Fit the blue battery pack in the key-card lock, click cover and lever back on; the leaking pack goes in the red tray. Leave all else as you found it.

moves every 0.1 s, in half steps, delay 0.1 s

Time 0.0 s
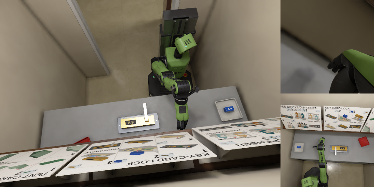C568 R538736307500600500504500400096t515488623i521606624m504606625r487607622e524744374

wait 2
Ri501500500r500489501
Ri502500500m501500500r500458494
Rm502500500r502437467
Rm502500500r503452448
Ri501500500r502481459
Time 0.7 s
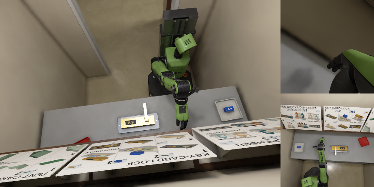C568 R538736307500600500504500400096t515488623i523606624m506606625r489542589e524744374

Rr501497481
Rr500499493
Rt500501500i500499500m500499500r500500495
R485498495500502498500t500509501i500488501m500491500
R461496489499508494500t500511501i500485501m500488500
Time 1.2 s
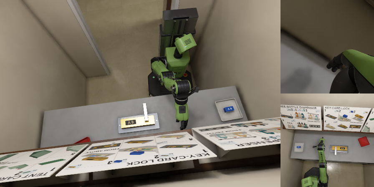C568 R537736306500600500503500400096t515491624i524601625m506603625r490540566e523743375

R436496485498514489500t500514501i500487500m500488500
R416498480496516485500t500511500i500496500m500488500
R404500478496520485500t500505500i500496500m500495500
R400500481498520486500t500504500m500496500
R399500485498520486500t500510500i500494500m500497500r500500499
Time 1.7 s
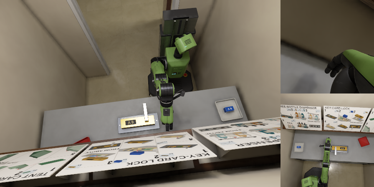C568 R516735302512599497487498401067t515506624i524587625m506588625r490540566e510745372

R398504489496520485500t500501500i500499500m500499500r500501500
R398508491496520487500m500499500r500500501
R398512493498520488500t500496500r500500501
R399510499496520487500
R398512501496522487500
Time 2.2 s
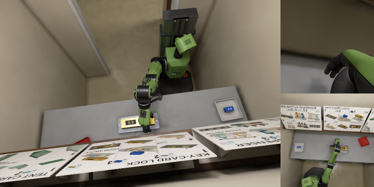C568 R488736300524597490469498405064t515507624i524586625m506586625r490540567e495747372

R398516503498522488500
R402518506498520488500
R403518510498520488500
R402520514498522489500
R404522516498522489500
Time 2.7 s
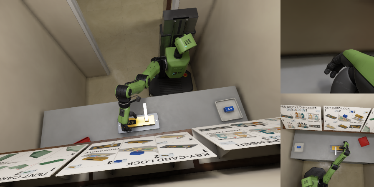C568 R464741301532593483452501412064t515507624i524586625m506586625r490540567e483750374

R406522519498520489500
R418520519497516491500
R436516518497514493500
R462512512499510496500
hold
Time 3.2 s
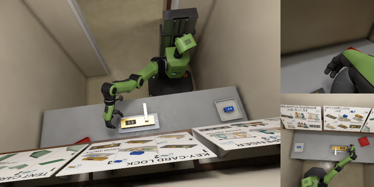C568 R442746306537590475439504421064t515507624i524586625m506586625r490540567e470755377

hold
hold
hold
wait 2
R500496500
R500488500e500488500
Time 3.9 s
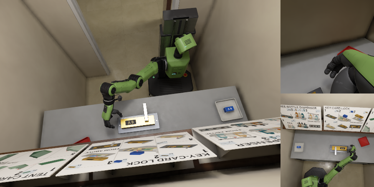C568 R442746306537590475438504421064t515507624i524586625m506586625r490540567e470755377

R500480500e500480498
R500472500e500472498
R500466500e500466500
R500460500e500460500
R500454500e500456502
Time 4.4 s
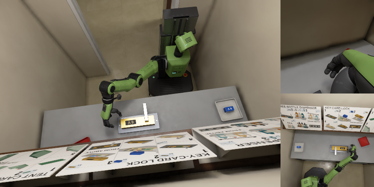C568 R442739306537590475438503421064t515507624i524586625m506586625r490540567e470747377

R500448500e501450504
R500444500e501448504
R500448500e502452502
R500452498e500454500
R500454498e500456500
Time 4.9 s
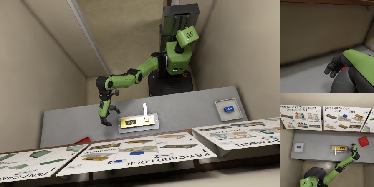C568 R442727306537589474438503421064t515507624i524586625m506586625r490540567e470737377

R500452498e500454500
R500452498e500454500
R500452498e500456500
R498454500e500456500
R498454500e500456500
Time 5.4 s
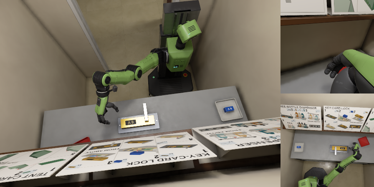C568 R442714306537589474438503421064t515507624i524586625m506586625r490540567e470724377

R498452500e500454502
R500450498e500454502
R500450498e500454502
R500452498e500454500
R500456500e500458500
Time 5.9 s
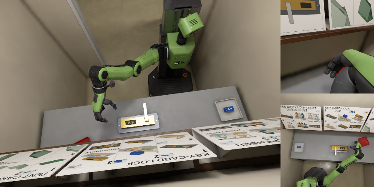C568 R442700306537589474438503421064t515507624i524586625m506586625r490540567e470709377

R500454500e500456500
R500454498e500456500
R500450500e500454502
R500450500e500454502
R500452500e500454502
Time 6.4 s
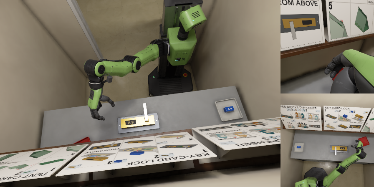C568 R442688306537589474438503421064t515507624i524586625m506586625r490540567e470697377

R498452498e500454502
R498452498e500454502
R500452500e500456500
R500454500e500456500
R500456498e500456500
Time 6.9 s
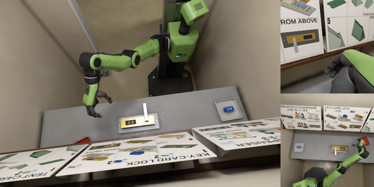C568 R442677306537589474438503421064t515507624i524586625m506586625r490540567e470687377

R500454498e500456500
R500452498e500456500
R500454500e500456500
R500460500e498460498
R500468500e499466496
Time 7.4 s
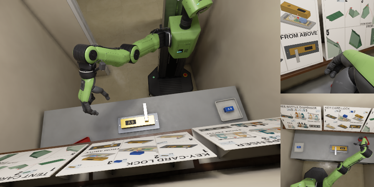C568 R442664306537589475438503421064t515507624i524586625m506586625r490540567e470674377

R500476500e500476498
R500484500e500484500
hold
hold
hold
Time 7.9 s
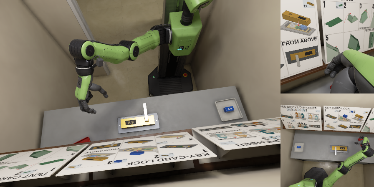C568 R442659306537590475438504421064t515507624i524586625m506586625r490540567e470669377

R500496500
R502490500e500492498
R502484502e500484498
R502476500e500476498
R500470500e500470500
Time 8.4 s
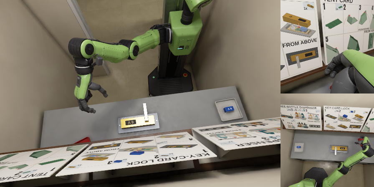C568 R442656306537590475438504421064t515507624i524586625m506586625r490540567e470666377

R500464500e500464500
R500458500e500458502
R500450500e500452502
R500444500e501448504
R500448500e502452502
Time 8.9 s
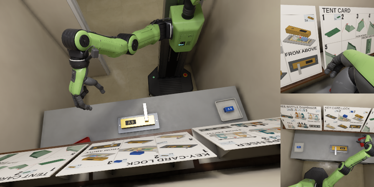C568 R442644306537589474438503421064t515507624i524586625m506586625r490540567e470654377

R500452498e500454500
R500452498e500454500
R500454498e500456500
R500450500e500454502
R500452500e500454502
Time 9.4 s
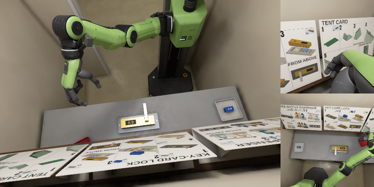C568 R442631306537589474438503421064t515507624i524586625m506586625r490540567e470641377

R500452500e500456500
R500454498e500456500
R500452498e500454500
R500452498e500454502
R500450500e500454502
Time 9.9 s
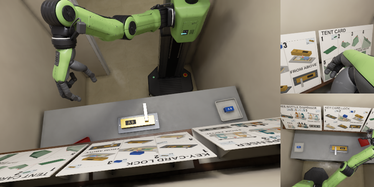C568 R442620306537589474438503421064t515507624i524586625m506586625r490540567e470631377

R500450500e500454502
R500454500e500456500
R498456498e500456500
R498454498e500456500
R500452500e500454500
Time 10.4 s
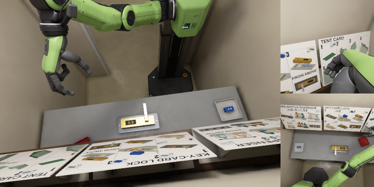C568 R442606306537589474438503421064t515507624i524586625m506586625r490540567e470616377

R500450500e500454502
R500452498e500454502
R500454498e500456500
R500452498e500456500
R500452500e500454500
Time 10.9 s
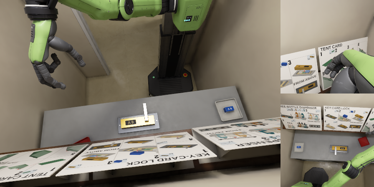C568 R442594306537589474438503421064t515507624i524586625m506586625r490540567e470604377

R500452500e500456500
R500452500e500456500
R500454500e500456500
R500452498e500454502
R500452498e500454502
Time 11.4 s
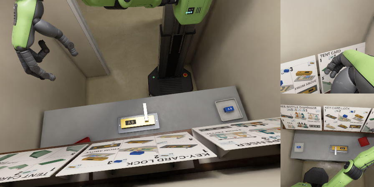C568 R442583306537589474438503421064t515507624i524586625m506586625r490540567e470594377

R500456500e500458500
R500464500e499462496
R500472500e499470496
R500480500e500480498
R500488500e500488498
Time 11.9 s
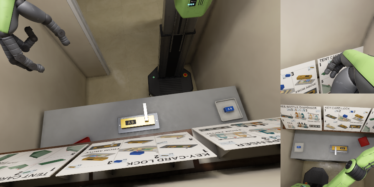C568 R442572306537590475438504421064t515507624i524586625m506586625r490540567e470582377

hold
hold
R502498500
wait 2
R491518490501504506500
R479540480500510512500
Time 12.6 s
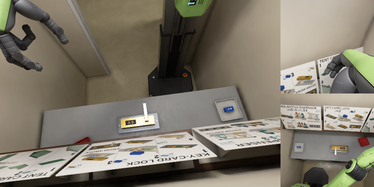C568 R442572306536590475438503422064t515507624i524586625m506586625r490540567e470583375

R470566473501512520500
R466584470502514525500
R469596477503514529500
R476598488503512531500
R484598499503510533500
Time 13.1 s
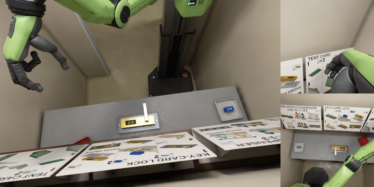C568 R433593299513595473430489429064t515507624i524586625m506586625r490540567e466613365

R488600508504508535500
R496602513504504535500
R501604518507502534500
R506604525507500534500
R509600532509496534500
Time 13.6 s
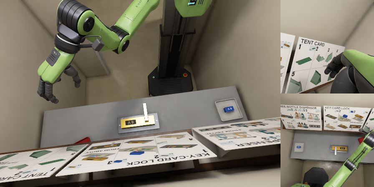C568 R430621303480595476434469432064t515507624i524586625m506586625r490540567e460647371

R516598537509492534500
R522596540509490534500
R525594543511486532500
R527592545511484528500
R531590546512482526500
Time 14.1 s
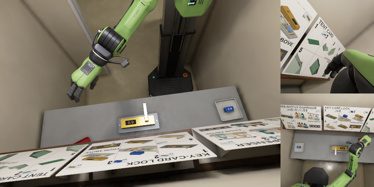C568 R433644312455587480450457425064t515507624i524586625m506586625r490540567e453667388

R534588548514478527500
R536588551514476523500
R538588551515474519500
R540586551515474517500
R540586551518472513500
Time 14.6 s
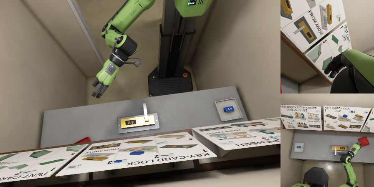C568 R442670327438576478481459411064t515507624i524586625m506586625r490540567e442675419

R540584551518472511500
R540586551521470508500
R538588553522472504500
R533588554522472502500
R529588558522472500500
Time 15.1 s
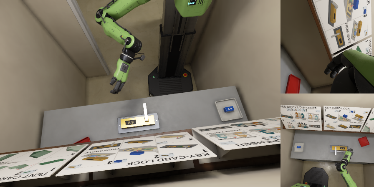C568 R452692341438575475509475404064t515507624i524586625m506586625r490540567e435666437

R527586559525474496500
R522586562525476494500
R515586565526478492500
R509584566528480492500
R503578565526482492500
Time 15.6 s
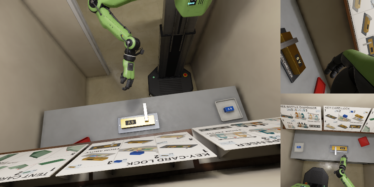C568 R458712355446581478529494405064t515507624i524586625m506586625r490540567e430655443

R499562555524486492500
R497544542517490493500
R498524522511494496500
R499508508
hold
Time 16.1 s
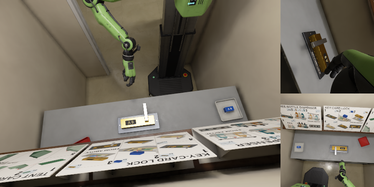C568 R459728368453587487541508409064t515507624i524586625m506586625r490540567e427644441

hold
hold
B500500504
B500500511
B500500520
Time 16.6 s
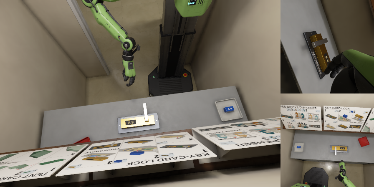C568 R459728368453587487541509409064t515507624i524586625m506586625r490540567e427643439

B500500528
B500500536
B500500544
B500500550
B500500556
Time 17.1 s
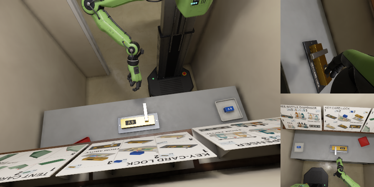C568 R471728357455587481553509415064t515507624i524586625m506586625r490540567e431643422

R502498498 B500500562
B500500567
B500500572
B500500576
B500500579
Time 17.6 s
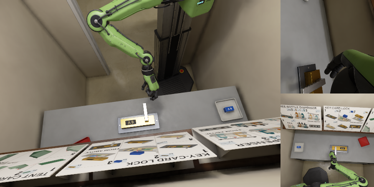C568 R498727340461587470572509431064t515507624i524586625m506586625r490540567e443643391

R502500500498498500500 B500500581
B500500582
R500500502500500500500 B500500583
B500500584
B500500583
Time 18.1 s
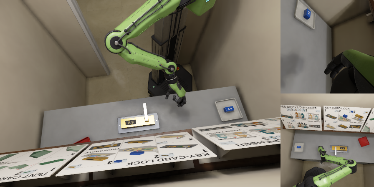C568 R536728329472587460590508456064t515507624i524586625m506586625r490540567e468644362

B500500581
B500500579
B500500575
B500500571
B500500566
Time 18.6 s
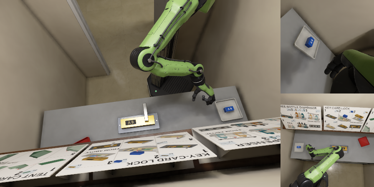C568 R574728330485587453598509484064t515507624i524586625m506586625r490540567e498644342

B500500561
B500500555
B500500548
B500500541
B500500534
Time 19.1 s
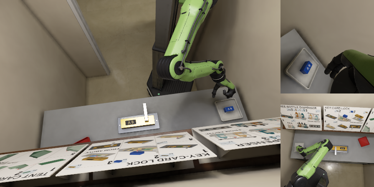C568 R600728337495587451599509505064t515507624i524586625m506586625r490540567e522644334

B500500526
R498500500 B500500518
B500500510
B498500505
B493500509
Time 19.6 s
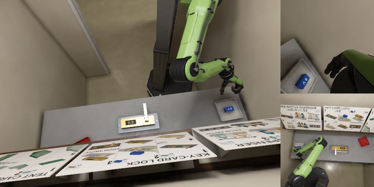C568 R608728341499587451599509513064t515507624i524586625m506586625r490540567e529644332

B484500519
B475499530
B467499540
B459498549
R498498500 B452498558
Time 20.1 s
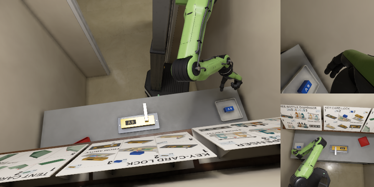C568 R608728350503587451597509523064t515507624i524586625m506586625r490540567e530643333

B446497564
R498498500 B441496570
B437496576
B436495577
B434495580
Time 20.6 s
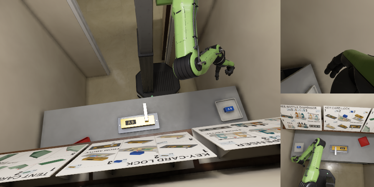C568 R604727370515587453589509544064t515507624i524586625m506586625r490540567e532643335

B434495578
B435495577
B437495575
B441496570
B446496563
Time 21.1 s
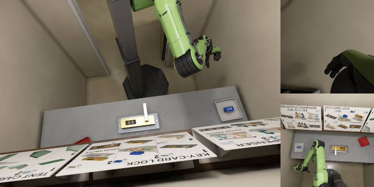C568 R590727395529587460570509571064t515507624i524586625m506586625r490540567e534643339

B452497557
R504502501 B458497549
B465498540
B474499530
B483499519
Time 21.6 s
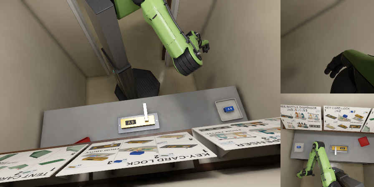C568 R578727407536587467556508583064t515507624i524586625m506586625r490540567e533643341

R502502500 B492499510
B498499500
B501499491
B501499482
B500499473
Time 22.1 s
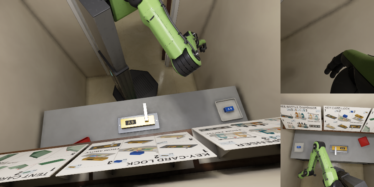C568 R576728405536587467555509583064t515507624i524586625m506586625r490540567e530644339

B500499463
B500499454
R500500498500502500500 B500499446
B500499439
B500499433
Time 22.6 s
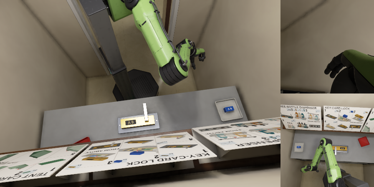C568 R570728388531587462567509574064t515507624i524586625m506586625r490540567e516644330

B500499428
B500499424
R498500500 B500499420
B500499419
B500499418
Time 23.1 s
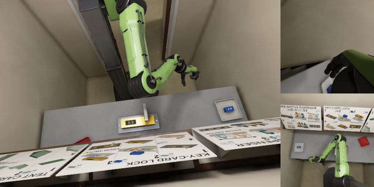C568 R550728354518587454586509550064t515507624i524586625m506586625r490540567e477644315

B499499419
B499499419
B499499422
B500499426
B500499431
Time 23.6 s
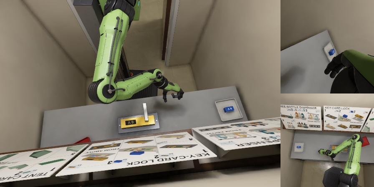C568 R524728331505587451596509525064t515507624i524586625m506586625r490540567e447644312

B499499437
B499499443
R500498502 B499499449
B499499458
B499499468
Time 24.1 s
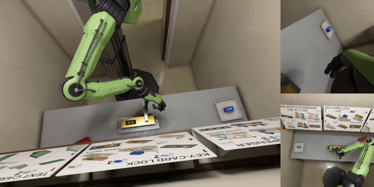C568 R498728318493587451600509502064t515507624i524586625m506586625r490540567e418644317

B500499476
B500499485
R502500500500498500500
R502498500
hold
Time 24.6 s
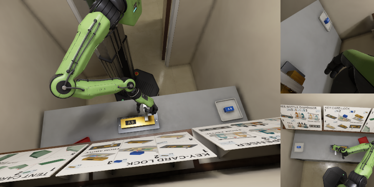C568 R488728315490587452599509495064t515507624i524586625m506586625r490540567e409643320

hold
R500502500 B500500500
R500514498500496498500
R499528496501492496500
R497542493499488494500
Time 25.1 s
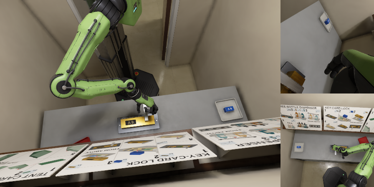C568 R489730315492587452600508497064t515507624i524586625m506586625r490540567e406648323

R495554493497486493500
R497560491495488491500
R499562492493490491500
R499554494493490493500
R499542496495492495500
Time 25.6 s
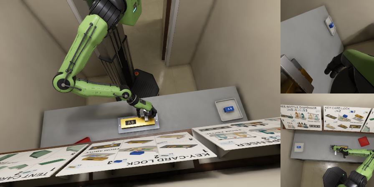C568 R488744312503585448600501507064t515507624i524586625m506586625r490540567e398668340

R500522498496496497500
hold
hold
hold
R498516500498500500500t500505500i500495500m500495500
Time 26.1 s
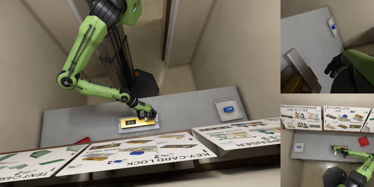C568 R488748311506584446599500510064t515507624i524586625m506586625r490540567e398672343

R498532500494500499500
R500534500t500505500i500495500m500495500
R502528500496502499500t500504500i500495500m500495500
R500526500t500504500i500495500m500495500
R502522500498500500500t500504500i500495500m500495500
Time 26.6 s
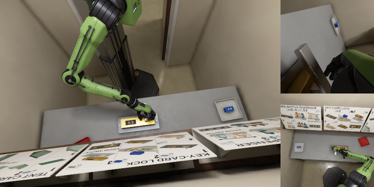C568 R488756311506582443600500510050t515514624i524578625m506579625r490540567e399679350

Rt500504500i500495500m500495500
R500504502t500504500i500495500m500495500
Rt500504500i500495500m500495500
Rt500504500i500495500m500495500
Rt500505500i500495500m500495500
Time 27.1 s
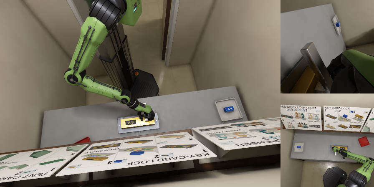C568 R488758311506582443600500510036t515520625i524570625m506571625r490540567e400682353

Rt500505500i500495500m500495500
Rt500505500i500495500m500495500
Rt500505500i500495500m500495500
Rt500505500i500499500m500499500
Rt500505500
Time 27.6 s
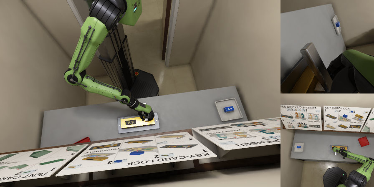C568 R488758311506582443600500510022t515527625i524564626m506564626r490540567e400682353

Rt500507498i499495498m500495498r500500499
Rt502521493i498487496m500487495r500500497
Rt503533486i497480493m499481491
Rt504536483i497479492m499480490r500500497
Rt504536483i497479492m499480490r500500497
Rr500500497
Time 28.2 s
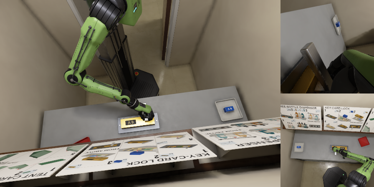C568 R488758311506582443600500510018t515530624i523563625m506563625r490540563e400682353

R500498500r500500497
R500494500r500501497
R500490500
R502484500r500501497
R502482500
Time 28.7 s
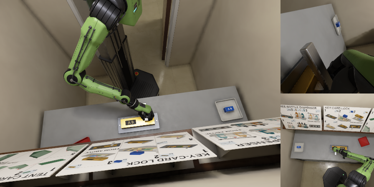C568 R488758311506582443599500510018t516531624i523563626m506563625r490541559e399681353

R500490500500500500500
Rr500501499
hold
hold
R506478499498498500500t503534484i498480492m499482491r500501500
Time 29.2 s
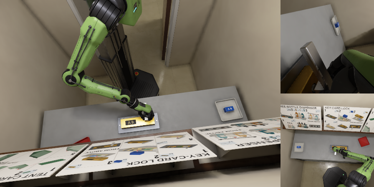C568 R488755311506582443599500510018t516530624i523563626m506563625r490543556e399680351

R517462497496494499500t502531486i498481493m499483492
R548472494487490496500t501529488i498482494m500484493
R579496491479490490500t501528489i498483494m501485494
R595514492476494488500t501527489i498485494m500486494
R601524491477494490500t502527490i498485495
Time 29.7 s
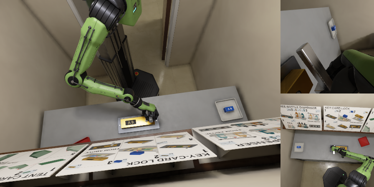C568 R500751309513575435599497517018t515529624i524562626m506563625r490543556e407690356

R601532489479494494500t502526490i498486495m499486494
R597538488480494499500t502526491m500487494
R589546491484494501500
R574550492488496502500t502525491
R545546497493498503500
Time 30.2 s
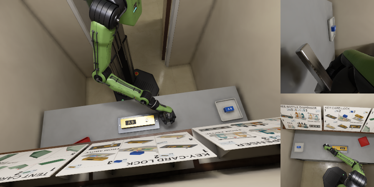C568 R526761305519561423598498522018t515529624i524562626m506562625r490543556e435706367

R516540503
R499532504
R497526504
R499522504
R500520502
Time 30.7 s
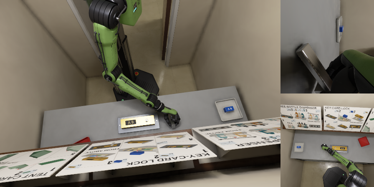C568 R530770305518560422597500523018t515529624i524562626m506562625r490543556e442708369

R500512502502500500500
R500504502
hold
hold
Rt501513497i499493498m500494498
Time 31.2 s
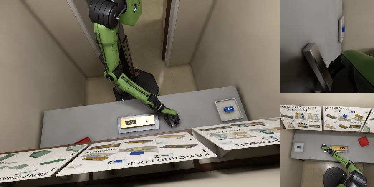C568 R530772305518561423597499522018t515529624i524562625m506562625r490543556e443708369

Rt499500500i500499500m500499500
Rt500499500i500502500m500501500
Rt500498500i500503500m500503500
Rt500497500i500504500m500504500
Rt500493500i500508500m500508500r500499502
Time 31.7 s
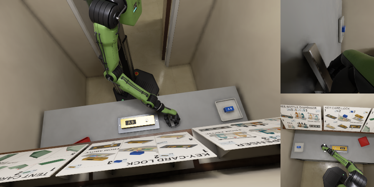C568 R530772305518561423597500522025t515525625i524565626m506566626r490543556e443708369

Rt500486500i500515500m500515500r500499505
R500502500500500500500t500481500i500521500m500521500r500499505
Rt500477500i500524500m500524500r500499505
R500500500t500478499i500520500m500523499r500499504
Rm500514499r500498504
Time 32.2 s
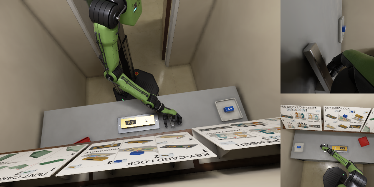C568 R530773305518561423597500522085t515496625i524597626m506597626r490541563e443708369

Ri500507499r500499503
hold
hold
R500486500
R500462500
R505438509502502498500
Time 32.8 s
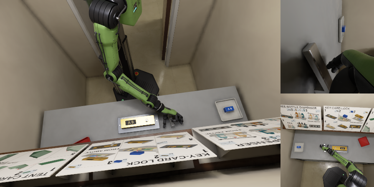C568 R530772305518561423597500522096t515490624i524604625m506603625r490540566e442708369

R511424522511506496500
R515426533519512495500
R516438537525516494500
R518452537529520495500
R517462533529522497500
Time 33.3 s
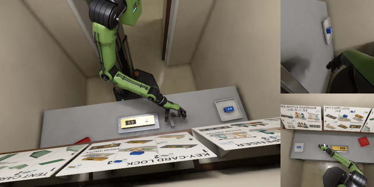C568 R533753312514572431599493512096t515490624i524604625m506603625r490540566e437708370

R515466531529522497500
R513470531527522496500
R513470529527522494500
R515472529527522494500
R514474527527524496500
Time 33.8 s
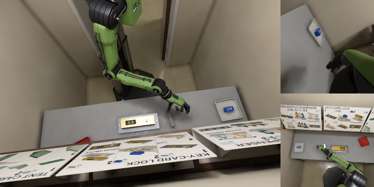C568 R536745321505587451599488489096t515490624i524604625m506603625r490540566e443709372

R512476526527524496500
R512474526527524494500
R512476526525524494500
R512474526526524492500
R512476526526524492500
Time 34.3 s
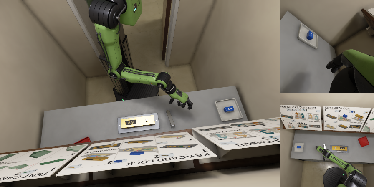C568 R540739329501596474593489465096t515490624i524604625m506603625r490540566e449710374

R512476526526524492500
R512474526526524492500
R510474528524524492500
R510474528524524492500
R511474530524524490500
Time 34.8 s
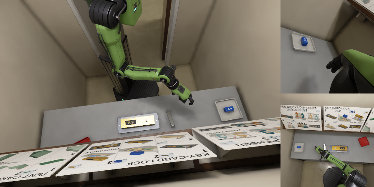C568 R542733336505600494583492444096t515490624i524604625m506603625r490540566e454710376

R511474530524524490500
R510476528522522491500
R508480526517516493500
R505488517513510496500
R503494507
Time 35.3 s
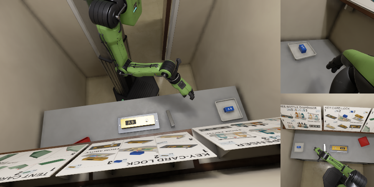C568 R545726345514598512569499428096t515490624i524604625m506603625r490540566e458710380

R502498502
R500500500500500500500
R500500500
B500500497
B500500488
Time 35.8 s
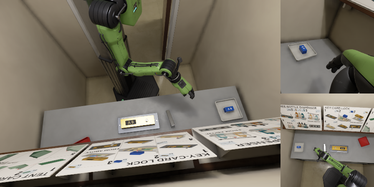C568 R545725345515598514567500426096t515490624i524604625m506603625r490540566e459710380

B500500475
B500500461
R498500500 B500500449
R496500499 B500500440
B500500433
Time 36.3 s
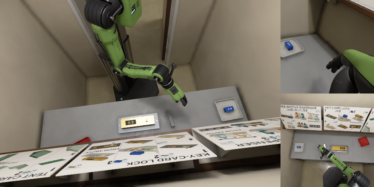C568 R533725334517598512557500418096t515490624i524604625m506603625r490540566e453710380

B500500428
R500500500 B500500424
B500500424
B500500426
B500500430
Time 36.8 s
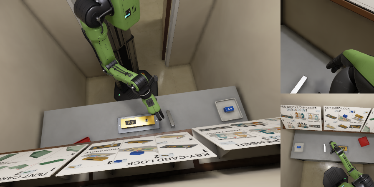C568 R498726315520598507530500405096t515490624i524604625m506603625r490540566e434710383

B500500437
B500500446
B500500457
B500500469
R502500498 B499500482
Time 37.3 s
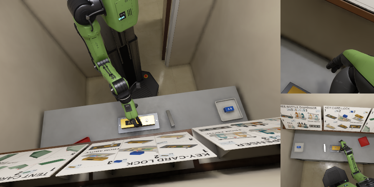C568 R474726309521598503512500401096t515490624i524604625m506603625r490540566e424710387

hold
R502498500
hold
hold
hold
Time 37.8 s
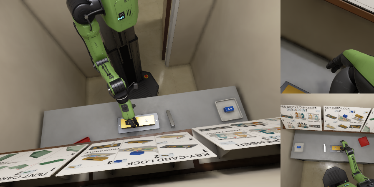C568 R473725309521598503511500401096t515490624i524604625m506603625r490540566e423710388

R500500500
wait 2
R500502500
R500510500e500510500
R500524500e500526500
R500538500e500538500
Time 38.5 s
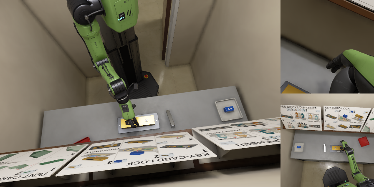C568 R473727309521598503511500401096t515490624i524604625m506603625r490540566e423711388

R500548500e499542504
R500552500e497542504
R500546500e500542502
R502542500e500542500
R502540500e500542500
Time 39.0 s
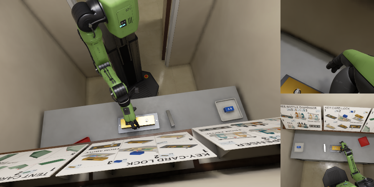C568 R473741309521598503511500401096t515490624i524604625m506603625r490540566e423724388

R500540500e500542500
R500542500e500542500
R500542500e500542500
R500542500e500542500
R500540500e500542500
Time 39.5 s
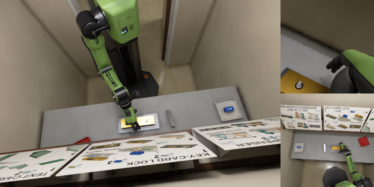C568 R473751309521598503511500401096t515490624i524604625m506603625r490540566e423733388

R500534500e500542498
R500524500e503538494
R500512500
hold
hold
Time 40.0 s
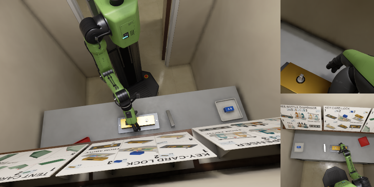C568 R473758309521598503511500401096t515490624i524604625m506603625r490540566e424743388

hold
hold
R500518500t500505500i500497500m500496500
R498536498t500507501i500496500m500495500
R498536498500502498500t500506500i500495500m500495500
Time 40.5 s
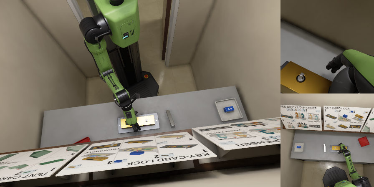C568 R473761309521598503511501401090t515495624i524600625m506600625r490540566e423743389

R498528500t500505500i500495500m500495500
R500524502t500504500i500495500m500495500
R500520500t500505500i500495500m500495500
R500512500t500505500i500495500m500495500
Rt500505500i500495500m500495500
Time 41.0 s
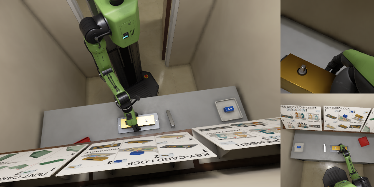C568 R473767308522598503510501401076t515502624i524593625m506593625r490540566e422743391

R500500500t500505500i500495500m500495500
Rt500505500i500495500m500495500
Rt500505500i500495500m500495500
Rt500504500i500495500m500495500
Rt500504500i500495500m500495500
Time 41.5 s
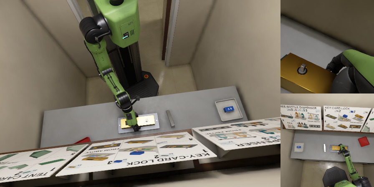C568 R473767308522598503510500401059t515510624i524584625m506584625r490540566e422743391

Rt500504500i500495500m500499500
Rt500504500i500501500m500501500
Rt500507500i499496500m500496500
Rt502525496i499487499m500486498r500500498
Rt503540488i498477496m499478494r500500497
Rt504544485i498475495m499477493r500500497
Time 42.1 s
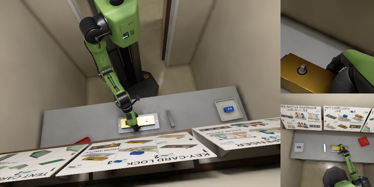C568 R473767308522598503510500401052t515514624i524581626m506582625r490540564e422743391

Rt504546483i498474494m499475492r500500497
Rt505545484r500500497
Rr500500497
Rr500501497
hold
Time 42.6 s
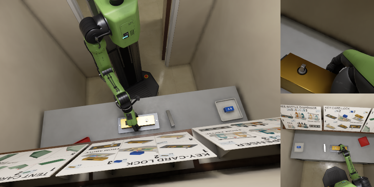C568 R473767308522598503510501401051t515515624i524581625m506581625r490541559e422743391

R500498500r500501497
R500488500
R500472500
R500444500498500502500r500501499
R500426498
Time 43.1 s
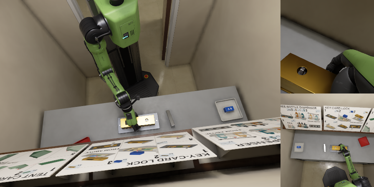C568 R473762308521598502510500401051t515515624i524581625m506581625r490542556e422743389

R501422482498502502500
R503434460496506501500
R503468432496508501500
R501504411498512502500
R500526403500514500500
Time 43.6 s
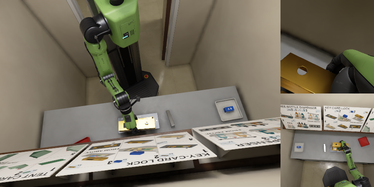C568 R473750295520598499504498400051t515515625i524581625m506581625r490543556e426739374

R500536403498512500500
R501548411500512498500
R499558421500510498500t504546484m500476493
R498564441500508498500
R496564463502504498500
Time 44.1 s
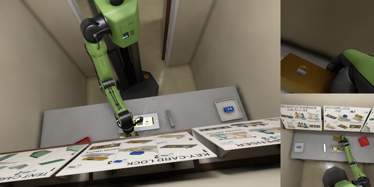C568 R473764273521598498495500400051t515514625i524581625m507581625r490543556e429733362

R497550483
R499532496
R498516502
hold
hold
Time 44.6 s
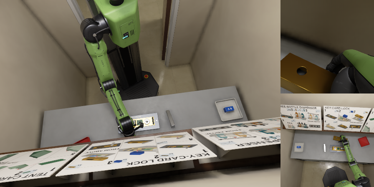C568 R473772271521598499494500400051t515514625i524581625m507581625r490543556e430733361

hold
R500500500t503536490i498481497m499482495
Rt501513499i499493500m500494499
Rt500499500i500501500m500501500
Rt500498500i500502500m500502500
Rt500498500i500503500m500503500
Rt500497500i500504500m500504500
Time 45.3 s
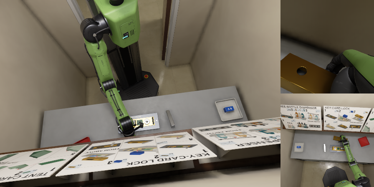C568 R473772271521598499494500400057t515511625i524583625m507584625r490543556e430733361

Rt500488499i500510500m500510500r500498504
Rt500491499i500507500m500507500r500497506
Rt500496500i500501500m500501500r500498507
Rt500501500r500500506
R500496500
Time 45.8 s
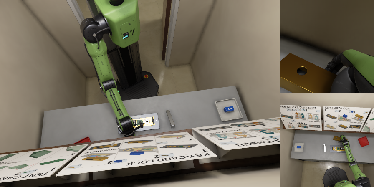C568 R473772271521598499494500400072t515503624i524590626m507590625r490540564e430733361

R500472500r500500502
R499446506500500502500t500501500
R491438531499498504500
R482446560497494506500
R475466587499490508500
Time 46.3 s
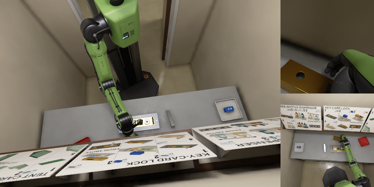C568 R471760277519598498496499400070t515504624i524589626m507589626r490540566e427735364

R471488601500486510500
R468502604500486510500
R471508601503486509500
R476508585503490507500
R483506564503492505500
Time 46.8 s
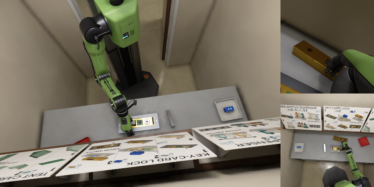C568 R463759301512599499507499400070t515504624i524589626m507589626r490540566e418741379

R492504537501494504500
hold
R502502500502500500500
hold
R500502500t500505500i500497500m500496500
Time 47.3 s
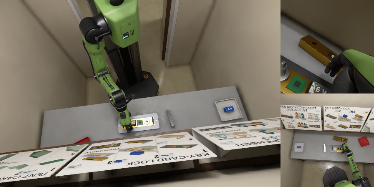C568 R462759307510599501510500400070t515504624i524589626m507589626r490540566e414742386

R500514500t500506500i500496500m500495500
R500528498502500500500t500506500i500496500m500495500
R502530498t500505500i500496500m500495500
R502524500t500505500i500496500m500495500
R500520500t500504500i500496500m500495500
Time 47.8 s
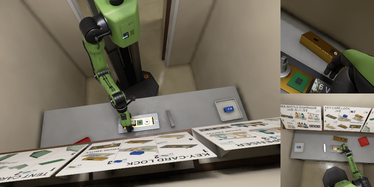C568 R462765307510599502510501401055t515512624i524583626m507581626r490540566e414742388

R500518502500500500500t500504500i500495500m500495500
R500510502t500504500i500495500m500495500
Rt500504500i500495500m500494500
R500500498498500500500t500504500i500494500m500494500
Rt500504500i500494500m500494500
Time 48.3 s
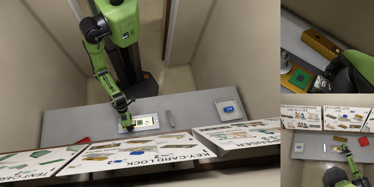C568 R462768307511599502510501401040t515518624i524575626m506573626r490540566e414742389

R500500500t500504500i500494500m500494500
Rt500504500i500494500m500494500
Rt500504500i500494500m500494500
Rt500504500i500494499m500499499
Rt500504500i500494500m500500499
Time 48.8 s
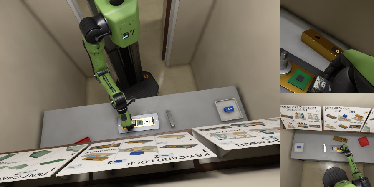C568 R462768307511599502510500401028t515524624i524566626m507567626r490540566e414742389

Rt500504499i499497499m500495498
Rt501512497i499493498m499491497r500500498
Rt502520494i498489496m499488496r500500497
Rt502521494m499488496r500500497
Ri498489497r500500497
Rr500500497
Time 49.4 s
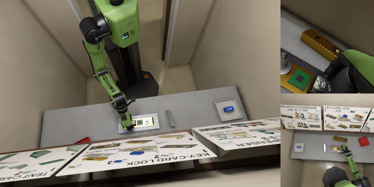C568 R462768307511599502510500401025t515525624i524565625m506565625r490540563e414742389

Rm500488496r500500497
R500498502r500501497
R500488502
R498474502
R490456496500504502500r500501498
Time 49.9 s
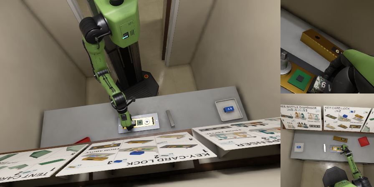C568 R462766307511599501510500401025t515525624i523565626m507565626r490541558e414742388

R476448488497510504500
R448460471499522506500
R424476457501532506500t501521494r500501499
R415490451503536509500
R418498454503538507500
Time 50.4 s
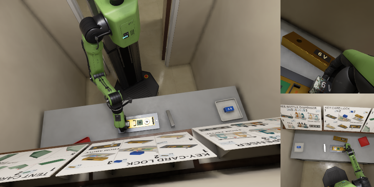C568 R449757300506600499492500400025t515525624i523565626m507565626r490543556e404738377

R422500457503538507500
R424500459503538507500
R424500459501538506500
R426502459501538504500
R427502461501538504500
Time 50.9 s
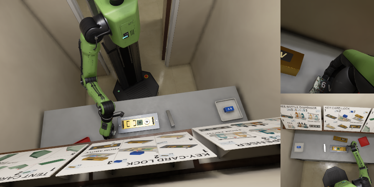C568 R428758289501600501457502410025t515525624i523565626m507565626r490543556e395731367

R431500464501538504500
R431500464500538502500
R433500464500538502500
R431500466500538502500
R430500468498538502500
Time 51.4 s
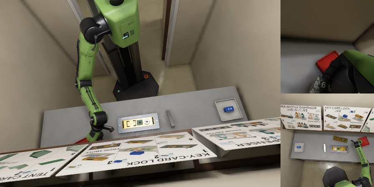C568 R410758279500600502428501431025t515525624i523565626m507565626r490543556e392724359

R430502468498538502500
R431502466496538499500
R429506466494538499500
R426514467494536499500
R434532473492530497500
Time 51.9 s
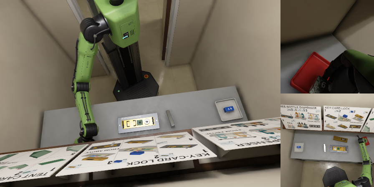C568 R391760269501600499408500460025t515525624i523565626m507565626r490543556e391718350

R447548479488522496500
R471548491488510496500
R489538502490502498500
R499520506492500499500
R502506502
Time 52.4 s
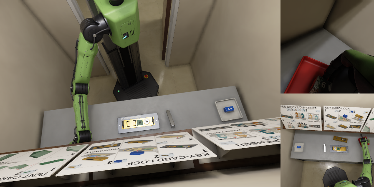C568 R382770265503600491404501473025t515525624i523565626m507565626r490543556e391718350

hold
hold
Rt500511497i500495498m500494498
Rt501500500i500499500m500499500
Rt500499500i500502500m500501500
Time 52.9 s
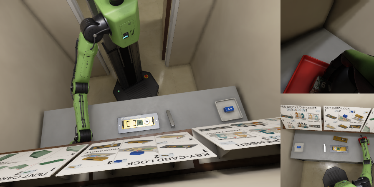C568 R382771266503599489404500473027t515523624i524565626m507565626r490543556e391718351

Rt500498500i499503500m500503500
Rt500497500i500504500m500504500
Rt500493500i500509500m500510500r500499502
Rt500486500i500516500m500516499r500499505
Rt500483500i500518500m500519499r500499505
Rt500489500r500499506
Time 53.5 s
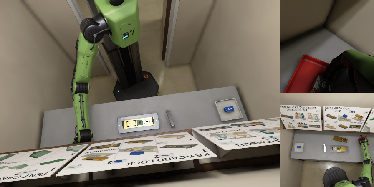C568 R382771266503599489404500473053t515512624i523580626m507580625r490542559e391718351

Rr500499505
Rr500499504
hold
R500486500504500503500
R500464500510500504500
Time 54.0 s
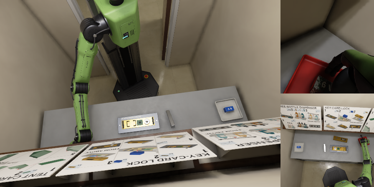C568 R382771266503599489404500473070t515504624i524589626m507590625r490540565e391718351

R502444511513500506500
R503436531512498512500
R505442556510494516500
R506458576507488517500
R509462579507482517500
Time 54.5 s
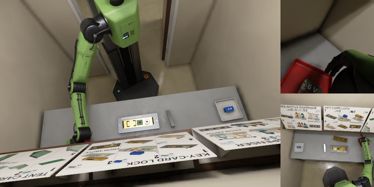C568 R382757274494600499405494470070t515504624i524589626m507590625r490540566e384717355

R519456570505480517500
R525454543502482511500
R527460507498488502500
R520470487496494497500
hold
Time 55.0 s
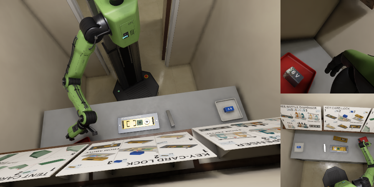C568 R387746286484599498411485457070t515504624i524589626m507590625r490540566e378716360

hold
hold
R500500500500500500500
B500500502
B500500507
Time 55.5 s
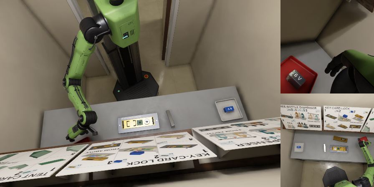C568 R388745284485599497411485456070t515504624i524589626m507590625r490540566e379716359

B500500514
B500500522
R502498500 B500500530
B500500537
B500500543
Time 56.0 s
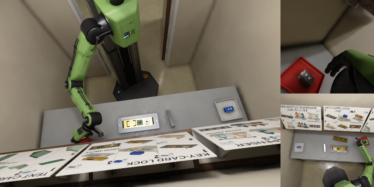C568 R398745281485599496414486451070t515504624i524589626m507590625r490540566e384716354

R502500500 B500500549
B500500555
B500500561
B500500566
B500500571
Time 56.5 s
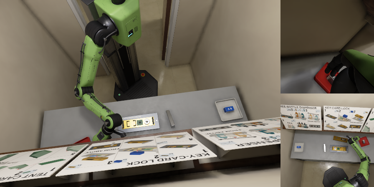C568 R433745272487599493427486433070t515504624i524589626m507590625r490540566e406716340

R502498500 B500500574
B500500578
R502500500500498500500 B500500581
B500500583
B500500584
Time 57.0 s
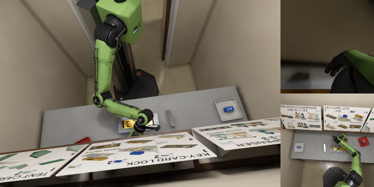C568 R476745273489599490447486416070t515504624i524589626m507590625r490540566e430716332

B500500584
B500500584
B500500584
B500500583
B500500580
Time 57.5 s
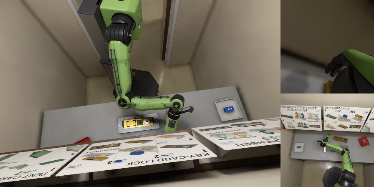C568 R531745291493599487479486403070t515504624i524589626m507590625r490540566e471716331

B500500577
B500500574
B500500569
B500500565
B500500560
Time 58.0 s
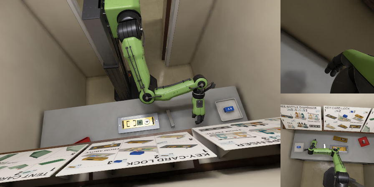C568 R566745315496599485504486401070t515504624i524589626m507590625r490540566e494716338

B500500555
B500500548
R498500500 B500500541
R498500500500502500500 B500500534
B500500528
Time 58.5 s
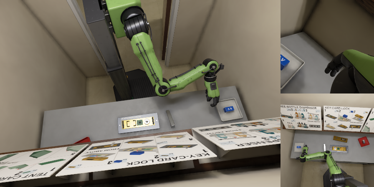C568 R589745342499599485524485404070t515504624i524589626m507590625r490540566e515716349

R500500500 B500500521
B500500513
R500500498
hold
hold
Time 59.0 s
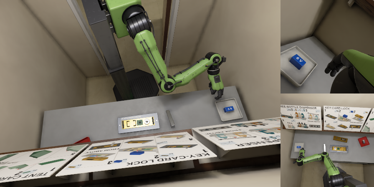C568 R594745349500599485529486405070t515504624i524589626m507590625r490540566e519716352

hold
hold
R516510487502504498500
R535524471505508497500
R554534458509512497500
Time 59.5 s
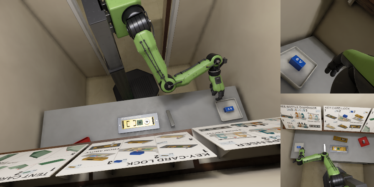C568 R597747346501599486526487404070t515504624i524589626m507590625r490540566e521716353

R563540450511514496500
R565542448511512494500
R561540449512510492500
R557538451510508489500
R552536454510504488500
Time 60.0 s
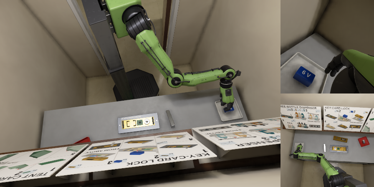C568 R614758332505600497515496401070t515504624i524589626m507590625r490540566e533712360

R542528465508502487500
R531520475506500491500
R516510487503500494500
hold
R498498500498500498500
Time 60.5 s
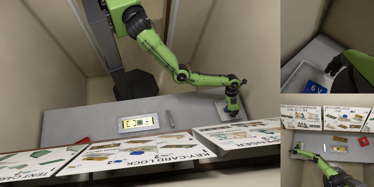C568 R622763327511599502514500401070t515504624i524589626m507590625r490540566e539709363

hold
hold
R510510502501500492500t500505500i500497500m500496500
R518520503502500486500i500496500m500495500
R513526504502498486500t500505500i500496500m500495500
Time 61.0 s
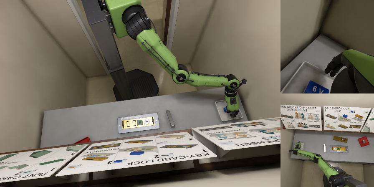C568 R623765327517599502514500401064t515508624i524586626m507586625r490540566e538710363

R506528503502498490500t500505500i500496500m500495500
R502526502501500492500i500496500m500495500
R500522502501500492500t500504500i500496500m500495500
R498514500t500504500i500495500m500495500
Rt500504500i500495500m500495500
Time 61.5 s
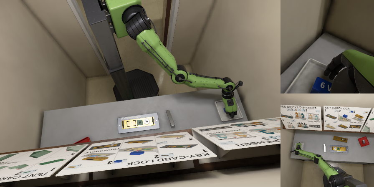C568 R624771327523597504515500401052t515513624i524581626m507580625r490540566e537711364

Rt500504500i500495500m500495500
Rt500504500i500495500m500495500
Rt500504500i500494500m500495500
Rt500504500i500494500m500495500
Rt499504500i500494500m500495500
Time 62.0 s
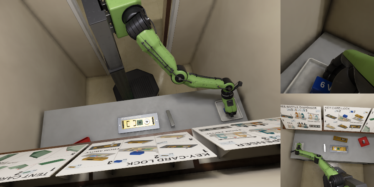C568 R624771327524597503515500401037t516519624i523572626m507571625r490540566e536712364

Rt499504500i500494500m500495500
Rt500504500i500494500m500495500
Rt500505500i500494500m500495500
R500500502t500502500i500498500m499500500
Rt501510498i499496498m499497498r500500499
Rt502518495i499492497m499493497r500500497
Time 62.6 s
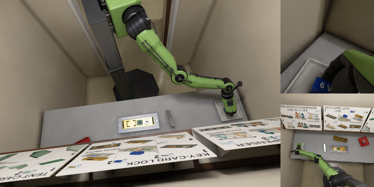C568 R624771327524597503515500401027t515523625i524565626m507565626r490540566e536712364

Rt502522493i499489496m500490496
Rt502521494r500500497
Rt502521494i498487496m500490496r500500497
hold
Ri498488497r500500497
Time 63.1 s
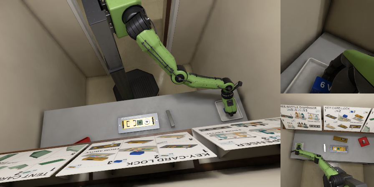C568 R624771327524597504515500401025t515525624i524564625m507565625r490540561e536712364

hold
R502498502r500501497
hold
hold
R500498500t502522494i498488496r500501499
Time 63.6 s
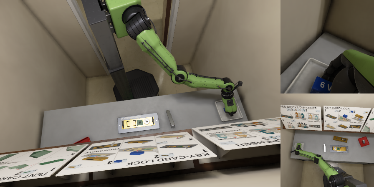C568 R625771327524597504515500401025t515525624i524564626m507565625r490541557e537712364

hold
R500484500499500504500
R502460502498500510500
R499444518496496512500
R488444547494488513500
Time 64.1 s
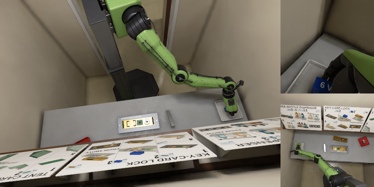C568 R625767327520598503515500401025t515525624i524564626m507565625r490542556e538711364

R474454569490480511500
R469470578491472507500
R468482580491466505500
R471490576492464501500
R471494574492464499500
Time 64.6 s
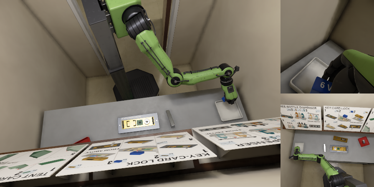C568 R618756344513599497535493406025t515525624i524564626m507565625r490542556e529716361

R471494574494464497500
R471494574495464495500
R469494574497464495500
R469494574497464495500
R469492574497462493500
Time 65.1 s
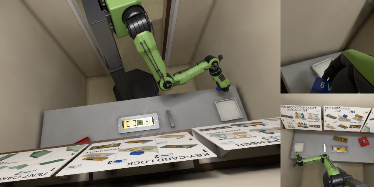C568 R610754365518598497566486426025t515525624i524564626m507565625r490542556e515723357

R467492576499464494500
R465492577501464494500
R464492579501464494500
R464492579501464492500
R467494574503468492500
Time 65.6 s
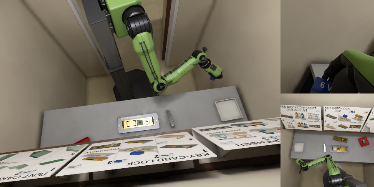C568 R601751385524597502586480452025t514525624i524564626m507565625r490542556e505727358

R471494562503476494500
R481496543503484496500
R490498521
R497502506500498500500
R500502502
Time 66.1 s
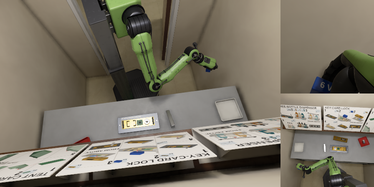C568 R596750396527596508591477466025t514525624i524564626m507565625r490542556e501730360

hold
B500500499
B500500494
B500500486
B500500477
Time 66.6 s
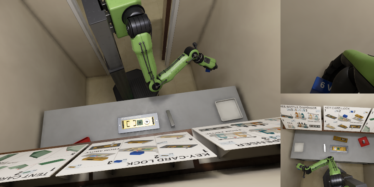C568 R595750395527596508591477466025t515525624i524564626m507565625r490542556e499730359

R498498498 B500500469
B500500462
B500500456
B500500450
R498500500 B500500444
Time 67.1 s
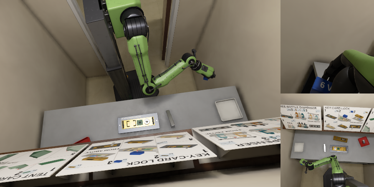C568 R589750379528596504586477455025t514525624i524564626m507565625r490542556e490730354

B500500438
B500500433
B500500429
B500500425
B500500422
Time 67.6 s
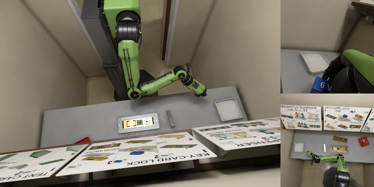C568 R571750348528596498573477436025t514525624i524564626m507565625r490542556e469730348

B500500419
R498498500t504522494i498488496m499491497r500501499 B500500417
B500500415
B500500416
B500500416
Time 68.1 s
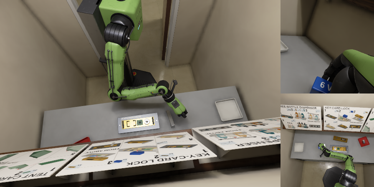C568 R534750314526596489548477415025t515525624i523564626m506564625r490543555e435729348

B500500417
B500500418
B500500420
B500500424
Rt501522494 B500500427
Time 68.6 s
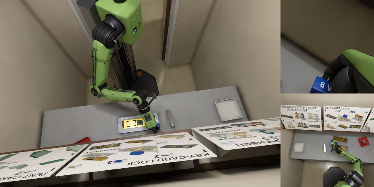C568 R493750295521596481520477405025t516525624i523564626m506564625r490543555e409729357

B500500432
B500500437
B500500443
R502500500 B500500448
B500500455
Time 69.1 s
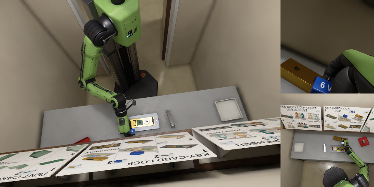C568 R458750289516596477497477403025t515525624i523564626m506565625r490543555e392729369

B500500461
R502498498 B500500469
B500500476
B500500484
R502498500 B500500492
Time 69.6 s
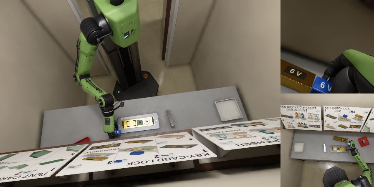C568 R440750290513596475485477404025t514525624i523564626m506565625r490543555e385730376

hold
hold
hold
R516508513500494498500
R534516528499486494500
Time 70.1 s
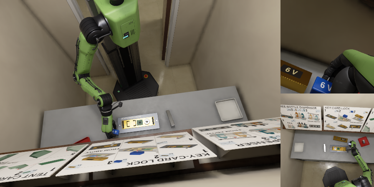C568 R440751291514596475486477404025t514525624i523564626m506565625r490543555e386730378

R550524541499482492500
R561530549500478490500
R568534554498478488500
R566534552498482486500
R554530543500486488500
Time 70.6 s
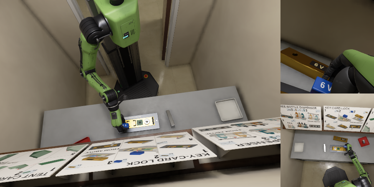C568 R456759303528594478501477403025t514525624i523564626m506565625r490543555e394738392

R539522533499490492500
R521512520
hold
R502500502500500498500
hold
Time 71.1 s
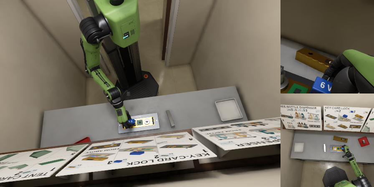C568 R461762307532592479505476403025t514525624i523564626m506565625r490543555e398740397

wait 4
R500502502
hold
hold
hold
R500498500500498502500
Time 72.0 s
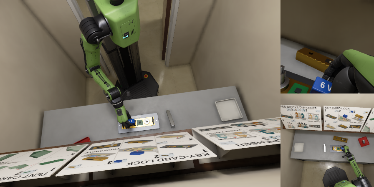C568 R461762307533592479504476403025t514525624i523564626m506565625r490543555e398740398

R502498500501496506500
R502502500501496506500
R500506500500498502500
R500510500
R500510500
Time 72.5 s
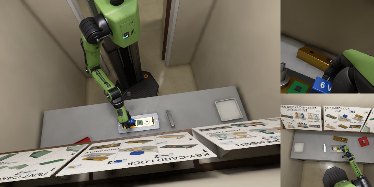C568 R461763307530593480507477403025t514525624i523564626m506565625r490543555e399740397

R500510500500500498500
hold
R498502500500500500500
R496500499
R496500499500500502500
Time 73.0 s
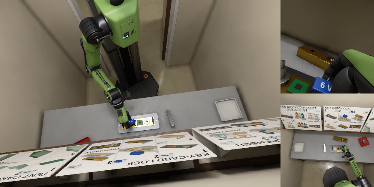C568 R461765307531593480507477403025t514525624i523564626m506565625r490543555e399740398

R496504501
R498506502500500500500
R497504504
R497502504
R497500504
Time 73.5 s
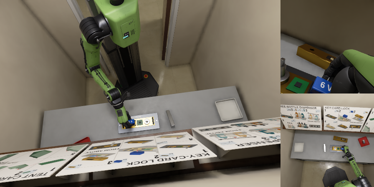C568 R461766308531593480507477403025t515525624i523564626m506565625r490543555e398740398

R500502502503500505500
R504502499512500514500
R507504495521500522500
R507506493523502522500
R507506493521502518500
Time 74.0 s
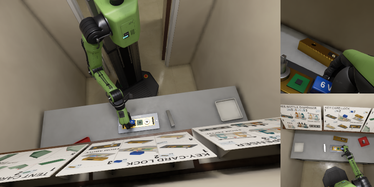C568 R461766307520597489509487401025t515525624i523564626m506565625r490543555e404741395

R507506495518502513500
R505504497515500509500
R502504498507500505500
hold
hold
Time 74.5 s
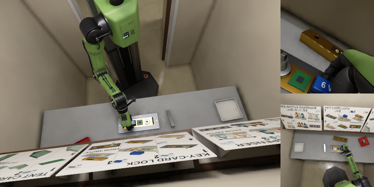C568 R462768307512599501508500400025t514525624i523564625m506565625r490543555e412742388

R500500500
hold
hold
hold
R500500500
hold
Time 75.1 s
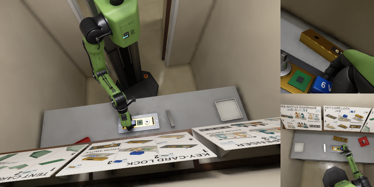C568 R462768307512599501508500400025t514525624i523564626m506565625r490543555e412742388

hold
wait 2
Rt501512497i499493498m500494498
Rt500501500i500499500m500499500
Rt500499500i500501500m500501500
Rt500498500i500503500m500503500
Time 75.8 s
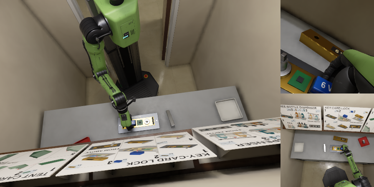C568 R462768307512599501508500400028t514523625i523565626m506566626r490543555e412742388

Rt500497500i500504500m500504500
Rt500494500i500509500m500507500r500499502
Rt501487500i500515500m500514500r500499505
Rt501481500i500521500m500521500r500499506
Rt501476500i500524500m500524500r500499505
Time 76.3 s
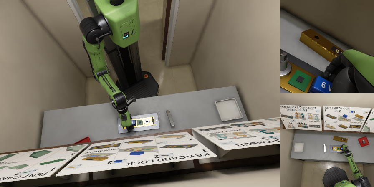C568 R462768307511599501508500400059t515509625i523583626m506583626r490542560e412742388

Rt500481499i500519499m500521499r500499505
Ri500511499m500512499r500499504
Rr500499503
hold
hold
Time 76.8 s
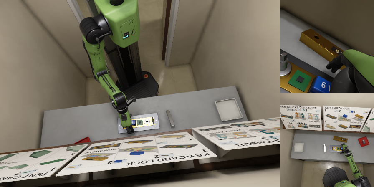C568 R462768307511599501508500400096t515491624i524603625m506603625r490540566e412742388

R500488500
R500464500500500502500
R505450485500502502500
R516454452496506497500
R525474423497508495500
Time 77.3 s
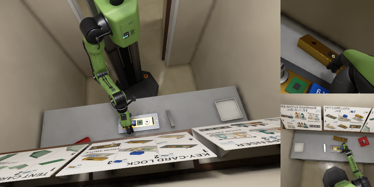C568 R463759302512599500506499400096t515491624i524603625m506603625r490540566e415741381

R530496408499510496500
R531512402501510494500
R529518401501510494500
R525518411501510494500
R520514428501508494500
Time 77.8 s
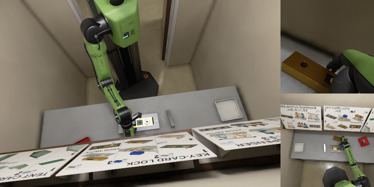C568 R471761277516599500497500400096t515491624i524603625m506603625r490540566e427734363

R512510451499506496500
R504504476
hold
hold
R498500502500500500500
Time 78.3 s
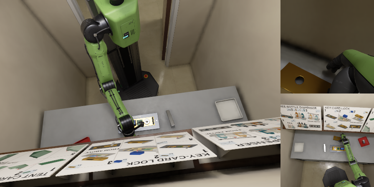C568 R473762270518598499495500400096t515491624i524603625m506603625r490540566e429732358

R500510502t500507500i500496500m500495500
R498526502
R497536504498500498500t500506500i500496500m500495500
R498532502t500506500i500496500m500495500
R498528500t500507500i500495500m500495500
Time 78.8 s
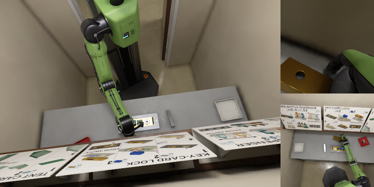C568 R473769271519598498495499400083t515499624i523597626m506597625r490540566e429733360

R500522500t500506500i500496500m500495500
R500518500t500506500i500496500m500495500
Rt500506500i500496500m500495500
Rt500506500i500496500m500495500
Rt500505500i500496500m500495500
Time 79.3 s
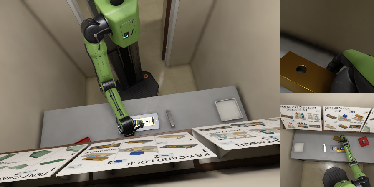C568 R472772271520598498495499400065t515509624i523590626m506588625r490540566e429733361

Rt500505500i500496500m500495500
Rt500504500i500496500m500495500
Rt500499500i500496500m500495500
Ri500496500m500495500
Ri500495500m500501500
Ri500495500
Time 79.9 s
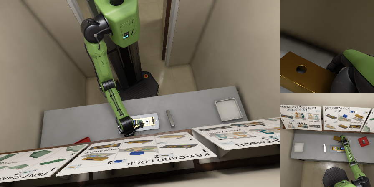C568 R472772270520598498495499400057t515510624i523582626m506582625r490540566e429733361

R502500502i500499500
Rt501516499i500493500m500491499r500500499
Rt503534493i499485498m500482496r500500497
Rt504547485i498476495m500477493
Rr500500497
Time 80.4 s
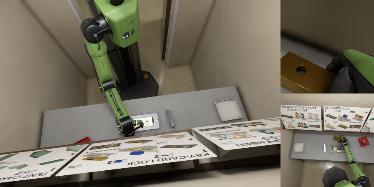C568 R472772271520598499495500400052t515513624i523581626m506581625r490540564e429733361

Rt504546484i498474494m499476493r500500497
Rr500500497
Rr500500497
hold
R500490502t505546484r500501497
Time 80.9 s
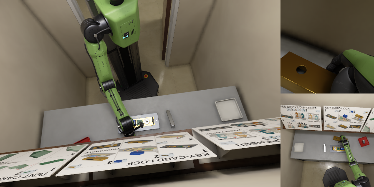C568 R473772271520598499495500400051t515514624i523580626m506581625r490540559e429733361

R499468506
R499448518498498502500
R499434542496494501500r500501499
R500432563498492502500
R500436575498492502500
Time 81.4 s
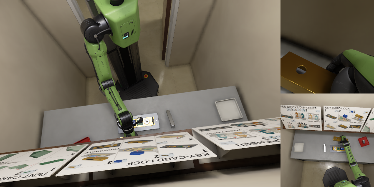C568 R472759279518598497498497400051t515514624i523580626m506580625r490542556e426736365

R501442581498490500500r500501499
R502448584500490500500
R502458585502490500500
R501470589502488500500
R501492577504490501500
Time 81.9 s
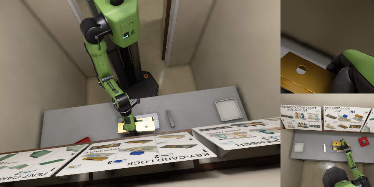C568 R472747301519598498508496400051t515514624i523580625m506580625r490543555e423740377

R502520549506494501500
R504530523508498501500
R503520507
hold
R502498502
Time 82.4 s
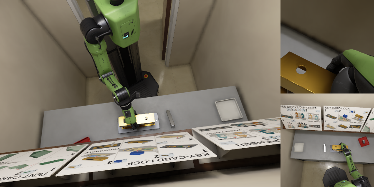C568 R472751308518598502510500401051t515514624i523580625m506580625r490543555e423742382

hold
R502510502
R502536502500498500500
R502554502500498498500
R500556502
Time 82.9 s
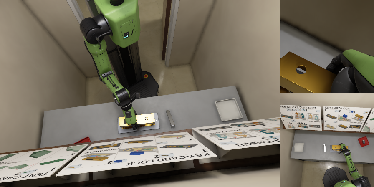C568 R472758308518598503511501401051t515514624i523580625m506580625r490543555e422742386

R500544502
R500522500
hold
hold
hold
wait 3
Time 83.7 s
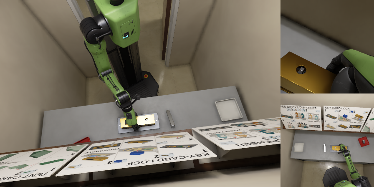C568 R472764308519598503511501401051t515514624i523580625m506580625r490543555e421743388

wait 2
R500502500
R500506500
R500510500
R500508500498500498500
R500506500
R500508502
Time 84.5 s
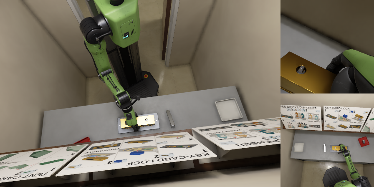C568 R472766308519598502511500401051t515514624i523580625m506580625r490543555e420743389

R500508502
R500506500
R500502500
hold
hold
R500504500
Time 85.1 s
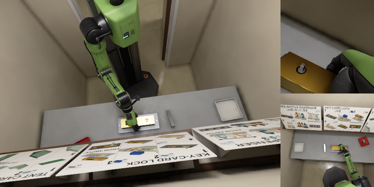C568 R472767308520598502511500401051t515514624i523580625m506580625r490543555e420743390

R500510500
R500514502
R500518500
R500524500502500500500
R500528500
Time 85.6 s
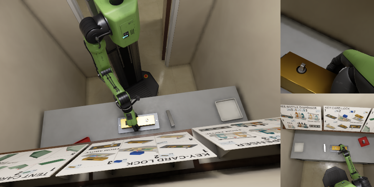C568 R472768308520598501511499401051t515514624i523580625m506580625r490543555e420743390

Rt505547483i498476495
R500524502
R500516502
R498506502
R498500500
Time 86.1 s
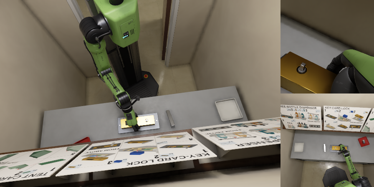C568 R472768308520598502511500401051t515514624i523580625m506580625r490543555e420743390

R500494500
hold
R500494502500500500500
hold
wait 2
R500498502
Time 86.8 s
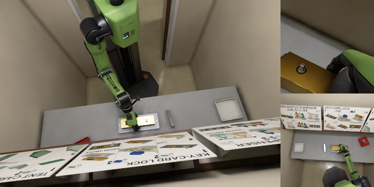C568 R472768308520598502511500401051t515514624i523580625m506580625r490543555e420743390

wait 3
Rt502530494i499485498m500485497
Rt500505500i500497500m500497500
Rt500499500i500501500m500501500
Rt500498500i500502500m500502500
R500500502t500497500i500503500m500503500
Rt500493499i500506500m500505500r500499502
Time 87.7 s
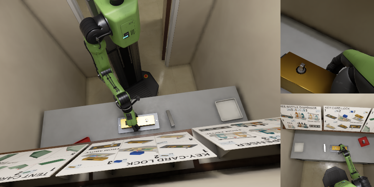C568 R472767308520598502511500401058t515510625i523583626m506584626r490543555e420743390

Ri500508500m500507500r500499505
Rt500497500i500504500m500504500r500497506
R500494500t500500501i500498500m500499500r500498506
R500478500t500502501r500499505
R500466500500500502500t500502500r500500504
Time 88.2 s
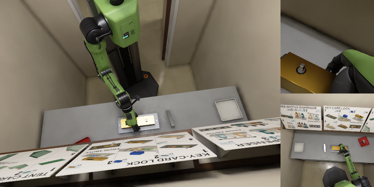C568 R472766308520598502511500401066t515506625i523587626m506587626r490540564e420743389

R500462498
R500468498
R502482500
hold
hold
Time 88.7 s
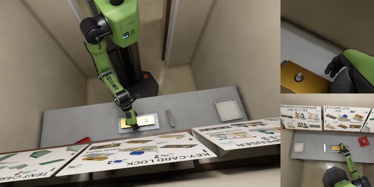C568 R472759308519598502511500401065t515507624i523587626m506587626r490540566e421743387

R500500500
hold
hold
R500502500
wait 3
R502498500
R502488500e502490498
R500474500e500474498
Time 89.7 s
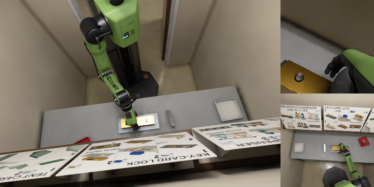C568 R472759308519598502511500401065t515507624i523587626m506587626r490540566e421743387

R500462500e500462498
R500452500e503458496
R500448500e503458494
R500454500e503458496
R500460500e500458500
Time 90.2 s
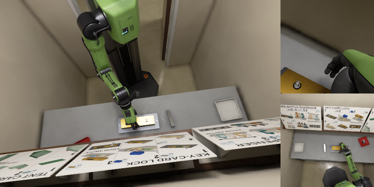C568 R472747308519598502511500401065t515507624i523587626m506587626r490540566e422731386

R500462500e500458500
R500458500e500458498
R500458500e500458498
R500458500e500458500
R500460500e500458500
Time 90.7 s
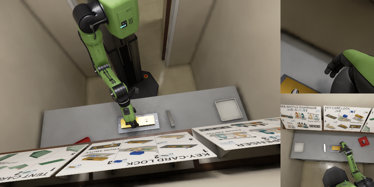C568 R472737308519598502511500401065t515507624i523587626m506587626r490540566e422722386

R500458500e500458500
R500462500e500458502
R500472500e497460506
R500488500e499476504
hold
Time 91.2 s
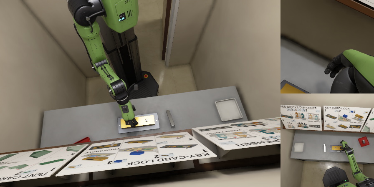C568 R472727308519598502511500401065t515507624i523587626m506587626r490540566e421710387

hold
hold
hold
hold
B500500506
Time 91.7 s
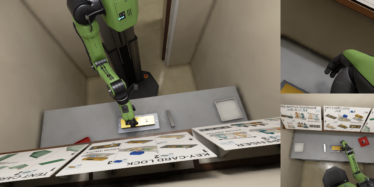C568 R472727308519598502511500401065t515507624i523587626m506587626r490540566e421710387

B500500516
B500500530
R504500501 B500500543
B500500554
B500500563
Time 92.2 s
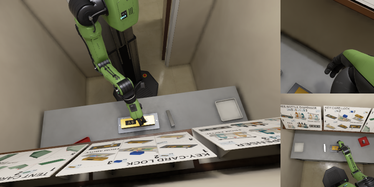C568 R488727312519598505523500403065t515507624i523587626m506587626r490540566e428710383

B500500570
B500500575
B500500576
B500500575
R502498502500498500500 B500500572
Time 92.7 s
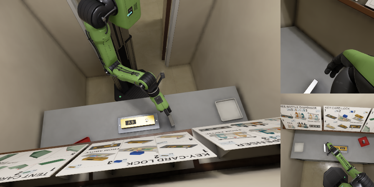C568 R522727326517598510549500413065t515507624i523587626m506587626r490540566e444710378

B500500566
R500500500500500500500 B500500558
B500500548
B500500537
B500500524
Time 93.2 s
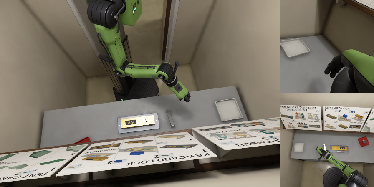C568 R542727341514598512565500424065t515507624i523587626m506587626r490540566e455710378

R498498500 B500500510
hold
R498500500
hold
hold
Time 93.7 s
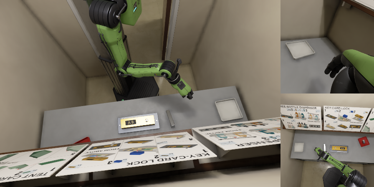C568 R544727344514598513567500426065t515507624i523587626m506587626r490540566e457710378

R500500500
hold
hold
R497508491493494503500
R495516483487486506500
R494524477482480509500
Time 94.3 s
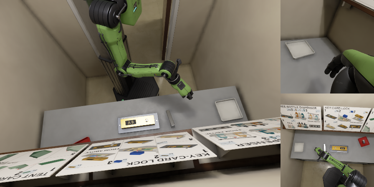C568 R544728342512599510569499428065t515507624i523587626m506587626r490540566e456710377

R490528472478478509500
R489530470476476510500
R489528472476474510500
R490528472474474510500
R490528474474474508500
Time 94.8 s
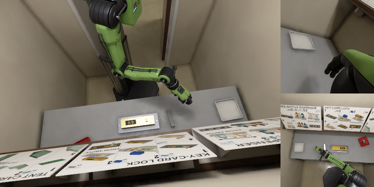C568 R541736334503600491584493446065t515507624i523587626m506587626r490540566e452710374

R490528476476474508500
R490526476476474508500
R488526474474474508500
R488528474475474506500
R488528476475476506500
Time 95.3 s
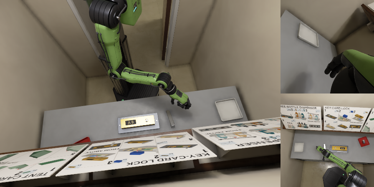C568 R538743326500595468595490470065t515507624i523587626m506587626r490540566e446709372

R488528476473476506500
R488528476473476506500
R488528474473476506500
R486530473473476504500
R486532473471476503500
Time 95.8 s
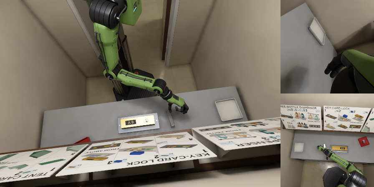C568 R535750319504585448599491493065t515507624i523587626m506587626r490540566e441708371

R487532469471476503500
R485534467471478503500
R483538467471480503500
R483538467471480503500
R487532469475484502500
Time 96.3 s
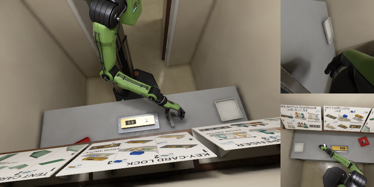C568 R531759310516567427598497518065t515507624i523587626m506587626r490540566e437707368

R490524476482488501500
R494512487490494500500
R499504496
hold
hold
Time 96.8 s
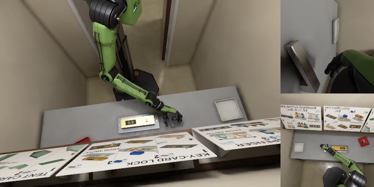C568 R529763305521558421597500525065t515507624i523587626m506587626r490540566e437706367

R500518498t500504500i500497500m500496500
R498534498t500505500i500496500m500495500
R498536500t500505500m500495500
R500526500t500504500i500496500m500495500
R502520500t500504500i500496500m500495500
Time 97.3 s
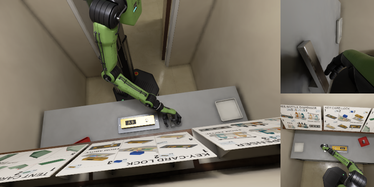C568 R529770304521558421597500525054t515513624i523582626m506581626r490540566e440707368

R500518500t500504500i500496500m500494500
R500512502t500504500i500495500m500494500
Rt500504500i500495500m500494500
Rt500504500i500494500m500494500
Rt500504500i500494500m500494500
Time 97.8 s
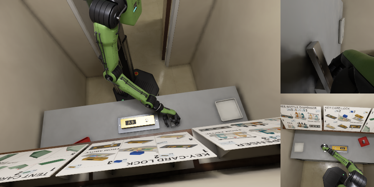C568 R529773305521558421597500525039t515519624i523574626m506571626r490540566e442708368

Rt500504500i500494500m500494500
Rt500504500i500494500m500494500
Rt500504500i500494500m500494500
Rt500504500i500494500m500499500
Rt500505500i500494500
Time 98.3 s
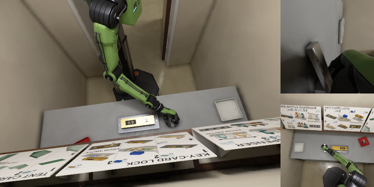C568 R529772305521558422597500525024t515525624i523564626m506563626r490540566e442708368

Rt500505500i500494500
Rt500501499i500498499m500498499
Rt500510498i499494498m500494498r500500499
Rt501520494i499490496m500490496r500500497
Rt502526491i498487495m499488495
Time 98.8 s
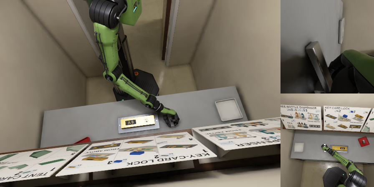C568 R529773305520558422597500525019t515527624i524562626m507562625r490540565e442708368

Ri498487495r500500497
R500500500t503525491i498486495m499488495r500500497
R500496500r500500497
R496474499r500500497
R488452502500500498500
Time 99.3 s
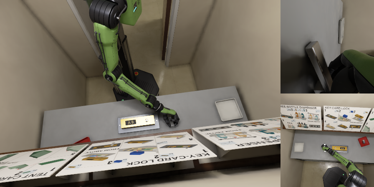C568 R529770304521558421597500525018t516528624i524561625m506561625r490540560e440707368

R461438506505500497500r500501498
R432430509511502498500
R415432510516504501500
R413440512518506503500r500501498
R411448511519504507500
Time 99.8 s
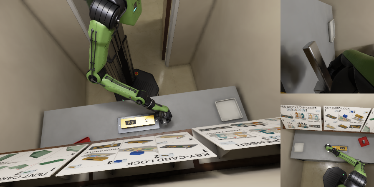C568 R514755307519565427597497523018t516528624i524561625m506561625r490541558e421700363

R411454509521504510500
R413466510522504514500i497485495r500502499
R419484509522506514500
R442512505519510507500
R467530503514512500500
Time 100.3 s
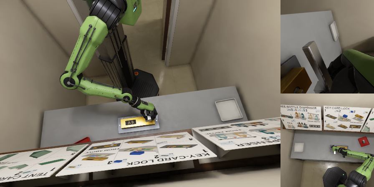C568 R490748311509581442598502518018t516528624i523561626m506561625r490544555e399673344

R486524502509508497500
hold
hold
hold
R500502500500500500500
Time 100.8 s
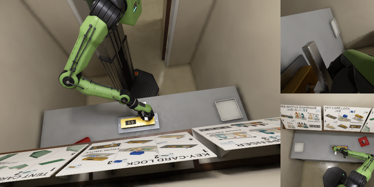C568 R488752311508583444599500514018t516528624i523561626m506561625r490544555e399674345

R500506502500500498500
R500508502503500496500
R500508502500500498500
R502508502
R500510502498500500500
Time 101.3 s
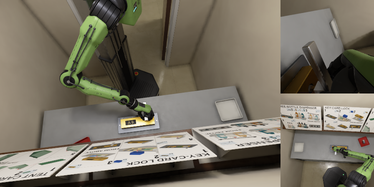C568 R488754311509583445599499514018t516528624i523561626m506561625r490544555e399675347

R500510502
R500508502
R500508502
R500508502498500500500t501525491
R500510502
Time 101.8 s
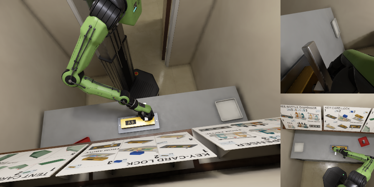C568 R488757311509582443599498514018t516528624i523561626m506561625r490544555e399679350

R500508502
R500506500
hold
hold
R500504500500500500500t503527491i498485494m500488495
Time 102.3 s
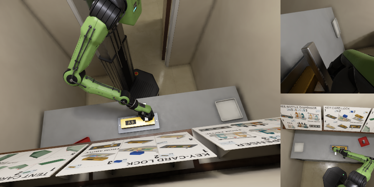C568 R488758311510581443599498514018t514528624i523561626m506561625r490544555e400681352

R500508500t504528490i498484494m500487495
R500512500498500500500t504529490
R498516498t504530489
R498518498
R499520496500500502500
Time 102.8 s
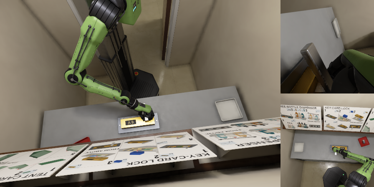C568 R489759312510581442599498514018t513527624i524559625m507560624r490544555e401682353

Rt507531489i498487495
Rt506532489m498489495
R494504497
R494496497504500501500
R496490497504500501500
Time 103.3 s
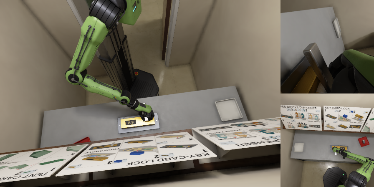C568 R489759311510581442599498514018t512526624i524559625m505559624r490544555e400682353

R498488500t505531489i497486494m500488494
R498488500
R500490502
Rt502528489i497483493m499484492
hold
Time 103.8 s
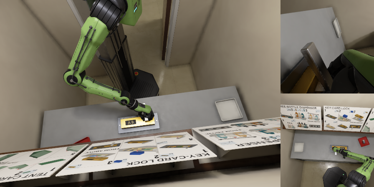C568 R488759311509582443599499514018t514528624i523561626m506562625r490544555e400681352

hold
R498498502500500500500
Rt502527490
R498496502
hold
Rt501516495i499489496m500490495
Rt500503499i500498499m500498499
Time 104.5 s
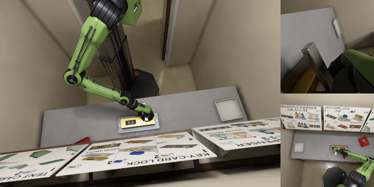C568 R488759311510582443599498514018t513529624i523561626m506562625r490544555e400681352

Rt500499500i500501500m500501500
Rt500497500i499502500m499501500
Rt500496500i499502500m499502500
R502500500t500494500i499505499m500504499r500499502
Rt501488500i500515499m500514499r500498506
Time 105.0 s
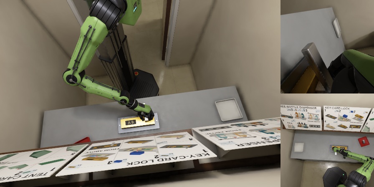C568 R488758312509582443599499514028t513524624i522567626m505567626r490543556e399681352

Rt501482500i501521499m501521499r500497506
Rt501486500i501515500m500516500r500498506
Rr500499505
Rt501498500m500501500
Rr500500502
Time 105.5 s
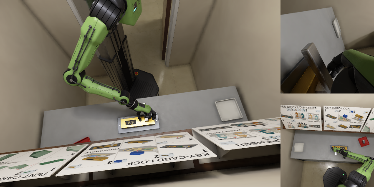C568 R488758312509582443599498514065t515507624i523587625m506587625r490540565e400681352

R500492500
R500472498504500501500
R500452502506498503500
R500436514503490509500
R499430532500482514500
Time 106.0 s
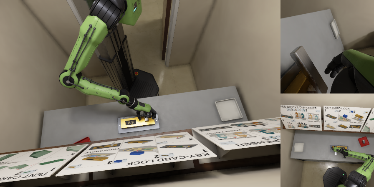C568 R488751312509583445599500516065t515507624i523587625m506587625r490540566e398675346

R496434558499482518500
R493442580499484518500
R491450588500488512500
R490458584503490509500
R491466567503490505500
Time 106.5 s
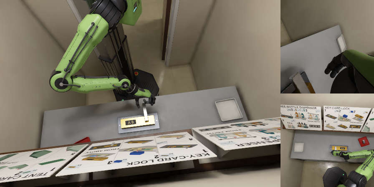C568 R487735330505584446595513530065t515507624i523587625m506587625r490540566e398658334

R492476545504492503500
R497490520
hold
R500500500
hold
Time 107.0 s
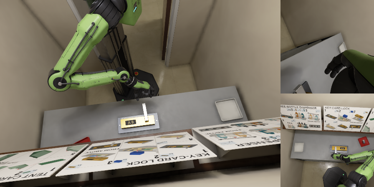C568 R486731338506585448593514534065t515507624i523587625m506587625r490540566e397656334

hold
hold
hold
hold
hold
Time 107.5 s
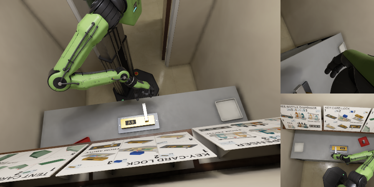C568 R486731339506585448593514534065t515507624i523587625m506587625r490540566e397656334

hold
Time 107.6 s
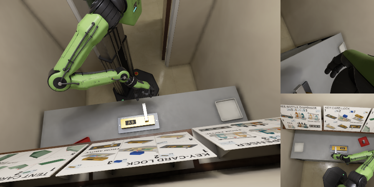C568 R486731339506585448593514534065t515507624i523587625m506587625r490540566e397656334

hold
hold
hold
hold
hold
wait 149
done
